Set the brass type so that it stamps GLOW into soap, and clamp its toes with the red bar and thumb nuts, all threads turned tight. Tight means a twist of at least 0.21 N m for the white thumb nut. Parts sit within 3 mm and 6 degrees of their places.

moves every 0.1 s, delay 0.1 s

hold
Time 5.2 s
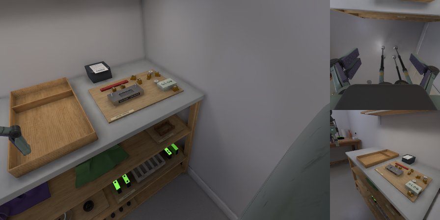C541 R420563280500600500576500566120e420539198

Re495506503
Re488514508
Re486517509
hold
hold
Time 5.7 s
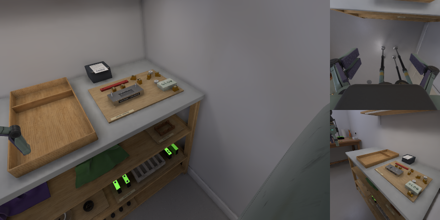C541 R420563280500600500576500566120e416544200

hold
B502499500
B507494499
B514488498
B522481497
B529476496
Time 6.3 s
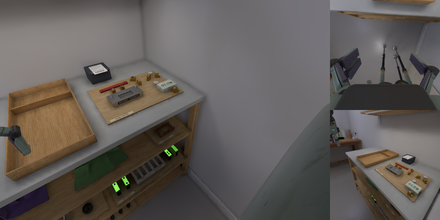C541 R420563280500600500576500566120e415545201

B535471496
B539467495
B543464494
B546461494
B548460494
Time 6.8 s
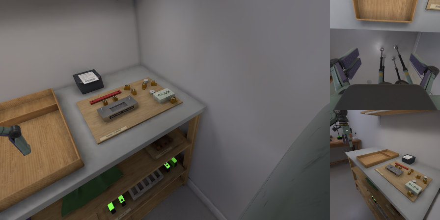C541 R420563280500600500576500566120e415544201

B548460494
B547460494
B546461494
B542464494
B538468495
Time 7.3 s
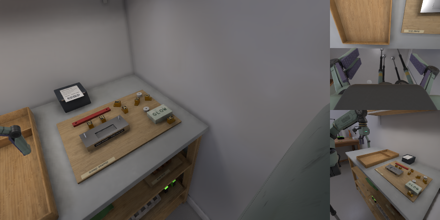C541 R420563280500600500576500566120e415544200

B533473496
B526478496
B520483497
B513489498
hold
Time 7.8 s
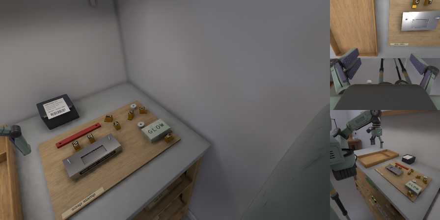C541 R420563280500600500576500566120e415544200

hold
hold
hold
hold
hold
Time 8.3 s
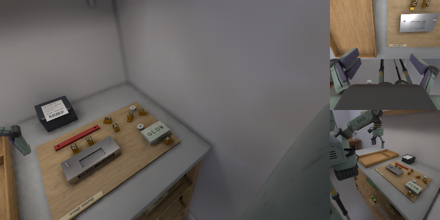C541 R420563280500600500576500566120e415544200

hold
R503502506500492500460e507488498
R506505514500483500460
R510508521500474500460e503484511
R513510528500467500460e495491520
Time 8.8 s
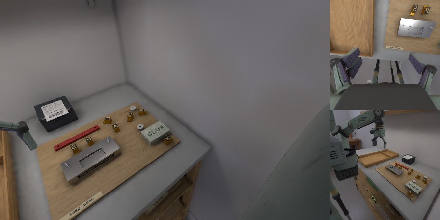C541 R422564284500600500563500578112e417540201

R513511530500465500460e490497526
R514511530500464500460e494492525
R514511530501463500460e496491525
R514510530501463500460e492498528
R514511531501462500460e490502532
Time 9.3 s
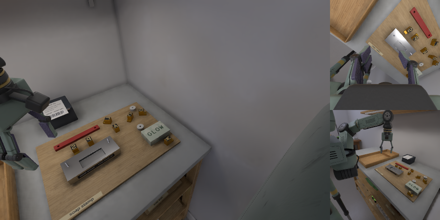C541 R429570301500600499499501600068e414535214

R514511530501463500500e491503532
R515511530501463500500e491505534
R514511530500463500500e492507535
R514512531500462500500e493509536
R514511531501462500500e497505535
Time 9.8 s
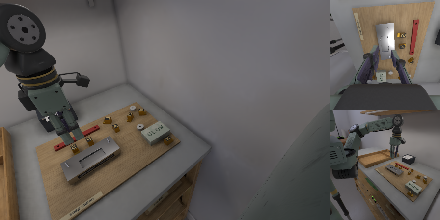C541 R437576318500600499434501575033e409537233

R514510530501463500500e498504532
R514511530501462500500e499506534
R514512530501463500500e502505533
R514511530500463500500e502508534
R514510530500462500500e505504532
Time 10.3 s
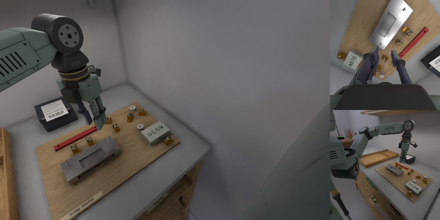C541 R444583335500600500401500514033e408540252

R514511531501462500500e507503531
R514511531501462501500e508504531
R515511530501463500500e510502530
R515511530501463500500e509508531
R514511529500463500500e510506529
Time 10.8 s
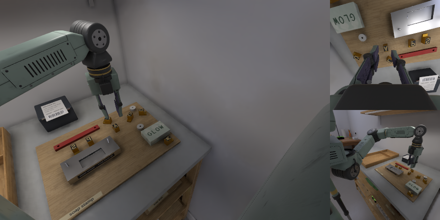C541 R452589352500600500416500445033e412542270

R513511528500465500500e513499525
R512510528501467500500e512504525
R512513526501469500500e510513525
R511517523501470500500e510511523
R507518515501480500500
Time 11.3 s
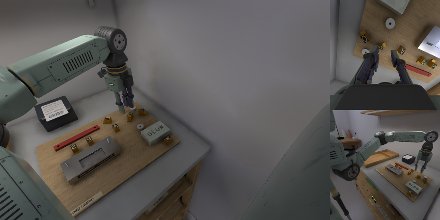C541 R459596367500600500466500406033e418546286

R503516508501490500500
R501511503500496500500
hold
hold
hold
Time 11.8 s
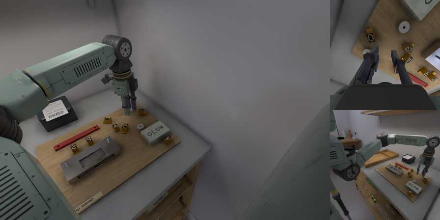C541 R460602370500600500480500402033e420548290

hold
hold
R499500490
R497500479
R495499468
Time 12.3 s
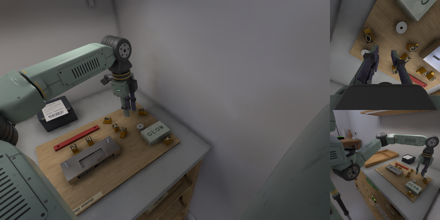C541 R460602367500600500480500402033e419548289

R495499464
R496500468500500500500
R497500477
R499500488
hold
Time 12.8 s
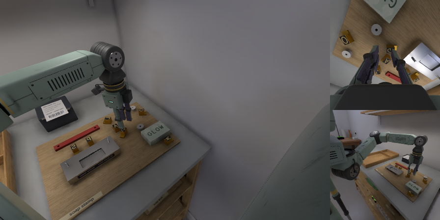C541 R458601352500600501480501402033e412546275

R500500500
hold
R500501499
R500507494
R499513490500501500500
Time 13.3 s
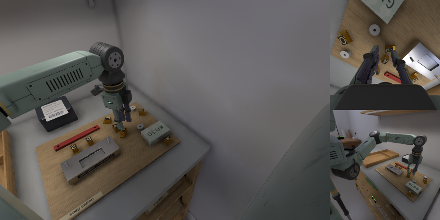C541 R458602351500600500480500402033e412546274

R498517492
R499517497
R500510500
hold
hold
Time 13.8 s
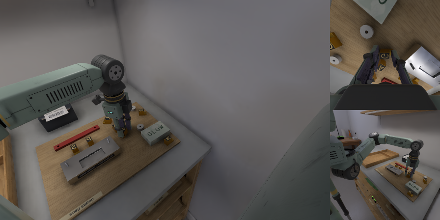C541 R458609348500600500479500402033e410549272

R500500500500500500485
hold
hold
hold
hold
hold
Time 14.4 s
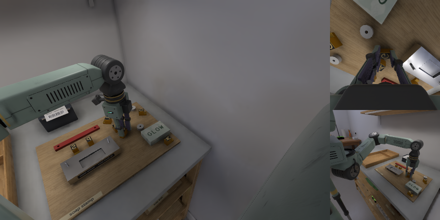C541 R458609348500600500479500402024e410549272

hold
hold
R500490500
R500479499500502500500
R498471494499511500500
R495468489498522501500
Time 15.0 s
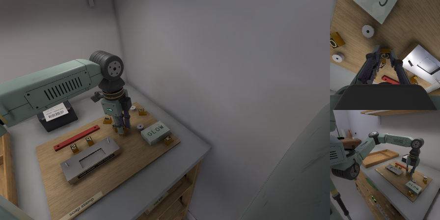C541 R458605348500600500478500403023e410547271

R493477486498529501500e496503493
R493488484498534501500
R492495483498536501500
R492498483498536502500
R492499483498536502500
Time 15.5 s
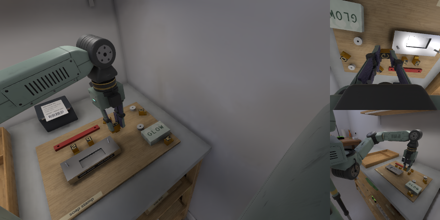C541 R455594340498600498429497429023e408548267

R492500482498536502500
R493500483499535502500e495499482
R492500483500535503500e496497480
R492499483500536503500e496497478
R492500483500536502500e497497476
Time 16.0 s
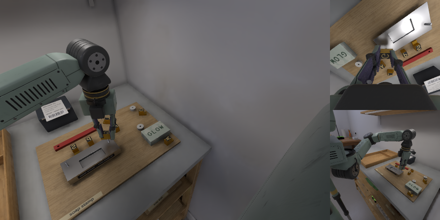C541 R450594331492600500401492489023e405551258

R493501484500534502500e495505479
R494501485500533502500e495505478
R494504486500534502500e496503475
R494506487501533501500e495511476
R496511492501524501500e494518486
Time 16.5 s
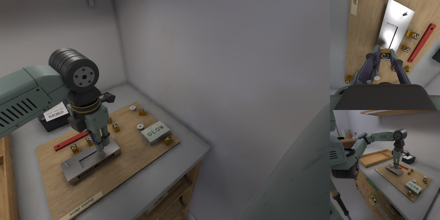C541 R447595322489599507416487553023e403552245

R499515498500513501500
R500510500499506500500
R501503500
hold
hold
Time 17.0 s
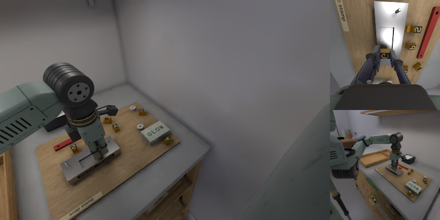C541 R446600320491599510432487572023e401558242

R500501500501500500500
R499502500
R499503501
R499504502
R499504501
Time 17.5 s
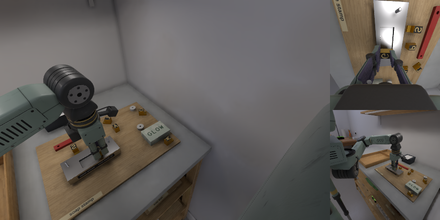C541 R445601320491599510432486572023e401559241

R499503500
R501502500
R502502500
R502502500499501499500
R500502501496501496500
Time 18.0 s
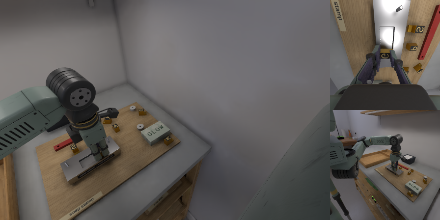C541 R446603320491599510432486572023e400560241

R500502502494500494500
R499503502494500494500e501497505
R499502501495500496500
R499501501498500498500
hold
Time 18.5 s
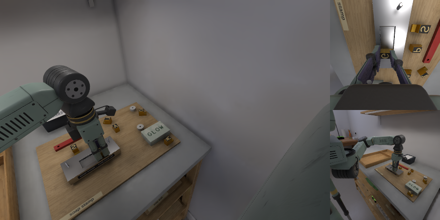C541 R445604321500600501432500573023e400560244

R500500500
hold
R500500500500500500510
R500500500500500500508
hold
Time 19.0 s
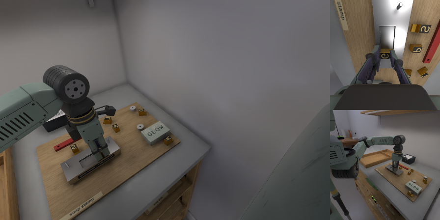C541 R445604321500600501432500573027e400560244

hold
R500494500
R500484501
R498479512499494500500
R495482531499484500500
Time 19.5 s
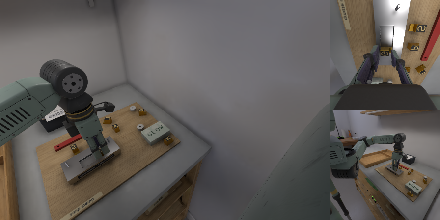C541 R445600322500600501431500572032e401559244

R493489544500477500500
R492495550500474500500
R492499551500474501500
R492501552500473501500
R492503547501475501500
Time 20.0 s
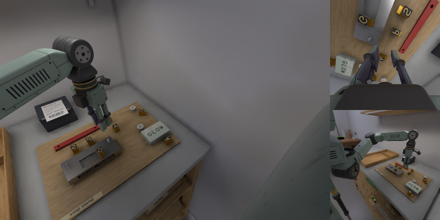C541 R441596347500600499406500535032e406550263

R493505540501479501500
R495510529501485500500
R497515517501491500500
R498514508501496501500
R500507503
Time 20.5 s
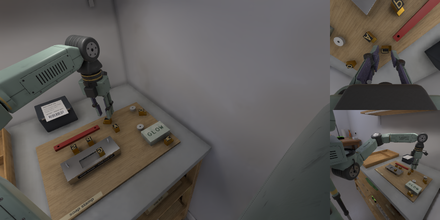C541 R437601363500600499400500506032e412550277

hold
hold
hold
R500508500
R500516500500499500500
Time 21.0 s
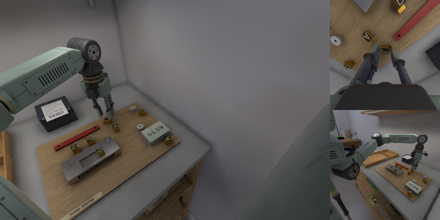C541 R438602364500600500400500506032e411551278

R500518500
R500515499
R500508499
hold
hold
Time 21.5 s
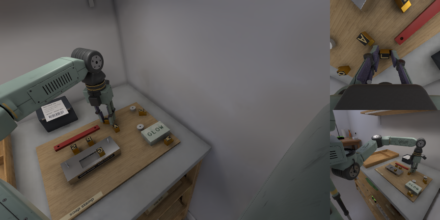C541 R438609363500600500400500505032e410554278

R500500500500500500486
hold
hold
hold
hold
hold
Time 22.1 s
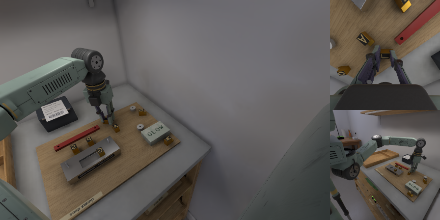C541 R438609363500600500400500505024e410554277

hold
hold
R500490500
R500478499
R501467489500505501500
R502465477501510502500
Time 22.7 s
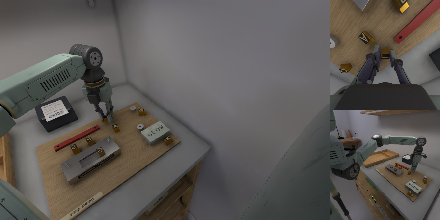C541 R438605363500600500400500505023e411552277

R502476463501516502500
R503489453500521503500
R503498449500523504500
R503500448501524504500
R503500448501524503500
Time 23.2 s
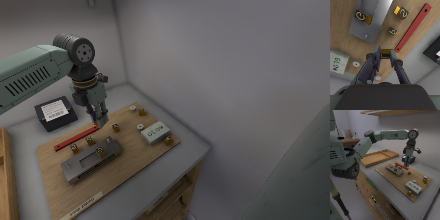C541 R439594343494600503407493536023e407547259

R503501451501522503500
R504504456501520503500
R504508465501517502500
R503513480500511501500
R502516493500505500500
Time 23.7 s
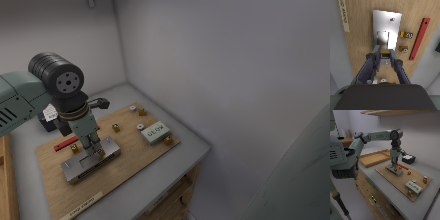C541 R442596318490599510428486568023e402553236

R502512499
R501504500500501500500
hold
hold
hold
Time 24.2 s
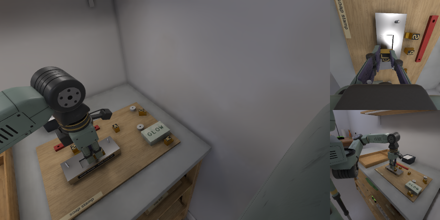C541 R442600316490599511432486572023e402556234

R499501501
R499503501500501499500
R499504501
R499504501
R499503501
R500502500
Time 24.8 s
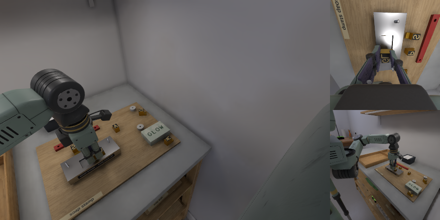C541 R442602317491599511433486573023e401557234

R501502500
R502502500
R501502501498500498500
R500502502495500495500
R499503502493500494500
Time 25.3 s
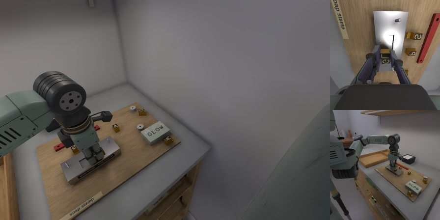C541 R442603317492599510432488573023e401557235

R499503502493500494500
hold
hold
R500500500
hold
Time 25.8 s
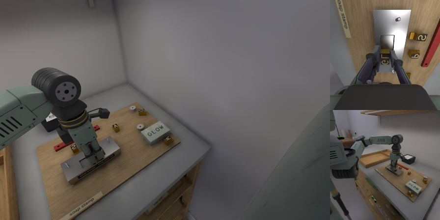C541 R442604318500600501432500573023e401559238

R500500500500500500510
R500500500500500500508
hold
hold
R500499500
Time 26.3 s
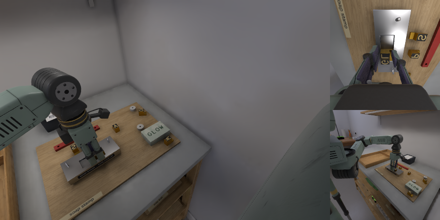C541 R442604318500600501432500573034e401559238

R500490500
R501481503500503500500
R507481515500516500500e504488519
R514486527500529500500e506486532
R517492534500535500500e507492542
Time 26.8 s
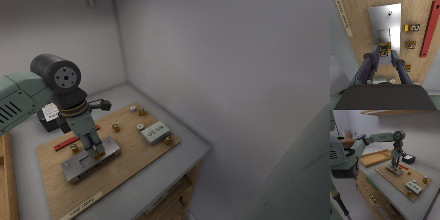C541 R444597322501600501445500584032e402555242

R517497535500537500497
R517500534500536500500
R518501534501537500500e510499538
R518500534501537500500e513493534
R517499534501537501500e514497535
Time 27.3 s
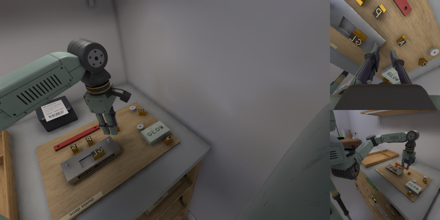C541 R453596342501600499512500599029e405554265

R517500534501537501500
R517500535501537500500
R517500534501536500500
R518501534501536500500e520495529
R517501533501536500500e522491527
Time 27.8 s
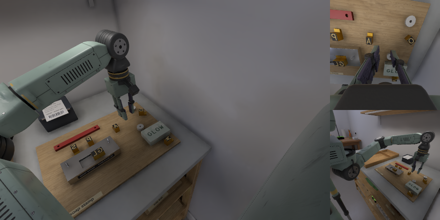C541 R463596361501600499574500568029e414556285

R516500531501534500500
R515503530501532500500
R513507526501528500500
R509512518501520500500
R504515509501510500500
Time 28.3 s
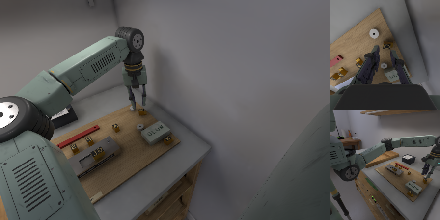C541 R470598377500600499599500515029e425556300

R501510503501504500500
R500503501
R500500500
hold
R500501500
R500508499
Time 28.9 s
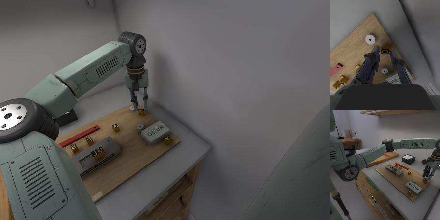C541 R471601379500600500600500509029e426558302

R501515498
R501517499
R500515500
R499509500
hold
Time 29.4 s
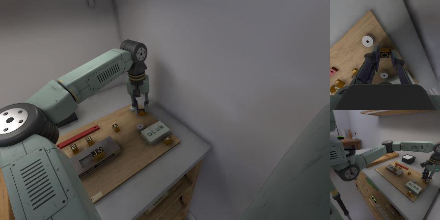C541 R471608378500600500600500509029e425562302

hold
R501500500500500500489
hold
R500500500
hold
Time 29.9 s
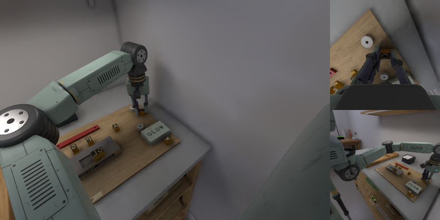C541 R471609378500600500600500509024e425562302

hold
hold
hold
hold
R500488500
R499476498500498500500
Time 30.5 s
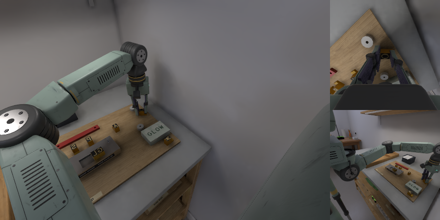C541 R471608378500600500600500509023e425562302

R495467488500489500500
R489466478500479499500
R484477469500471498500
R481491464500465497500
R480498461501462497500
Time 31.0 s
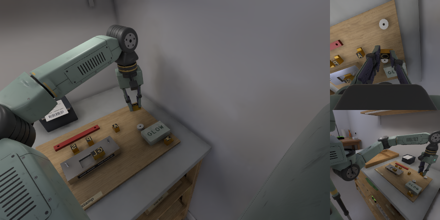C541 R466594367502600502590498544023e420554294

R480500461501461498500
R479500460501460498500
R480500460501462498500
R480500460501462499500
R480500461501461499500
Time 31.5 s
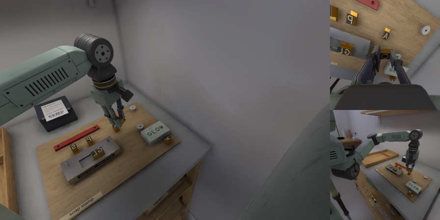C541 R455594345502600507537493593023e408550268

R479500460502461499500
R479500460502461500500e494496450
R480499462501462500500e495503457
R481500463501463500500e499500457
R482503466501466501500e504493457
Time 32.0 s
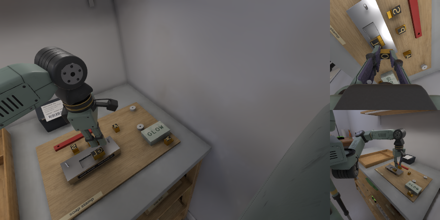C541 R444594324496599511465488593023e404548241

R485506471501470501500e506492464
R491512484501480501500
R496516494500489500500
R499511499
R500503500500499500500
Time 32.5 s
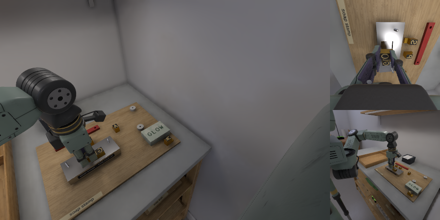C541 R439600313491599510432487572023e406546226

R500500500
hold
hold
R499501501
R499503501501501500500
R499504501
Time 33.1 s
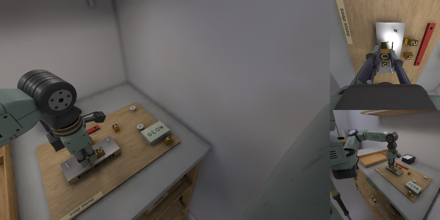C541 R439601314491599510432486572023e406546226

R499504501
R499503501
R500502501
R501502500
R502502500
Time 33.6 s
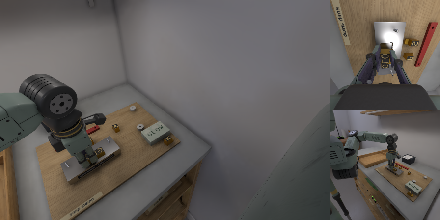C541 R439603314491599511432486572023e405548226

R501502500497500497500
R500502502494500495500
R499503502493500494500
R499503502494500494500
hold
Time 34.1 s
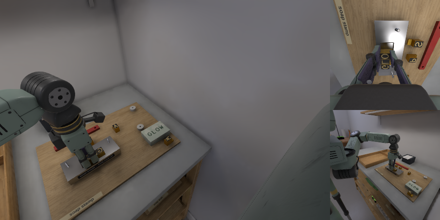C541 R439604315499600503431497573023e404549229

R500500501499500499500
hold
hold
R500500500500500500510
R500500500500500500508
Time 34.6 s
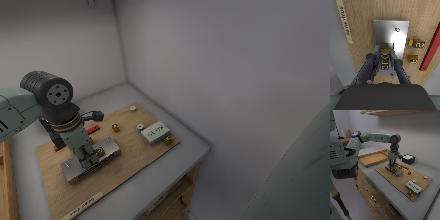C541 R439604315501600501431500573023e404549231

hold
hold
R500498499
R500489500
R504480502500503500500
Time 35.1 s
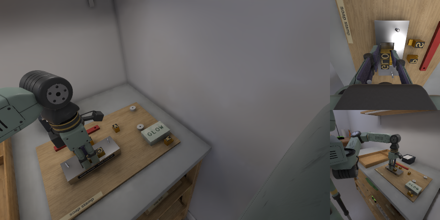C541 R439604315501600501431500573032e404549231

R520480507500515500500
R538485514500527500500
R547492518500533501500
R549498518500535501500
R550500518500536500500
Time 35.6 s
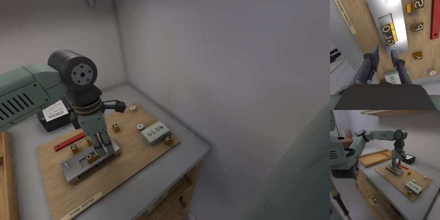C541 R455596321500600501467499594032e405546244

R550500518500535499500
R550501518500535499500
R549501518500535500500
R549500518500535500500
R546501517500533500500
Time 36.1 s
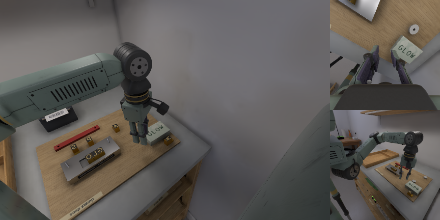C541 R482596332500600500533501594032e411548274

R541503514501529499500
R531507511501522499500
R520512507500514500500
R510515504500508500500
R504510502
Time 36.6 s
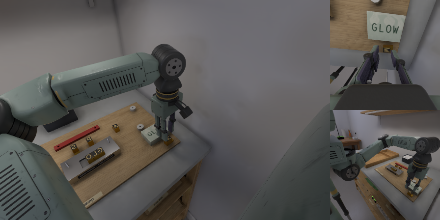C541 R500600338499600499570501571032e422551294

R501503500
hold
hold
R500508500
R500516500
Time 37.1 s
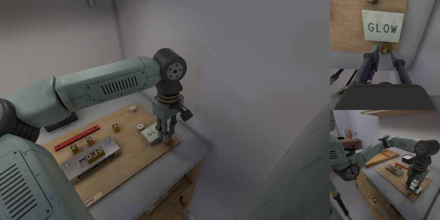C541 R500602339500600500571500570032e422552295

R500518500
R501514500500499500500
R501508500
hold
hold
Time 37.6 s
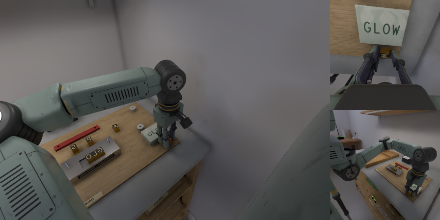C541 R501609339500600500570500571032e422555296

R500500500500500499486
hold
hold
hold
hold
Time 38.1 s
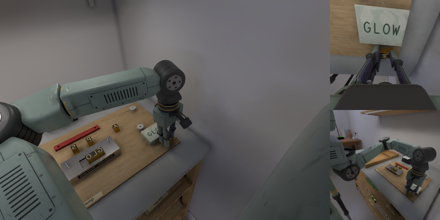C541 R501609339500600500570500571024e421556296

hold
hold
hold
R500489500
R498477499500499500500
R489468495501493500500
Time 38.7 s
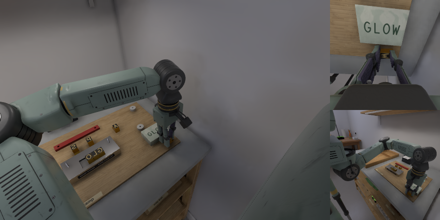C541 R501608338501600500571500571023e422555296

R478466490501485500500
R465476485501477499500
R456490481502471498500
R452498479502468499500
R453499479502468499500
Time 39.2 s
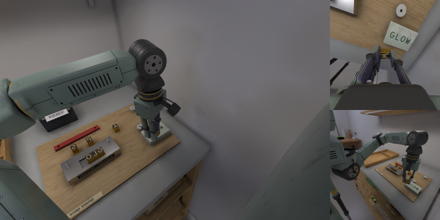C541 R489594333501600503549497587023e413549278

R452500479502468500500
R452500480503468500500
R452500480503468501500
R452500479502468501500
R454500480502469501500
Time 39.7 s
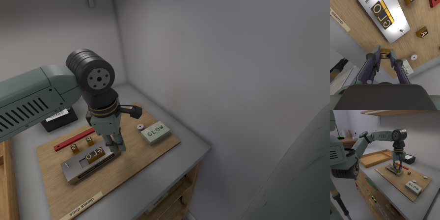C541 R460594320499600509483491598023e404549246

R455500481502470501500
R462503484502474502500
R468507488501478502500
R481512495500487501500
R492515500500494501500
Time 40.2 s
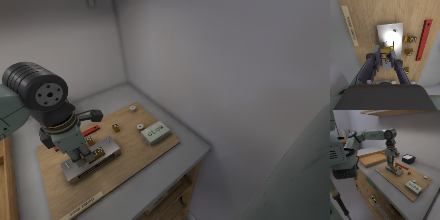C541 R438596310492599511437487576023e405550223

R498510501500498501500
R500503501
hold
hold
R501501501
R501503502501500499500
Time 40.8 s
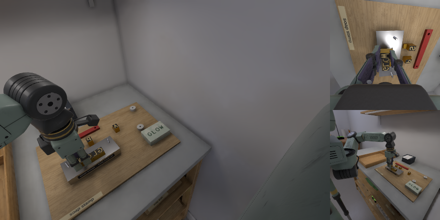C541 R436600310490599510432486572023e405551222

R500504502
R499504502
R499503501
R500502500
R500502500
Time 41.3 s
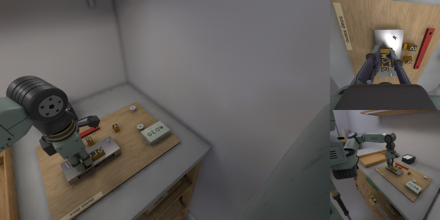C541 R435602311491599511432486572023e404552222

R501502499
R501502499499500498500
R500502501496500496500
R499503502494501494500
R498503502493501494500
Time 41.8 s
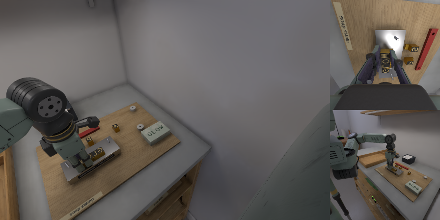C541 R436604311495600508432490572023e404553224

R498502501495500496500
hold
hold
R500501500500500500510
R500501500500500500508
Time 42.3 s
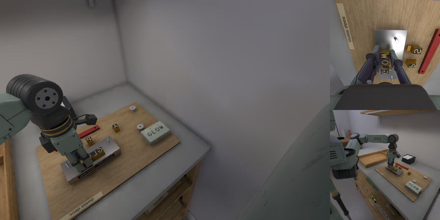C541 R435604312501600501432500573023e403554227

hold
R500500500
R500498500
R500489500500499500500
R499481501500496500500
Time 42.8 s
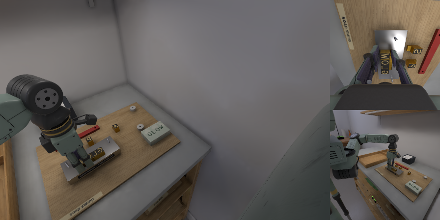C541 R435604312501600501432500573032e403554227

R494481504500483500500e507481500
R490487508499471500500
R488492509499465500500e505486504
R488496509500464500500e500499506
R488498509500463500500e500498505
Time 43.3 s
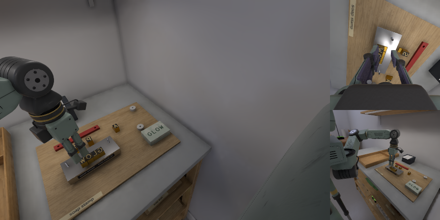C541 R431596314501600501410500543032e406545228

R488499509500463500500e498503507
R488499510500463501500e498502507
R488500510500463500500
R488500509500463500500e500499506
R488500509500463500500e498504507
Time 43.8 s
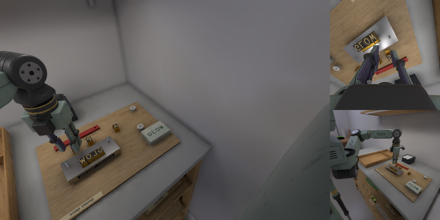C541 R425596319500600501402500481032e406545231

R488501510500463500500e501497507
R489500509500464501500e499502508
R489499509500464501500e498504508
R488500509500463500500e501496507
R488500509500464500500e501496507
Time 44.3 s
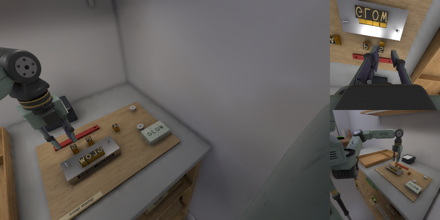C541 R418595325500600500444500417032e405546236

R489500509500463500500e498504508
R488501509500463500500e499502508
R488501509500464500500
R488501509500464500500e500501507
R489503508500466500500e497508508
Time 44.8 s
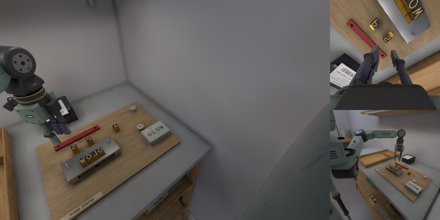C541 R411596329500600500511500401032e405545240

R489506509500465500500e499504507
R490508509500466500500e501498506
R493512506500476501500e500500504
R496515503501487501500
R498511501
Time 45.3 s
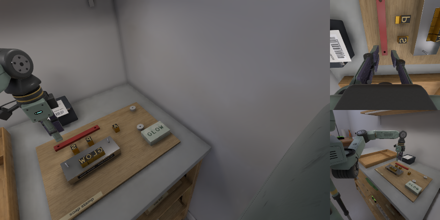C541 R406600334500600500565500424032e404547244

R499503501500499500500
R500500500
hold
hold
hold
R501505500
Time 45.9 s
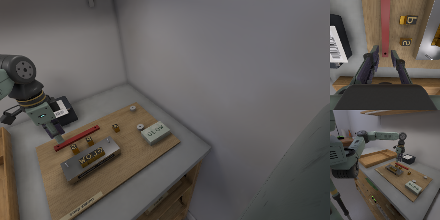C541 R405603334500600500568500427032e404547244

R501511499
R500516499
R500518499
R501516500
R500511500500499500500
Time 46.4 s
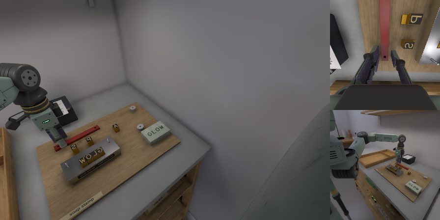C541 R405609334500600500568500427032e403550243

R500506500
hold
hold
R500500500500500500479
hold
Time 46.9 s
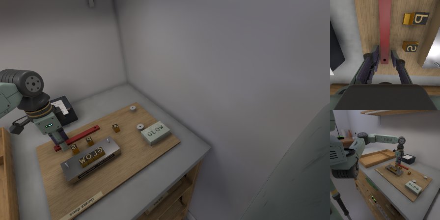C541 R405612334500600500569500427032e403551243

hold
hold
hold
hold
hold
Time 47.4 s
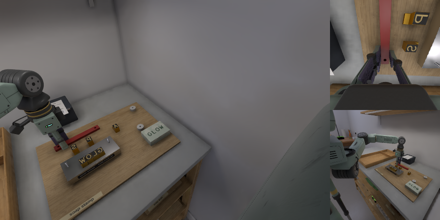C541 R405612334500600500569500427021e403551243

hold
hold
hold
R500491500
R501481500
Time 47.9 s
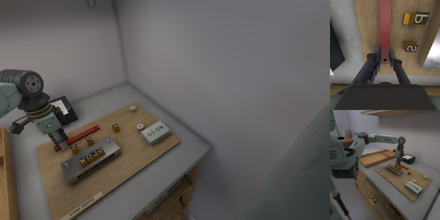C541 R405612334500600500569500427020e403551243

R503469498
R505463494
R515470484
R525481474
R530490469e500503473
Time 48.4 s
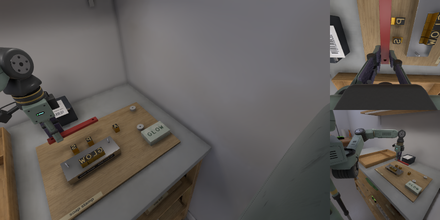C541 R411596329499600500569501427020e406544240

R530498469500500499500e495515475
R527503471e497511477
R523504476
R517507483
R509510491
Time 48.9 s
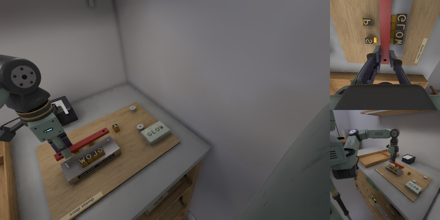C541 R425596314499600501568501427020e406546227

R504507497
R501502499
hold
R500500500
hold
R500501499
R500503498
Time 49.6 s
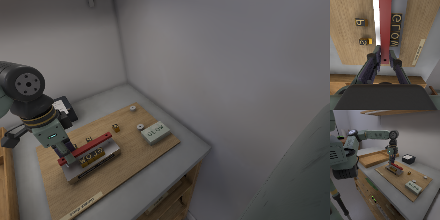C541 R427598312500600500569500427020e406546225

R500504499
R500503500
R500503500
R500504500
R500506500
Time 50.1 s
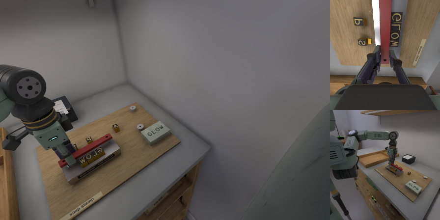C541 R427600312500600500569500427020e406547224

R500505500
R500505500
R500505500
R500505500
R500505500
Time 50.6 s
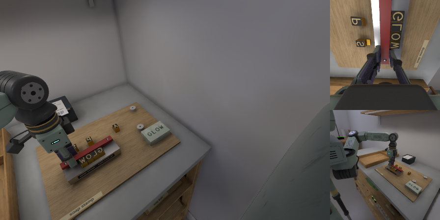C541 R427603312500600500569500427020e405548224

R500504500
R500503500
R500502500
R500501500
hold
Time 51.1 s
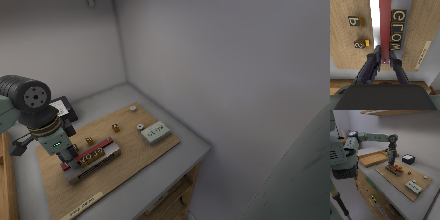C541 R427605312500600500569500427020e405549224

hold
R500501500500500500510
hold
hold
hold
R500495500
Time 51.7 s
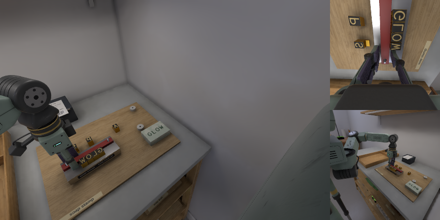C541 R427605312500600500569500427030e405549224

R501485500
R508479506500506500506
R520479518500518500500e498497527
R530485529500526500500
R536494534500530500500
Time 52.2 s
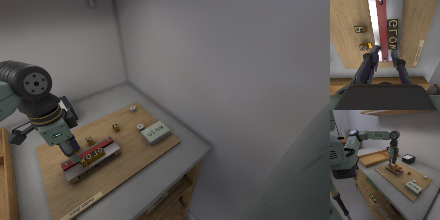C541 R431597316500600500559500419036e405547230

R539498535500532500500
R538500534500532500500
R538500534500532500500
R538501534501532500500e509508551
R537500534501531500500e512509550
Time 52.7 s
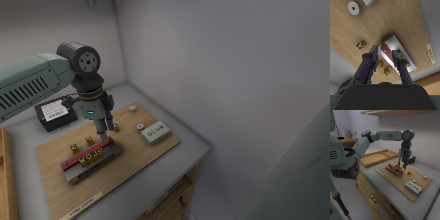C541 R451595335500600499503499400037e406547258

R536500533500531499500
R533502530501528499500
R528506525501523500500
R520510518501517500500
R511515511501510500500
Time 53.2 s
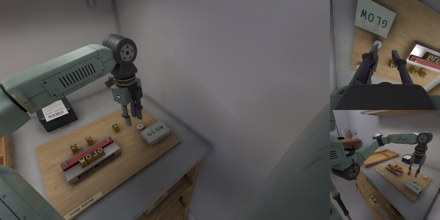C541 R470597352500600499450500413037e414551283

R504513505501504500500
R501506501
hold
hold
hold
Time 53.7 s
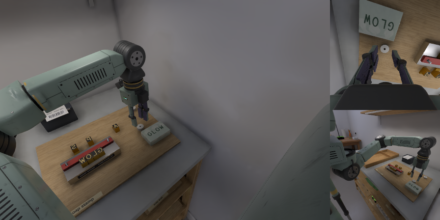C541 R473601355500600500442500418037e415553287

R500509500500501499500
R500517500500502499500
R500518500500502500500
R500516499500502500500
R500510500
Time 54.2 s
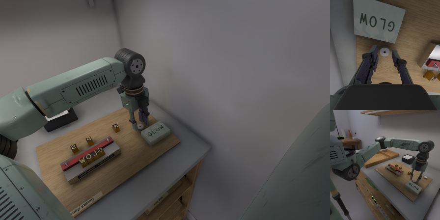C541 R473608355500600500440500420037e415556286

hold
hold
R500499499500500500485
hold
R500500500
hold
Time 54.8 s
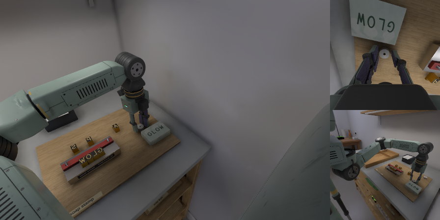C541 R473609355501600500440501420033e414557286

hold
hold
hold
hold
R500491500
R499480500
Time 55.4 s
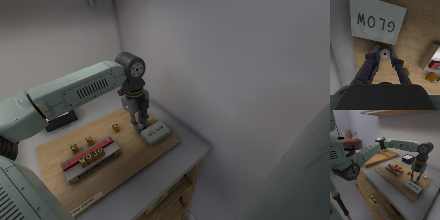C541 R473609355501600500440500420026e414557286

R495469496500496501500e501487495
R489464490500490501500
R479472480500481500500
R469486472499474500500
R465495469499470499500
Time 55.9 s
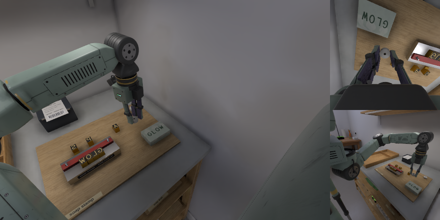C541 R467595350500600501453501412026e413550280

R464499468499468500500
R465500468499469500500e487496453
R464500466499469500500e489498450
R463501467499468500500e493497451
R463500467499468500500e497495451
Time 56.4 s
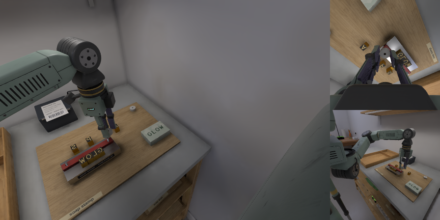C541 R448593332500600501510500401026e405547254

R464500468500469500500e500495452
R466500469500470501500e503496456
R470501473499474501500
R475502477499478500500
R482504484499484500500
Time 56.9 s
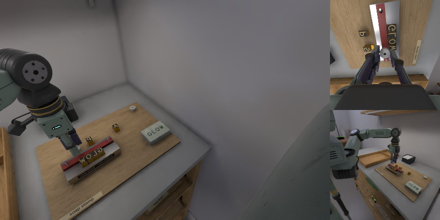C541 R429594315500600501563501422026e406545228

R488506489499489500500
R494504494500494500500
hold
hold
R500500501
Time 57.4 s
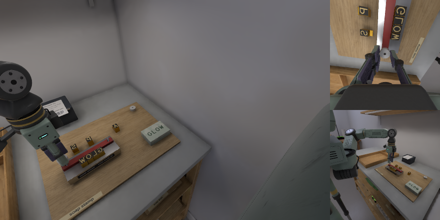C541 R424595309500600500576500435026e408545221

hold
R500501500500498500500
R500503500500495500500
R500504500500494500500
R500504500500495500500
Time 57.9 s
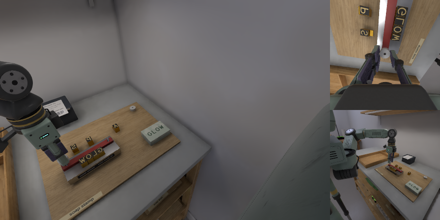C541 R424596309500600500579500438026e408544221

R500505500500495500500
R500505500500495500500
R500504500500496500500
R500503500
R500503500
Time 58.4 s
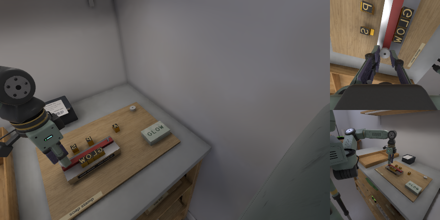C541 R424598309500600500584500446026e408544221

hold
R500501500
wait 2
R500501500500523500500e494513503
R500501500500546500500
R500501500500553500500
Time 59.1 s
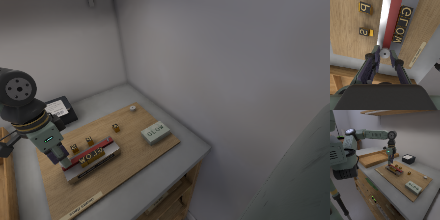C541 R424599309500600500576500435026e407546221

R500501500500554500500e491525507
R500501500500554500500e495514504
R500501500500554500500e498506502
R500501500500554500500e500500501
R500501500500555500500e499503500
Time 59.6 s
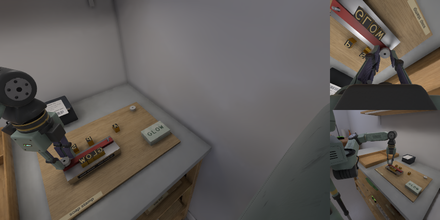C541 R424599309500600500485500401026e403555223

R500501500500553500500e500500500
R500501500500553500500e500500501
R500501500500554500500e501498500
R500501500500554500500e500501501
R500501500500554500500e500500500
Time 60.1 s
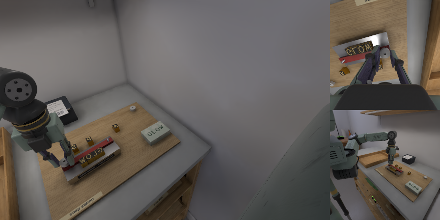C541 R424599310500600500408500462026e403555223

R500501500500554500500e500501502
R500501500500554500500e500500500
R500501500500555500500e500501501
R500501500500554500500e500500499
R500501500500554500500e500501501
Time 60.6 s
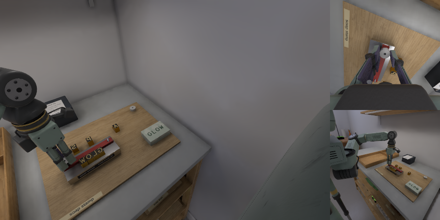C541 R424599310500600500419500559026e403555223

R500501500500553500500e500499500
R500501500500552500500e500500500
R500501500500539500500
R500501500500525500500
R500501500500519500500e501497499
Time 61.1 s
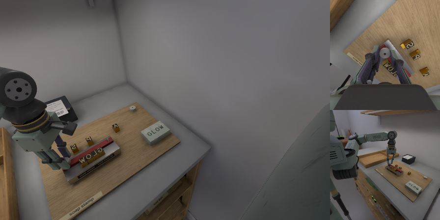C541 R424599310500600500494500600026e403556223

R500501500500518500500e503491498
R500501500500518500500
R500501500500520500500e499503501
R500501500500533500500e500500500
R500501500500546500500e500500500
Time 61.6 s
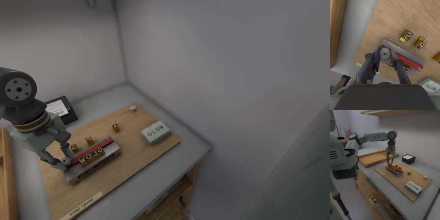C541 R424599310500600500535500594026e403555223

R500501500500552500500e500500500
R500501500500554500500e499503500
R500501500500553500500
R500501500500550500500e495517505
R500501500500531500500
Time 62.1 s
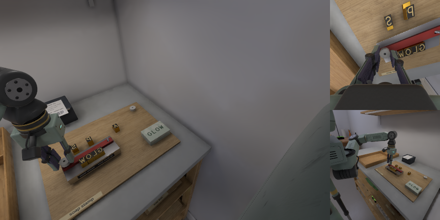C541 R424599309500600500594500535026e402557224

R500501500500511500500
R500501500500502500500
hold
R500501500500500500510
R500501500500499500507
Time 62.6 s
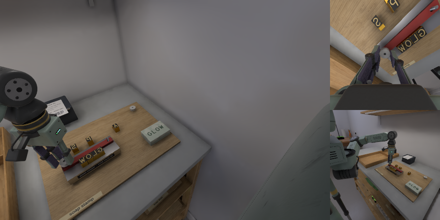C541 R424599309500600500600500497026e402560225

R500501500500495500500
R500500500500476500500
R500500500500456500500
R500500500500447500500
R500499500500446500500e508477493
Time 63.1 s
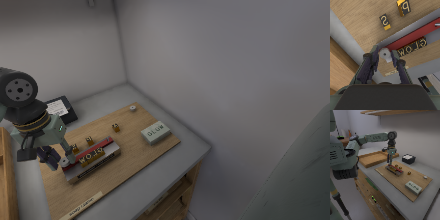C541 R424600309500600499594500533033e403556224

R500500500500445500500
R500500500501446500500
R500500500501445500500e505490497
R500499500500446500500e499502500
R500500500500445500500e499502501
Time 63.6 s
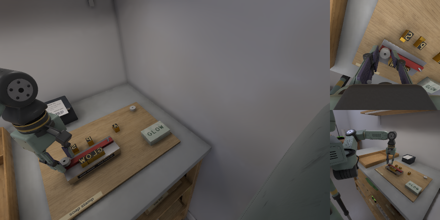C541 R424600309500600500520500598033e407546221

R500500500500445500500e499502501
R500500500500445500500e501497500
R499500500500446500500e500500500
R500500500500446500500e500501500
R500500500500445500500e499503500
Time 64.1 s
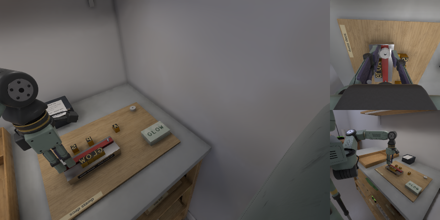C541 R424600309500600500426500567033e407547221

R500500500500446500500e499503501
R500500500500445500500e500499500
R500500500500445500500e501498500
R500500500500445500500e501498499
R500500500500445500500e499503501
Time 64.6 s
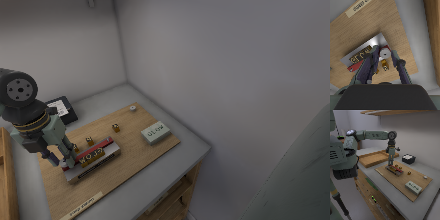C541 R424600309500600500405500469033e407547221

R500500500500444500500e500500501
R500500500500446500500e500500501
R500500500500445500500e501498500
R500500500500445500500e500500500
R500500500500445500500e499502501
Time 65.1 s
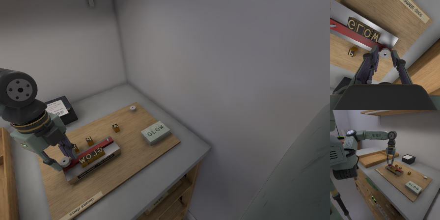C541 R424600310500600500479500402033e407547221

R500500500500446500500e500500500
R500500500500445500500
R500500500500449500500e503494499
R500500500500458500489e500500501
R500501500500476500500
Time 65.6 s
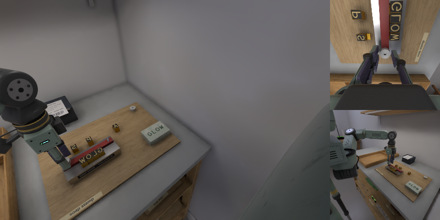C541 R424600309500600500573500431033e407545221

R500500499499496500500
R500500500500522500500
R500500500500543500500
R500500500500552500500e489527506
R500500500500553500500
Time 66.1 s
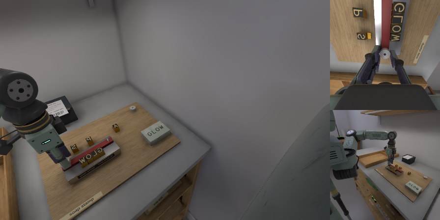C541 R424600309500600500563500422026e406548221

R500500500500555500500e493520505
R500500500500553500500e498506501
R500500500500554500500e500501501
R500500500500554500500e501498500
R500500500500554500500e500500501
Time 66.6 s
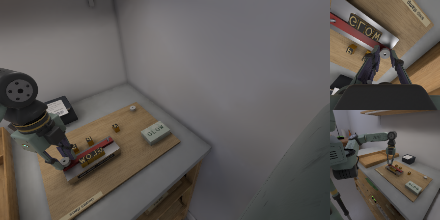C541 R424600309499600500466500406026e403556223

R500500500500553500500e501497500
R500500500500553500500e500500501
R500500500500555500500e501498501
R500500500499554500500e499502502
R500500500500554500500e501498501
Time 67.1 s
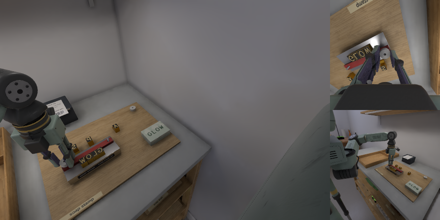C541 R424600309500600500402500480026e403556223

R500500500500553500500e500500500
R500500500500553500500e500500501
R500500500500554500500e500501501
R501500500500554500500e501498500
R500500500500555500500e500500501
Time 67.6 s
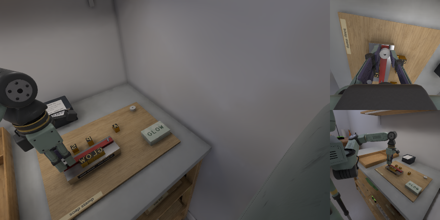C541 R424600309500600500432500573026e403556223

R500500500500554500500e500499500
R500500500500555500500e500500501
R500500500500554500500e500500499
R500500500500554500500e499503500
R500500500500553500500e500500500
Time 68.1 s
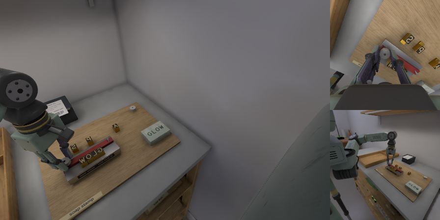C541 R424600309500600500529500596026e403556223

R500500500500554500500e500500500
R500500500500554500500e501498500
R500500500500554500500
R500500500500551500500e496513505
R500500500500531500500
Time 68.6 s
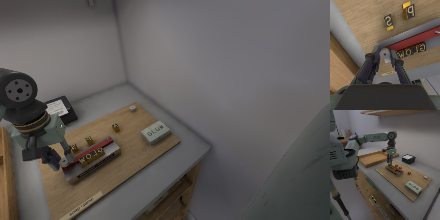C541 R424600309500600500597500525026e403557224

R500500500500511500500
hold
hold
R500500500500499500510
R500500500500495500507
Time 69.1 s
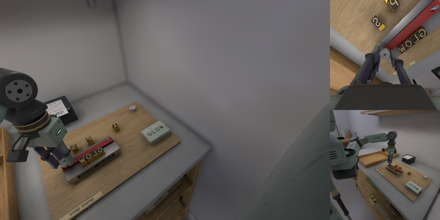C541 R424600309500600500600500497026e402560224

R500500500500476500500
R500500500500456500500
R500500500500447500500
R500500500500446500500
R500500500500445500500e510474494
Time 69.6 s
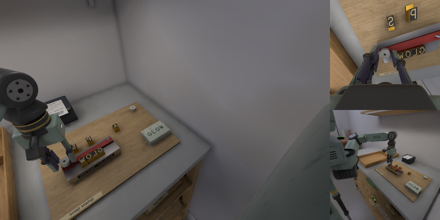C541 R424600310500600500586500551033e404554223

R500500500500445500500e507483496
R500500500500446500500e503493498
R500500500500445500500e499503499
R500499500500446500500e501498499
R500500500500445500500e500500499
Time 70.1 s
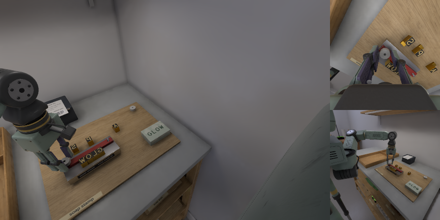C541 R424600309500600500500500600033e406547221

R500500500500446500500e499501499
R500500500500446500500e499502500
R500500500500444501500e498504500
R500500500500446501500e500500500
R500500500500445500500e501498499
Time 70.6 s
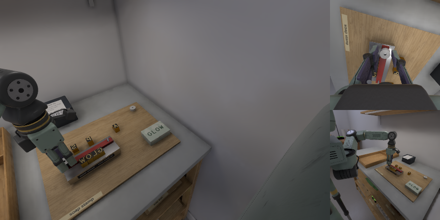C541 R424600309500600500414500550033e406547221

R500500500500445500500e501498499
R500500500500445500500e499503500
R500500500500445500500e501498499
R500500500500446500500e500499499
R500500500500445500500e500499500
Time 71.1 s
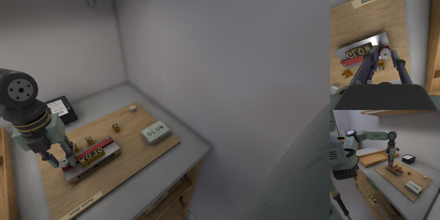C541 R424600309500600500413500450033e407546221

R500500500500445500500e499502500
R500500500500445500500e499504501
R500500500500446500500e500500500
R500500500500445500500e500500500
R500500500500445500500e502496500
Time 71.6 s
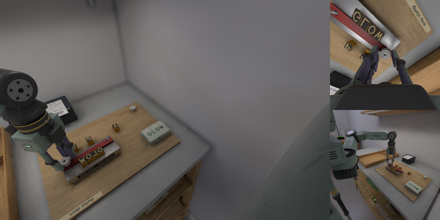C541 R424600309500600500499500400033e407547221

R500500500500447500500e504491499
R500500500500451500500e501497500
R500500500500457500489e501498500
R500500500500475500500
R500500500500496500500
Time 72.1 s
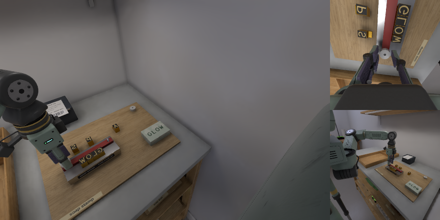C541 R424600310500600500582500442032e407545221

R500500500500522500500
R500500500500544500500
R500500500500552500500
R500500500500554500500e490526506
R500500500500554500500e492522506
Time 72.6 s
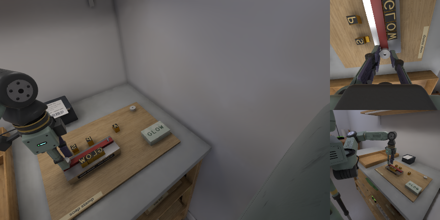C541 R424600309500600500546500411026e405550222

R500500500500554500500e498506502
R500500500500554500500e500501501
R500500500500555500500e501498500
R500500500500554500500e500500501
R500500500500554500500e500499500
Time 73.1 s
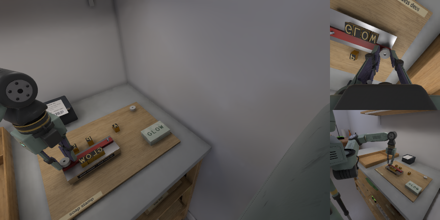C541 R424600309500600500448500415026e403555223

R500500500500554500500e500500501
R500500500500554500500e501498500
R500500500500554500500e500501501
R500500500500555500500e500500500
R500500500500555500500e500500501
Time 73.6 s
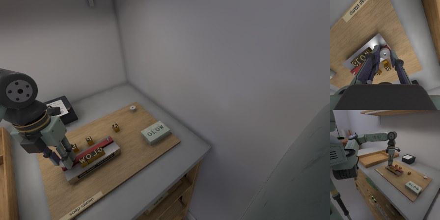C541 R424600309500600500400500500026e403555223

R500500500500554500500e501497500
R500500500500555500500
R500500500500553500500e499503501
R500500500500554500500e500501501
R500500500500554500500e501497500
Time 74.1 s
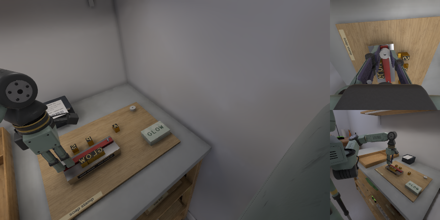C541 R424600309500600500449500586026e403556223

R500500500500553500500e500500501
R500500500500554500500e501497500
R500500500500555500500e499503501
R500500500500555500500e500499499
R500500500500554500500e500500500
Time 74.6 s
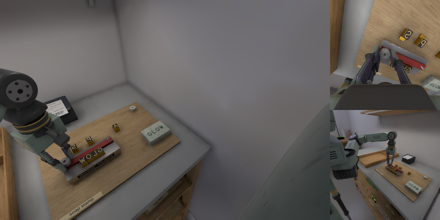C541 R424600310500600500547500588026e403557223

R500500500500554500500e501497499
R500500500500553500500e499503501
R500500500500551500500
R500500500500531500500
R500500500500511500500
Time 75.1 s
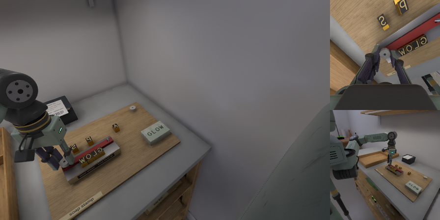C541 R424600309500600500600500507026e402559224

hold
hold
R500500500500500500510
R500500500500496500507
R500500500500476500500e504487497
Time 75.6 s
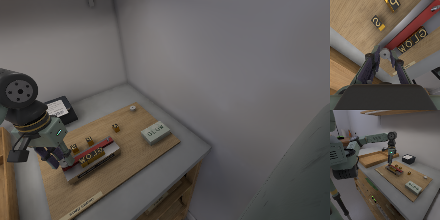C541 R424600309500600500600500498029e402560225

R500500500500456500500
R500500500500448500500
R500500500500445500500
R500500500500446500500
R500500499500445500500e505488497
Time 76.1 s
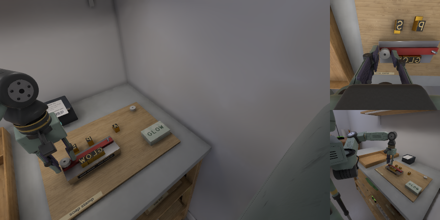C541 R424600310500600500566500575033e405551222

R500500500500445500500e504491497
R500500500500445500500e501499499
R500500500500444500500e500501500
R500500500500445500500e499502500
R500500500500445501500e498504500
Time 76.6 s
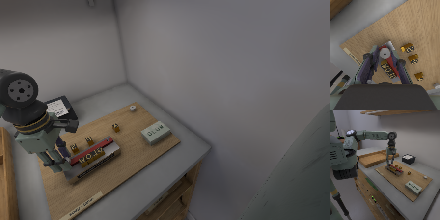C541 R424600309500600500468500595033e407546221

R500500500500446501500e499502500
R500500500500445500500e500499499
R500500500500445500500e501497499
R500500500500445500500e499502500
R500500501500446500500e501498499
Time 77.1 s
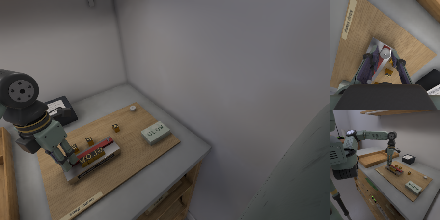C541 R424600309500600500405500530033e407547221

R500500501500445500500e500500500
R500500500500444501500e500500499
R500500500500445500500e499502499
R500500500500446500500e498504500
R500500500500445500500e500500499
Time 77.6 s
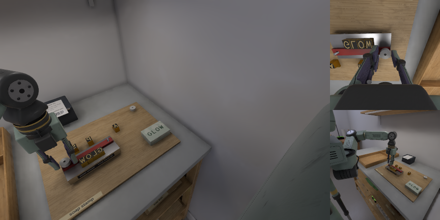C541 R424600309500600500433500426033e406547221

R500500500500445500500e501498499
R499500500500446500500e501498499
R500500500500446500500e499503501
R500500500500446500500e501498500
R500500500500447500500e502495500
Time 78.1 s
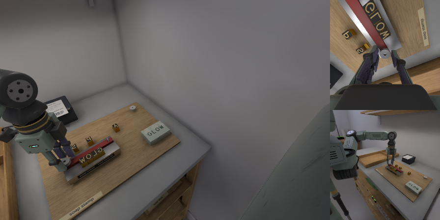C541 R424600310500600500531500405033e406547221

R500500500500450500500e502496500
R500501500500456500489
R500500499500475500500
R500499499500496500500
R500500500500522500500e494513503
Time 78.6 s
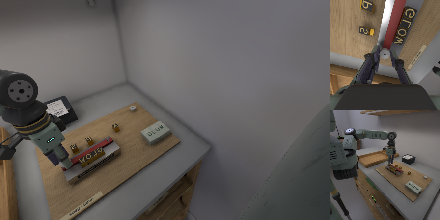C541 R424600309500600500585500448027e408543220

R500500500500544500500
R500500500500552500500
R500500500500554500500
R500500500500555500500
R500500500500554500500e496511504
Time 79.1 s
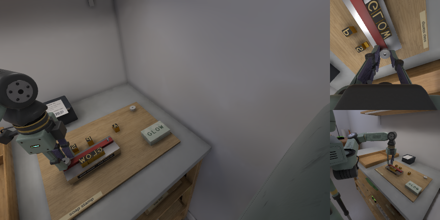C541 R424600309500600500517500401026e404553222

R500500500500554500500e498506503
R500500500500554500500e501497500
R500500500500554500500
R500500500500554500500e501498501
R500500500500555500500e500500500
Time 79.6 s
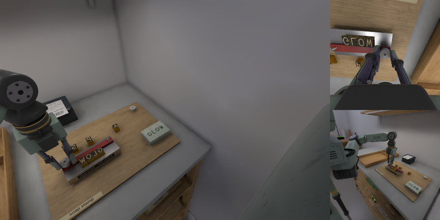C541 R424600309500600500424500435026e403557223

R501500500500553500500e501497500
R500500500500554500500e500501501
R500500500500553500500e501498500
R500500500500553500500e500500501
R500500500500555500500e500499500
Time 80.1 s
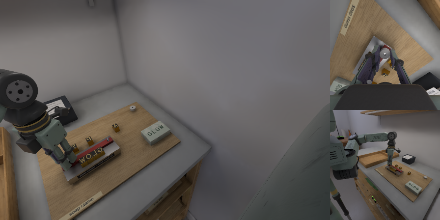C541 R424600309500600500405500530026e403556223

R500500500500555500500e499502501
R500500500500555500500e501497500
R500500500500553500500e500501501
R500500500500553500500e501498500
R500500500500554500500e499502501
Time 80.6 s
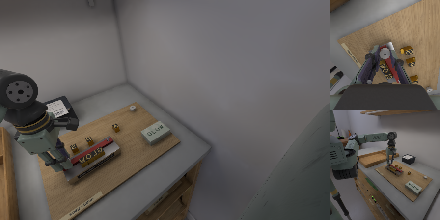C541 R424600309500600500477500597026e403556223

R500500500500555500500e499502501
R500500500500554500500e500500501
R500500500500554500500e500500500
R500500500500554500500e500500500
R500500500500554500500e499503501
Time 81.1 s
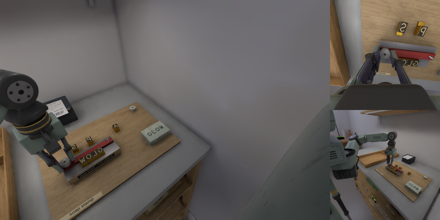C541 R424601309500600500572500570026e403556223

R500500500500554500500e499503500
R500500500500550500500e498506501
R500500500500531500500
R500500500500510500500
R500500500500502500500
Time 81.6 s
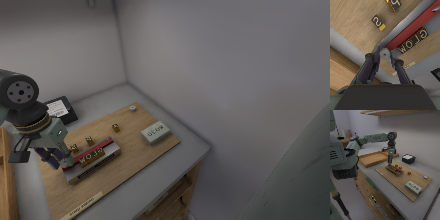C541 R424601309500600500600500498026e402559224

hold
R500500500500500500510
R500500500500500500507
R500500500500496500500
R500500500500478500500
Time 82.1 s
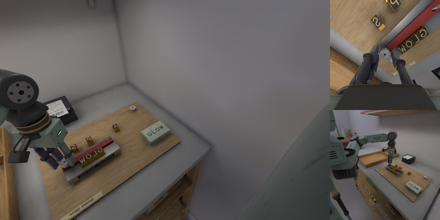C541 R424601309500600500600500498033e402559224

R500500500500459500500
R500500500500450500500e508477494
R500500500500450500500
R500500500500449500500
R500500500500450500500e503493497
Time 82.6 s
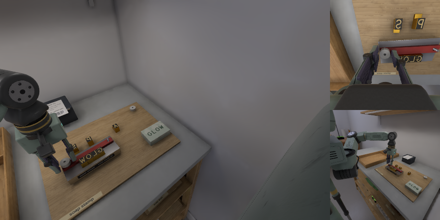C541 R424601309500600499570501571033e405550222

R500500500501450500500e502497498
R500500500501450500500e500501499
R500500500500450500500e501498500
R500500500500450500500e499502501
R499500500500450500500e500499500
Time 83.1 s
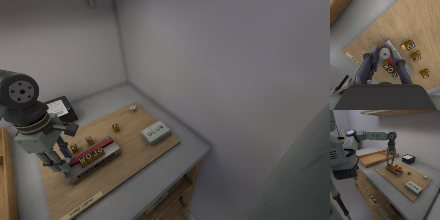C541 R424601309500600500482500598033e407547221

R500500500500451500500e499502500
R500500500500449500500e501498500
R500500500500449500500e499502500
R500500500500450500500e501498500
R500500500500450500500e499503500
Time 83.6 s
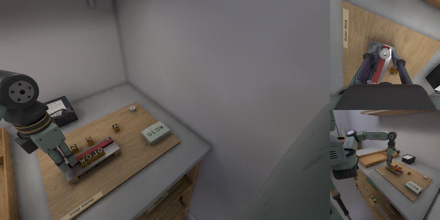C541 R424601309500600500409500542033e406548221

R500500500500450500500
R500501501500450500500e500500500
R500500500500449501500e500499500
R500500500500449500500e499503500
R500500500500451500500e500500499
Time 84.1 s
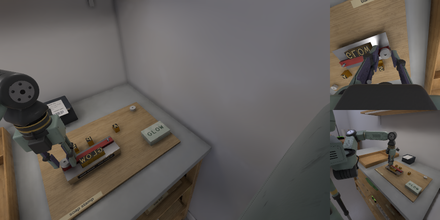C541 R424601309500600500414500449033e407547221

R500500500500458500481e501498500
R500500500500476500500
R500500500500495500500
R500500500500518500500
R500500500500536500500
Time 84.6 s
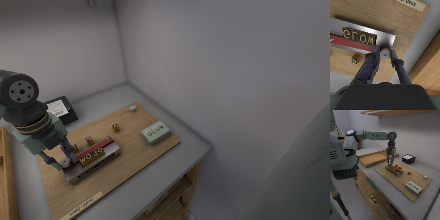C541 R424601309500600500447500415027e407546221

R500500500500544500500
R500500500500544500500
R500500500500543500500
R500500500500544500500e498506502
R500500500500544500500
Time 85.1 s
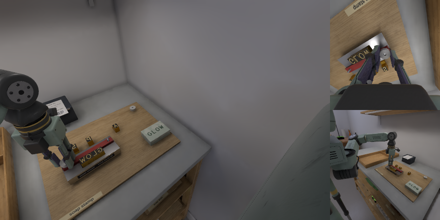C541 R424601309500600500401500484026e403556223

R500500500500545500500e500500500
R500500500500543500500e502494499
R500500500500544500500
R500500500500541500500e499503501
R500500500500536500500e501497500
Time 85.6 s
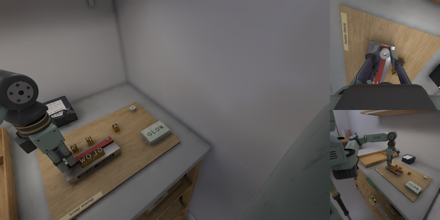C541 R424601309500600500422500562026e403557223

R501500500500534500500
R500500500500534500500e500500499
R500500500500535500500e502494499
R500500500500532500500
R500500500500496500500e500500500
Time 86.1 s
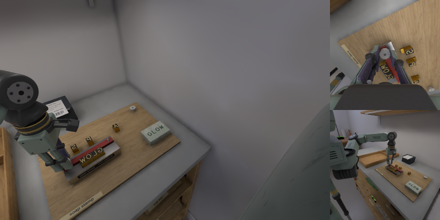C541 R424601309500600500476500597026e403556223

Re501497499
hold
hold
hold
R500500500500510500500
R500500500500520500500
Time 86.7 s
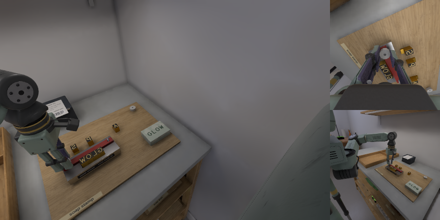C541 R424601309500600500467500594026e403556223

R500500500500515500500
R500500500500506500500
hold
hold
R500500500500501500511
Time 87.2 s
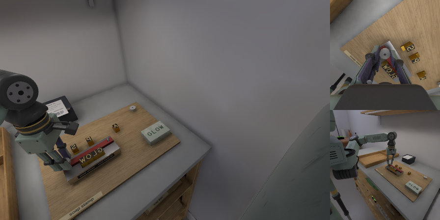C541 R424601309500600500485500599026e402558223

hold
hold
hold
R500498501500499500500
R503491506500495500500
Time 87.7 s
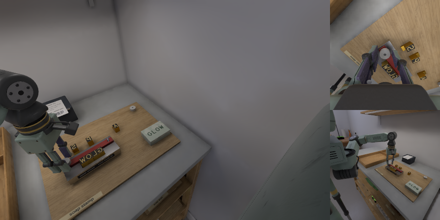C541 R424601309500600500486500599037e402558224

R507485513500489500500
R512488525500477500500
R517493536500466500500
R520498540500463500500
R521499540500462500500e505488543
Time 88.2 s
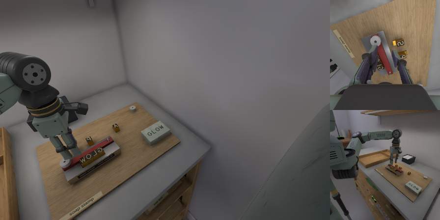C541 R429596320500600500453500588037e404549235

R520500541501461500500e505496545
R520501542501461500500e508495544
R521500542501460500500e509501546
R520500541500462500500e511500543
R520501541500461500500e515499543
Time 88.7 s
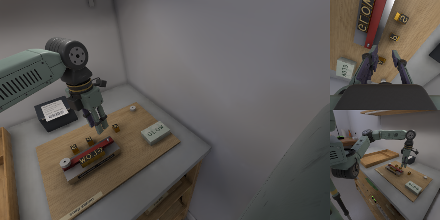C541 R440595343500600500406500534037e407545260

R520500541501461501500e515504542
R520500541501461501500e518502540
R520501541501462500500
R520501541501462500500
R519501539501463500500
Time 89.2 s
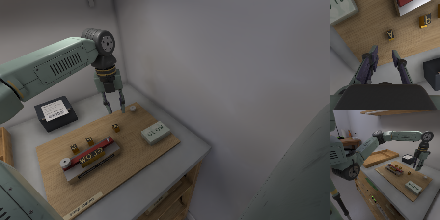C541 R451596367500600499408500461037e417545284

R517503535501467500500
R514507529501473500500
R509512520501481500500
R504516511500489501500
R501511504
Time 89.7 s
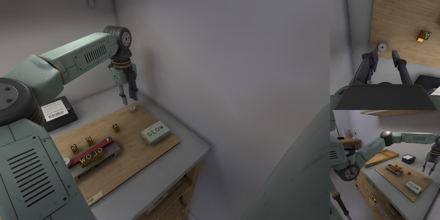C541 R459598383500600500440500420037e429545299

R501504501501499500500
hold
hold
R500508500500499500500
R500516500500498500500
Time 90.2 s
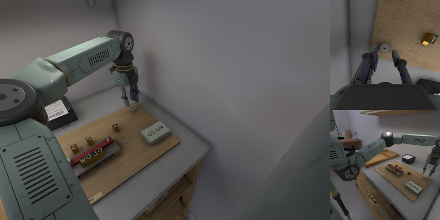C541 R459602385500600500446500416037e429546300

R500519500500498500500
R500517500500498500500
R500510499
hold
hold
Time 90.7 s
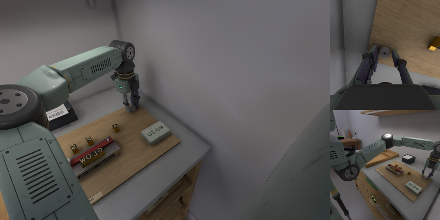C541 R459610385500600500448500414037e428549300

R500499500500500500485
hold
hold
hold
hold
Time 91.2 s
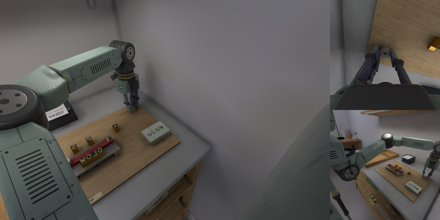C541 R459609385500600500448500414027e428549300

hold
hold
hold
R500489500
R500477499500499500500
R498466491500494500500e496494492
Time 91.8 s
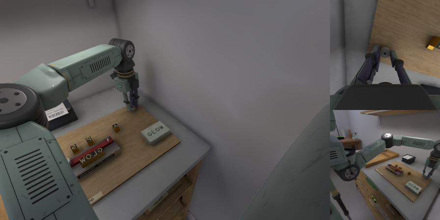C541 R459606385500600500449500414026e428548300

R495463479500487500500e490492485
R491474465499478500500e480492472
R490489454499472499500e473496464
R489498448499469499500e471497457
R488500447499468499500e472503457
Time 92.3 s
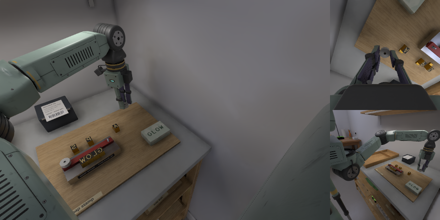C541 R456593367500600501483501401026e420544288

R488500448499468500500e477502457
R488501449498468500500
R490501453498471499500
R492502460499475499500
R493505469499481500500e491504471
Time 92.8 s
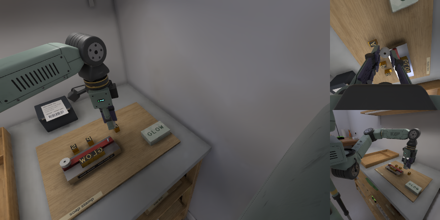C541 R450593340500600501540501408026e410542262

R495507479499487500500e490515485
R498506490499493499500e493513494
hold
R501500500
hold
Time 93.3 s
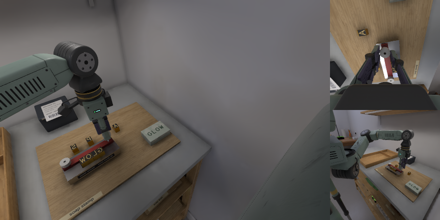C541 R448595333500600500554500416026e406545254

hold
R499501499500498500500
R499503499500496500500
R500504500500495500500
R500505500500495500500
R500505500500495500500
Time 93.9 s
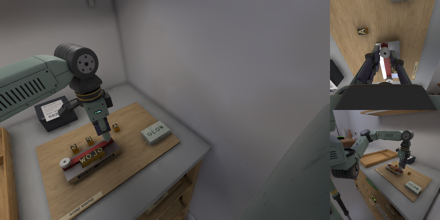C541 R448596333500600500558500419026e406545253

R500505500500495500500
R500504500
R500503500500499500500
R500503500
hold
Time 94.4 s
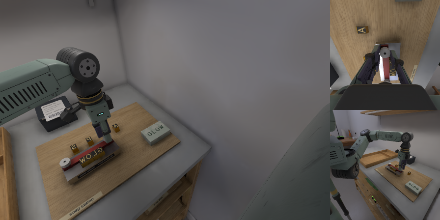C541 R448599333500600500564500423026e406545253

R500501500
hold
hold
R500501500500523500500
R500501500500545500500e493521506
R500501500500553500500
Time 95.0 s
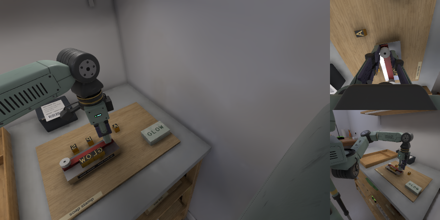C541 R448599333500600500544500410026e406546253

R501501499501555500500
R501501499501555500500
R501501499500554500500e498507502
R501501499499554500500e499500499
R501501498499554500500e501497500
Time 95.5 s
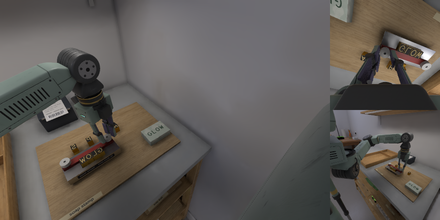C541 R448599333500600501446500416026e403555256

R500501498499554500500
R500501498499554500500e500500500
R500501498499553500500e500499499
R500501497499554500500e501495498
R500501497499555501500
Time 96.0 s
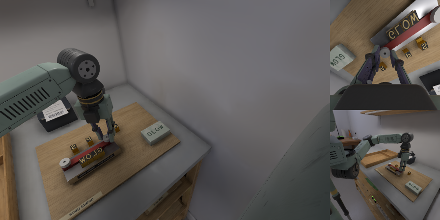C541 R448599333500600501400500502026e403556256

R499501497499554501500e499501499
R499501498499554500500e500499499
R499501498499553500500e499503500
R499501498499553501500e499501499
R498501498499554501500e499500498
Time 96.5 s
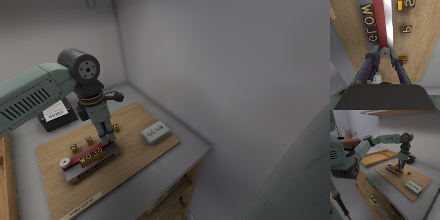C541 R449599333500600501449500586026e403556257

R498501498499554501500e501496499
R498501498500553501500
R498501499500555500500e500499499
R498501499499554500500e501497500
R498501499500555501500e501495498
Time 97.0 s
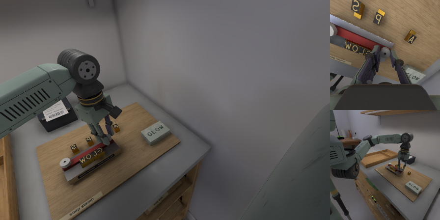C541 R449600333501600500547499588026e403556256

R498501499500554501500e500501500
R498501499500554501500e500500500
R498501500500554501500e500500500
R499501500500553501500
R499501500500551501500
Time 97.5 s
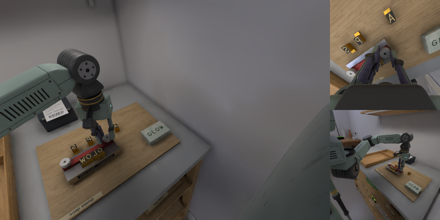C541 R448599333500600500600499506026e403556256

R499501500500532501500
R499501500500512500500
hold
hold
R500501500500499501510
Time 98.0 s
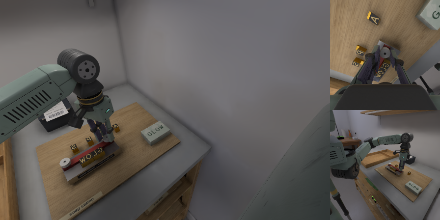C541 R448599333500600500594500467026e402561258

R500501500500495501507
R499501500500477500500
R499500500500456500500e503482493
R500500500500447500500
R501499500500446500500
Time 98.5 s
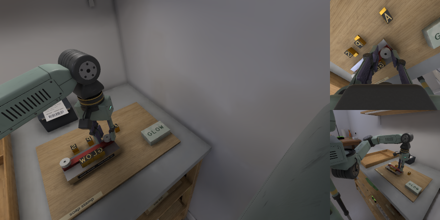C541 R448600333500600500599500513033e403557257

R500500500500446500500
R499500500500445500500
R500500499500446500500e502491495
R500499500501446500500
R500500500501446500500e500500499
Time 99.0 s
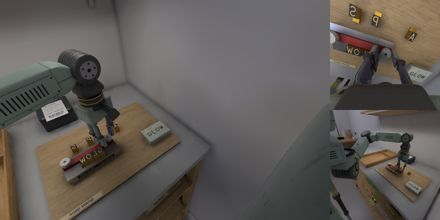C541 R448600332500600500540500592033e405547254

R500500500500445500500e499503501
R500500500500446499500e499504502
R500500500500446500500e500500500
R500500500500446500500e500501500
R500500500500446500500e501498499
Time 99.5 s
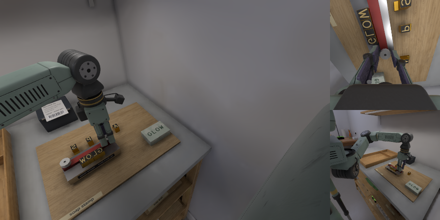C541 R448600332500600500440500580033e405547253

R500500500500446500500e500500500
R500500500500445500500e501498501
R500500500500445500500e500500500
R500500500500446500500e499503501
R500500500500445500500e500500500
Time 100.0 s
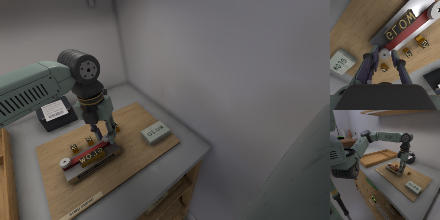C541 R448600332500600500401500488033e405546253

R500500500500445500500e500500500
R500500500500446500500e500500500
R500500500500446500500e500500500
R500500500500445500500e501498500
R500500500500445500500e499504501
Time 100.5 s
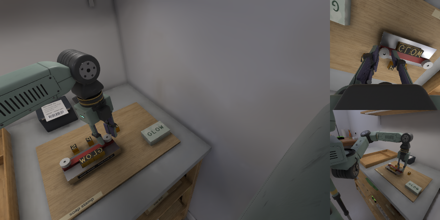C541 R448600332500600500460500408033e405547253

R500500500500446500500e500499500
R500500500500446500500e504490498
R501500500500450500500e501496499
R500500500500457500488
R499501500500475500500e502496499
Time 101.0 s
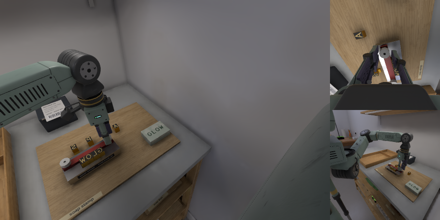C541 R448600333500600500554500416033e406545253

R500500500500495500500
R500500500500522500500
R500499500500544500500
R501500500500553500500
R501500499500554500500e493524508
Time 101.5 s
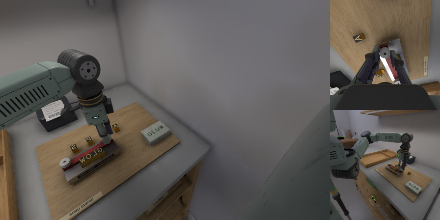C541 R448600332500600500527500404026e405548253

R501500499500555500500
R501500499499555499500e498508502
R501500498499553499500
R501500498500553500500e500501500
R501500498499554500500e500498500
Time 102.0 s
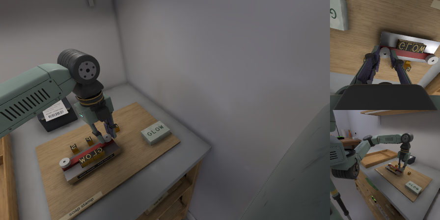C541 R448600333500600501432500427026e403556256

R501500498499555500500e500497499
R500500497499554500500e500499499
R500500497499553500500e499503500
R500500497499554500500e500499499
R499500497499555501500e500499499
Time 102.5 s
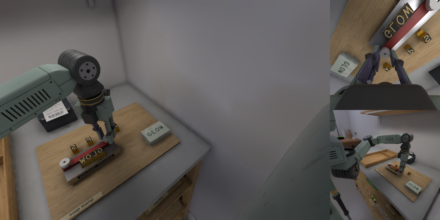C541 R448600333500600501402500521026e403556256

R499500497499554501500e501496499
R499500497499553501500
R498500497499554501500e500499499
R498500498499554500500e500499499
R498500498500554501500e501497499
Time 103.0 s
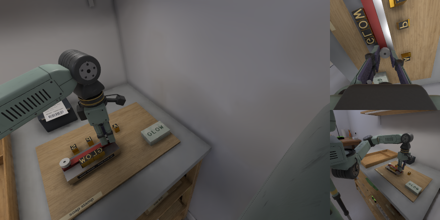C541 R449600333500600501468500595026e403556256

R498500498500553501500e500499499
R498500499500554501500e501497499
R498500499500554501500e500498498
R498500499500554501500e500502501
R498500499500554501500e500499500
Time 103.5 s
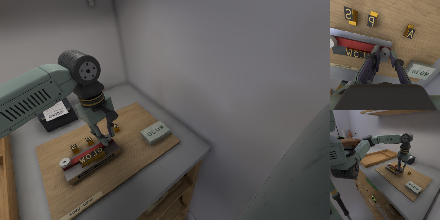C541 R449600333500600500564499577026e403556256

R498500500500554501500e500498499
R498500500500554501500e501496499
R498500500500555501500
R499500500500550501500e498511504
R499500500500531500500
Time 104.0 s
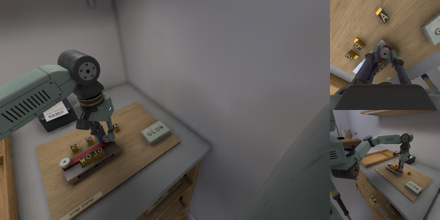C541 R448600332500600500599500485026e402557257

hold
hold
R500500500500500500500
R500500500500500500510
R500500500500500500507
R500500500500496500500
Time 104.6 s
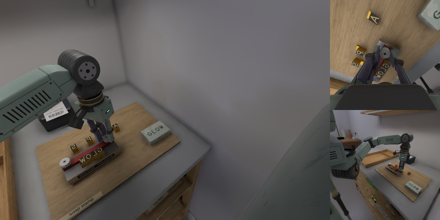C541 R448600332500600500595500467027e402559257

R500500500500476500500
R500500500500456500500
R500500500500448500500
R500500500500445500500
R500500500500445500500e507475492
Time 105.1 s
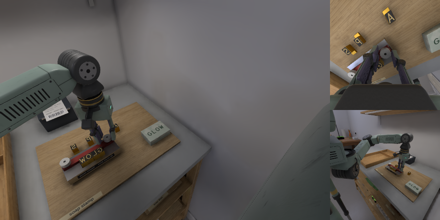C541 R448600332500600500598500522033e403554256

R500500500500446500500e506479494
R500499500500445500500e502493498
R500500500500446500500e499503501
R500500500500446500500e499502500
R500500500500445500500e499502500
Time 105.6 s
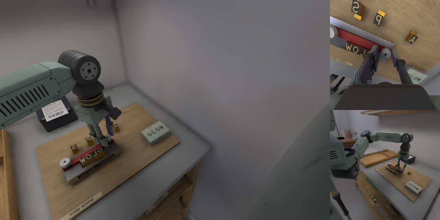C541 R448600332500600500530500595033e405547254

R500500500500445500500e500499499
R500500500500444500500e500500499
R500500500500444500500e501498499
R500500500500445500500e500500499
R500500500500445500500e500499499
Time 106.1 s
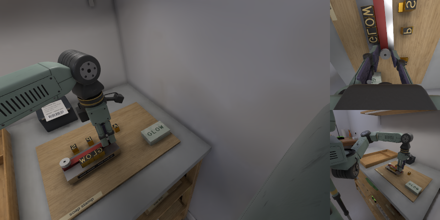C541 R448600332500600500433500574033e405547253

R500500500500445500500e498504501
R500500500500444500500e500499500
R500500500500446500500e500501500
R500500500500445500500e501498499
R500500500500445500500e500501500
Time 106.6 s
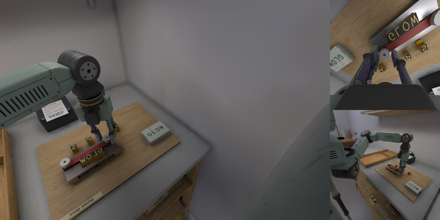C541 R448600332500600500401500488033e405547253

R500500500500445500500e501497499
R500500500500445500500e500501501
R500500500500445500500e500501501
R500500500500446500500e499503501
R500500500500446500500e500499500
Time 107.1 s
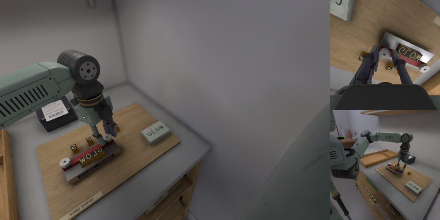C541 R448600332500600500460500408033e405547253

R501500500500446500500e500500501
R500500500500450500500
R500500500500457500488e505488497
R500500500500474500500
R500500500500495500500
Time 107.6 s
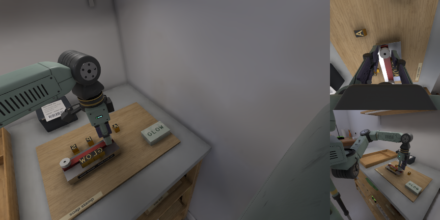C541 R448600332500600500560500420032e406544253

R500500500500522500500
R500500499500544500500
R500500499500553500500e492524507
R500500499499554500500
R500500499499554500500
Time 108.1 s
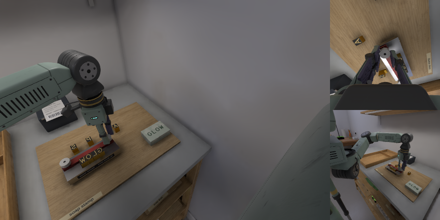C541 R448600333500600501517501401026e404550254

R500500499500554500500e497511502
R500500499500555500500e499505501
R500500498500554500500e499505501
R500500498499553500500e500500500
R500500498499554500500
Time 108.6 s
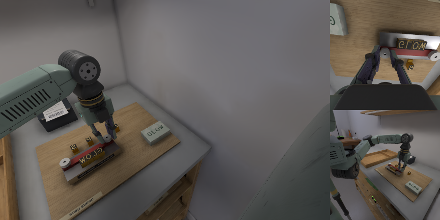C541 R448600333500600501425500434026e403556256

R500500498499555500500e500499499
R500500498499554500500e500498499
R499500498500553500500e501495498
R499500498500555501500
R499500498499555501500e500500500
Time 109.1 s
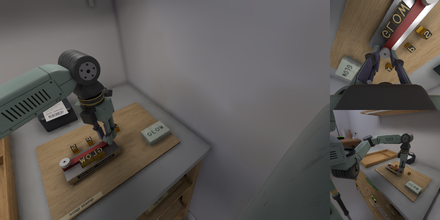C541 R448600333500600501405500530026e403556256

R499500498499553501500e501497500
R499500498499553501500e501495499
R499500498500554501500e500499499
R498500498500555500500e499503499
R498500499499554500500e500499499
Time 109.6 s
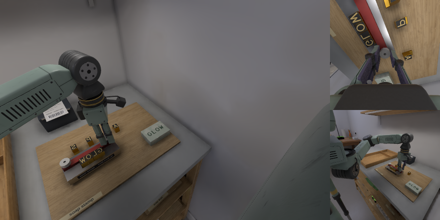C541 R449600333500600501477499597026e403556256

R498500499499554501500
R498500499500554501500e501497500
R499500499500554501500e500498499
R499500499500555501500e501495498
R499500499500554501500e500499499
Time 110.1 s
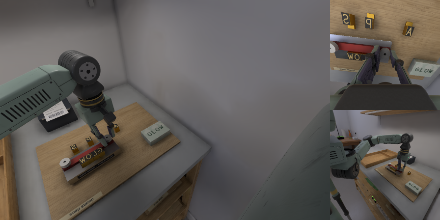C541 R449600333500600500572500570026e402557257

R499500499500555501500e499505502
R499500500500555500500e500501501
R499500500500551500500
R499500500500531501500
R499500500500511501500
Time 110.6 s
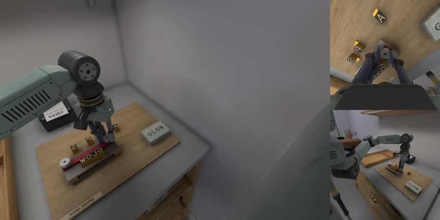C541 R448600333500600500597500477026e402558257

hold
hold
R500500500500499500510
R500500500500495500507
R500500500500476500500e502489496
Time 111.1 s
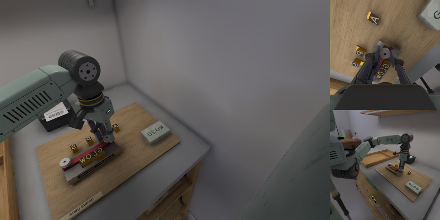C541 R448600333500600500595500468028e402559257

R500500500500456500500
R500500500500448500500
R500500499500445500500
R500500500500445500500e507476492
R500500500500445500500e503489496
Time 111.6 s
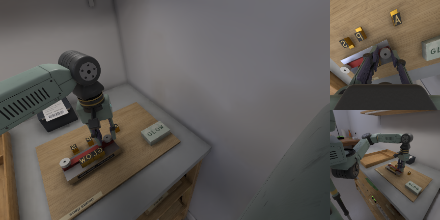C541 R448600333500600500591500542034e404551254

R501501499500446500500e502496500
R500500500500445499500e500501500
R500500500500444500500e501497499
R500500500500446500500e500501501
R500500500500445500500e499502500
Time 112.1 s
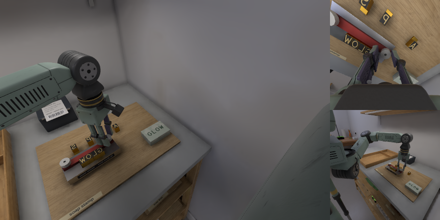C541 R448600332500600500509500600033e406546253

R500500500500445500500e499503501
R501501500500445500500e500500500
R500500500500445500500e499502500
R500500500500445500500e500498499
R500500500500445500500e500500500
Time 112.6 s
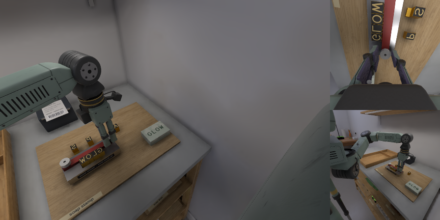C541 R448600332500600500419500558033e405547254

R500500500500445500500e501498499
R500500500500445500500e500500500
R500500500500446500500e498505501
R500500500500445500500e499502500
R500500500500444500500e500500500
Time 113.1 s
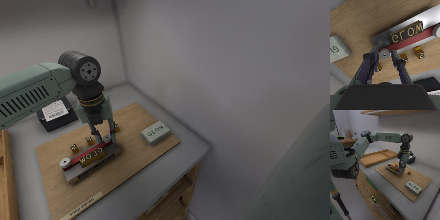C541 R448601332500600500409500459033e405548254

R500499500500445500500e501498499
R500500500500445500500e500500500
R500500500500445500500e500499500
R500500500500445500500e500500500
R500500500500445500500e501499500
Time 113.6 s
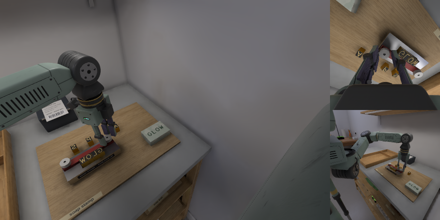C541 R448601332500600500489500401033e405547253

R500500500500451500500
R500500500500457500488
R500500500500475500500
R500500500500496500500
R499500500500522500500e495513504
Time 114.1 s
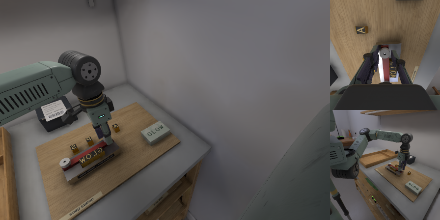C541 R448600332500600500565500424029e407542252

R500500500500544500500
R500500499500554500500
R500500499500555500500
R500500499500553500500
R500500499499553500500e495522508
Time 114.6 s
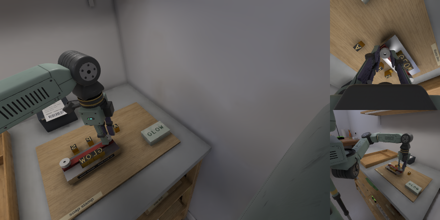C541 R448600333500600501496501400026e404551254

R500500499499553500500e498508503
R500500499500553500500
R500500498500554500500e500497497
R500500498499554500500
R500500498499554500500e500500500
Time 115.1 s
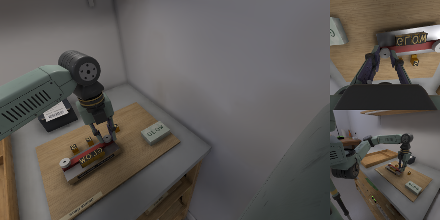C541 R448600333500600501413500451026e403556256

R500500498500554500500e501498500
R500500498500555500500e499502499
R499500498499554501500e500499500
R499501498499554501500e500499500
R499501498500553501500e501496498
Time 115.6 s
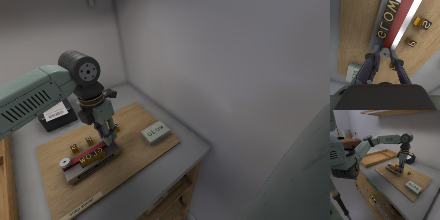C541 R449601333500600501414500550026e403557256

R499501498500554501500
R499501498499555501500e500498499
R499500499499554501500e500499500
R498500499499555500500e500499500
R498501499499554500500e500499500
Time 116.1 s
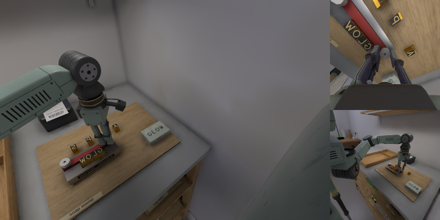C541 R449601333500600501498499600026e402557256

R498501499500553501500e501496499
R499501499500555501500e500498498
R499501499500554501500e500502501
R499501499500554501500e500499499
R499501500500554500500
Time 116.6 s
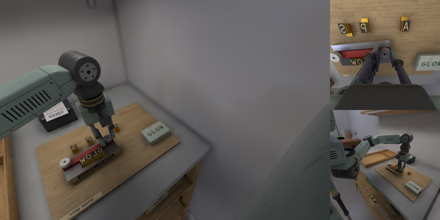C541 R449601333500600500585500553026e403557256

R499501500500554500500
R499501500500550501500e498514506
R499501500500531501500
hold
R499501500500502500500
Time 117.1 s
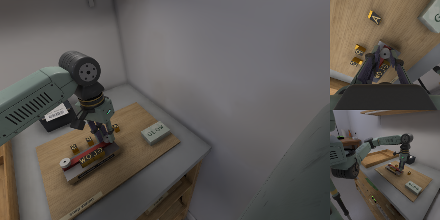C541 R448601333500600500595500469026e402562258

hold
hold
R500501500500499500510
R500501500500495500507
R500500500500478500500
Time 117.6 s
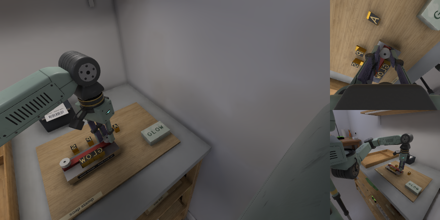C541 R448601333500600500595500468026e402562258

R499500500500459500500
R499501500500450500500
R499500500500448500500
R501500500500449500500
R501500500500449500500e507477495
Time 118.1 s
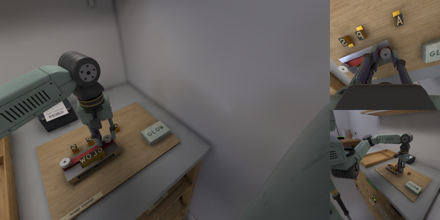C541 R448601333500600501589500546034e403555256

R503501498499450499500
R502502499500448500500e503490496
R500500500500449500500e501496498
R499500500500450499500e499502499
R500499500500449500500e499502499
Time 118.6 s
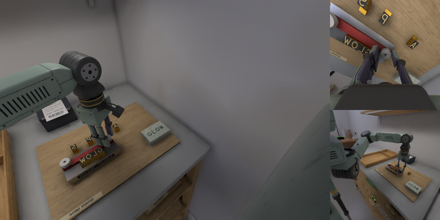C541 R448601332500600500514500599033e405547254

R500500500500448500500e501497499
R501500500500449500500e500499500
R501501500500450500500e499500498
R500501500500449500500e499502500
R500500500500449500500e500500499
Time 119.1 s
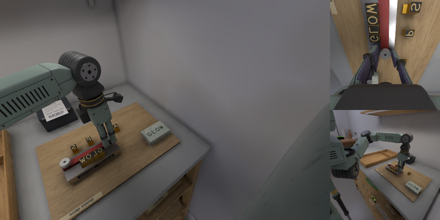C541 R448601332500600500426500567034e405547253

R500500500500450500500e499502500
R500500500500449500500e500500500
R500500500500450500500e500502502
R500500500500449500500
R500500500500451500500e500500500
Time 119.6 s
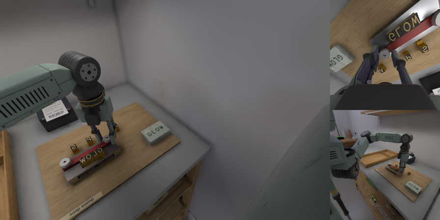C541 R448601332500600500403500477033e405548253

R500500500500459500481e499503501
R500500500500475500500
R500500500500495500500
R500500500500518500500
R499500500500536500500
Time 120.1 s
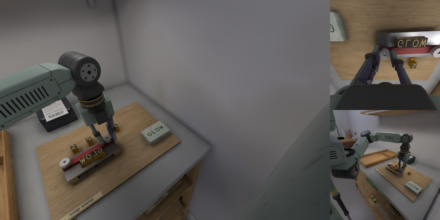C541 R448601333500600500421500438026e405547253

R500500500500543500500
R500500499500545500500
R500500499500545500500e496519507
R500500499500545500500e498509503
R500500499500545500500e500500500
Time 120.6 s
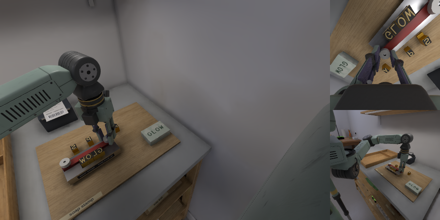C541 R448601333500600500401500515026e403556256

R500500499500544500500
R500500499500544500500e500499499
R500500499500542500500e501495498
R500500499500540500500
R500499499500536500500e500501500
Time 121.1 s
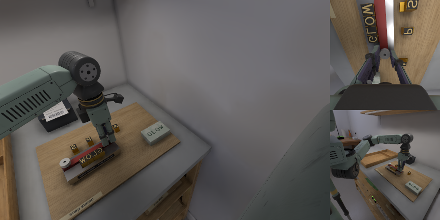C541 R448601333500600500444500583026e403556256

R500499499500535500500e501495498
R500499499500534500500
R500499498500534500500e499504501
R500499498500532500500e501494497
R500499498500524500500
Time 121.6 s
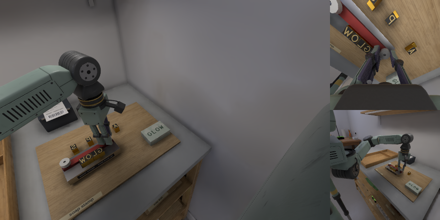C541 R448601333500600500506500600026e403557256

R500499498500516500500
R500499498500513500500
R500499498500512500500
R500499498500511500500
R500500500500500500500
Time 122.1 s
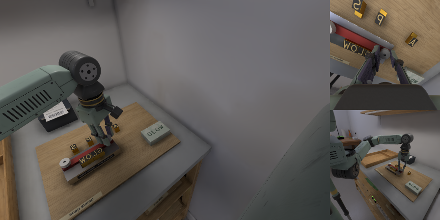C541 R448601333500600500534500594026e403557257

R500500500500495500500
hold
hold
hold
R500500499500510500500e500498498
R500500499500520500500e502490496
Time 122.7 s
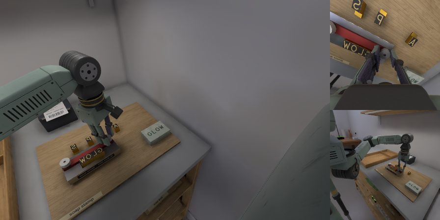C541 R448601333500600500533500594026e403557257

R500500499500515500500
R500500499500506500500
hold
hold
R500500500500501500511
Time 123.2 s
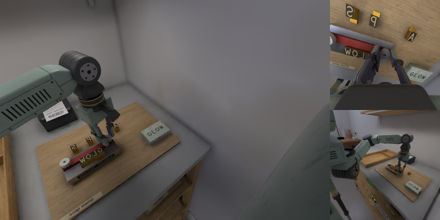C541 R448601333500600500550500587026e403555256

hold
hold
hold
hold
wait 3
R500495500
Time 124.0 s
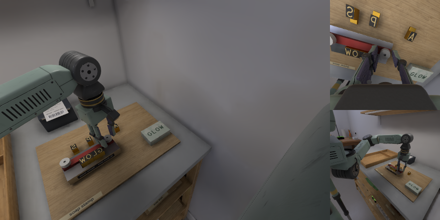C541 R448601333500600500550500586037e403555256

R500488500
R500478499500500500533
R501469497
R503464492
R506465485
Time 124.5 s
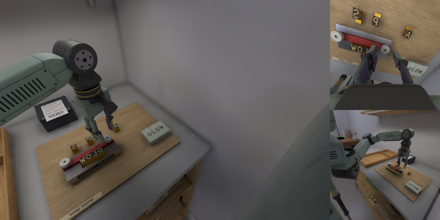C541 R449592332500600500551500586045e404551256

R509469480
R510473476
R509478477
R507485482e503490488
R505492490
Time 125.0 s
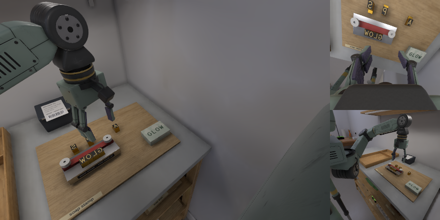C541 R453576322500600500550500586070e406543250

R502497496
hold
hold
hold
hold
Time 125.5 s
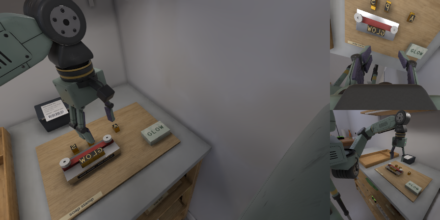C541 R455573319500600500550500586070e407541248

hold
hold
hold
hold
hold
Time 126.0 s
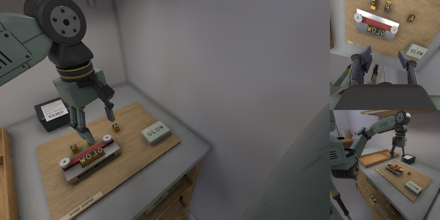C541 R454573319500600500550500586070e407542248

done
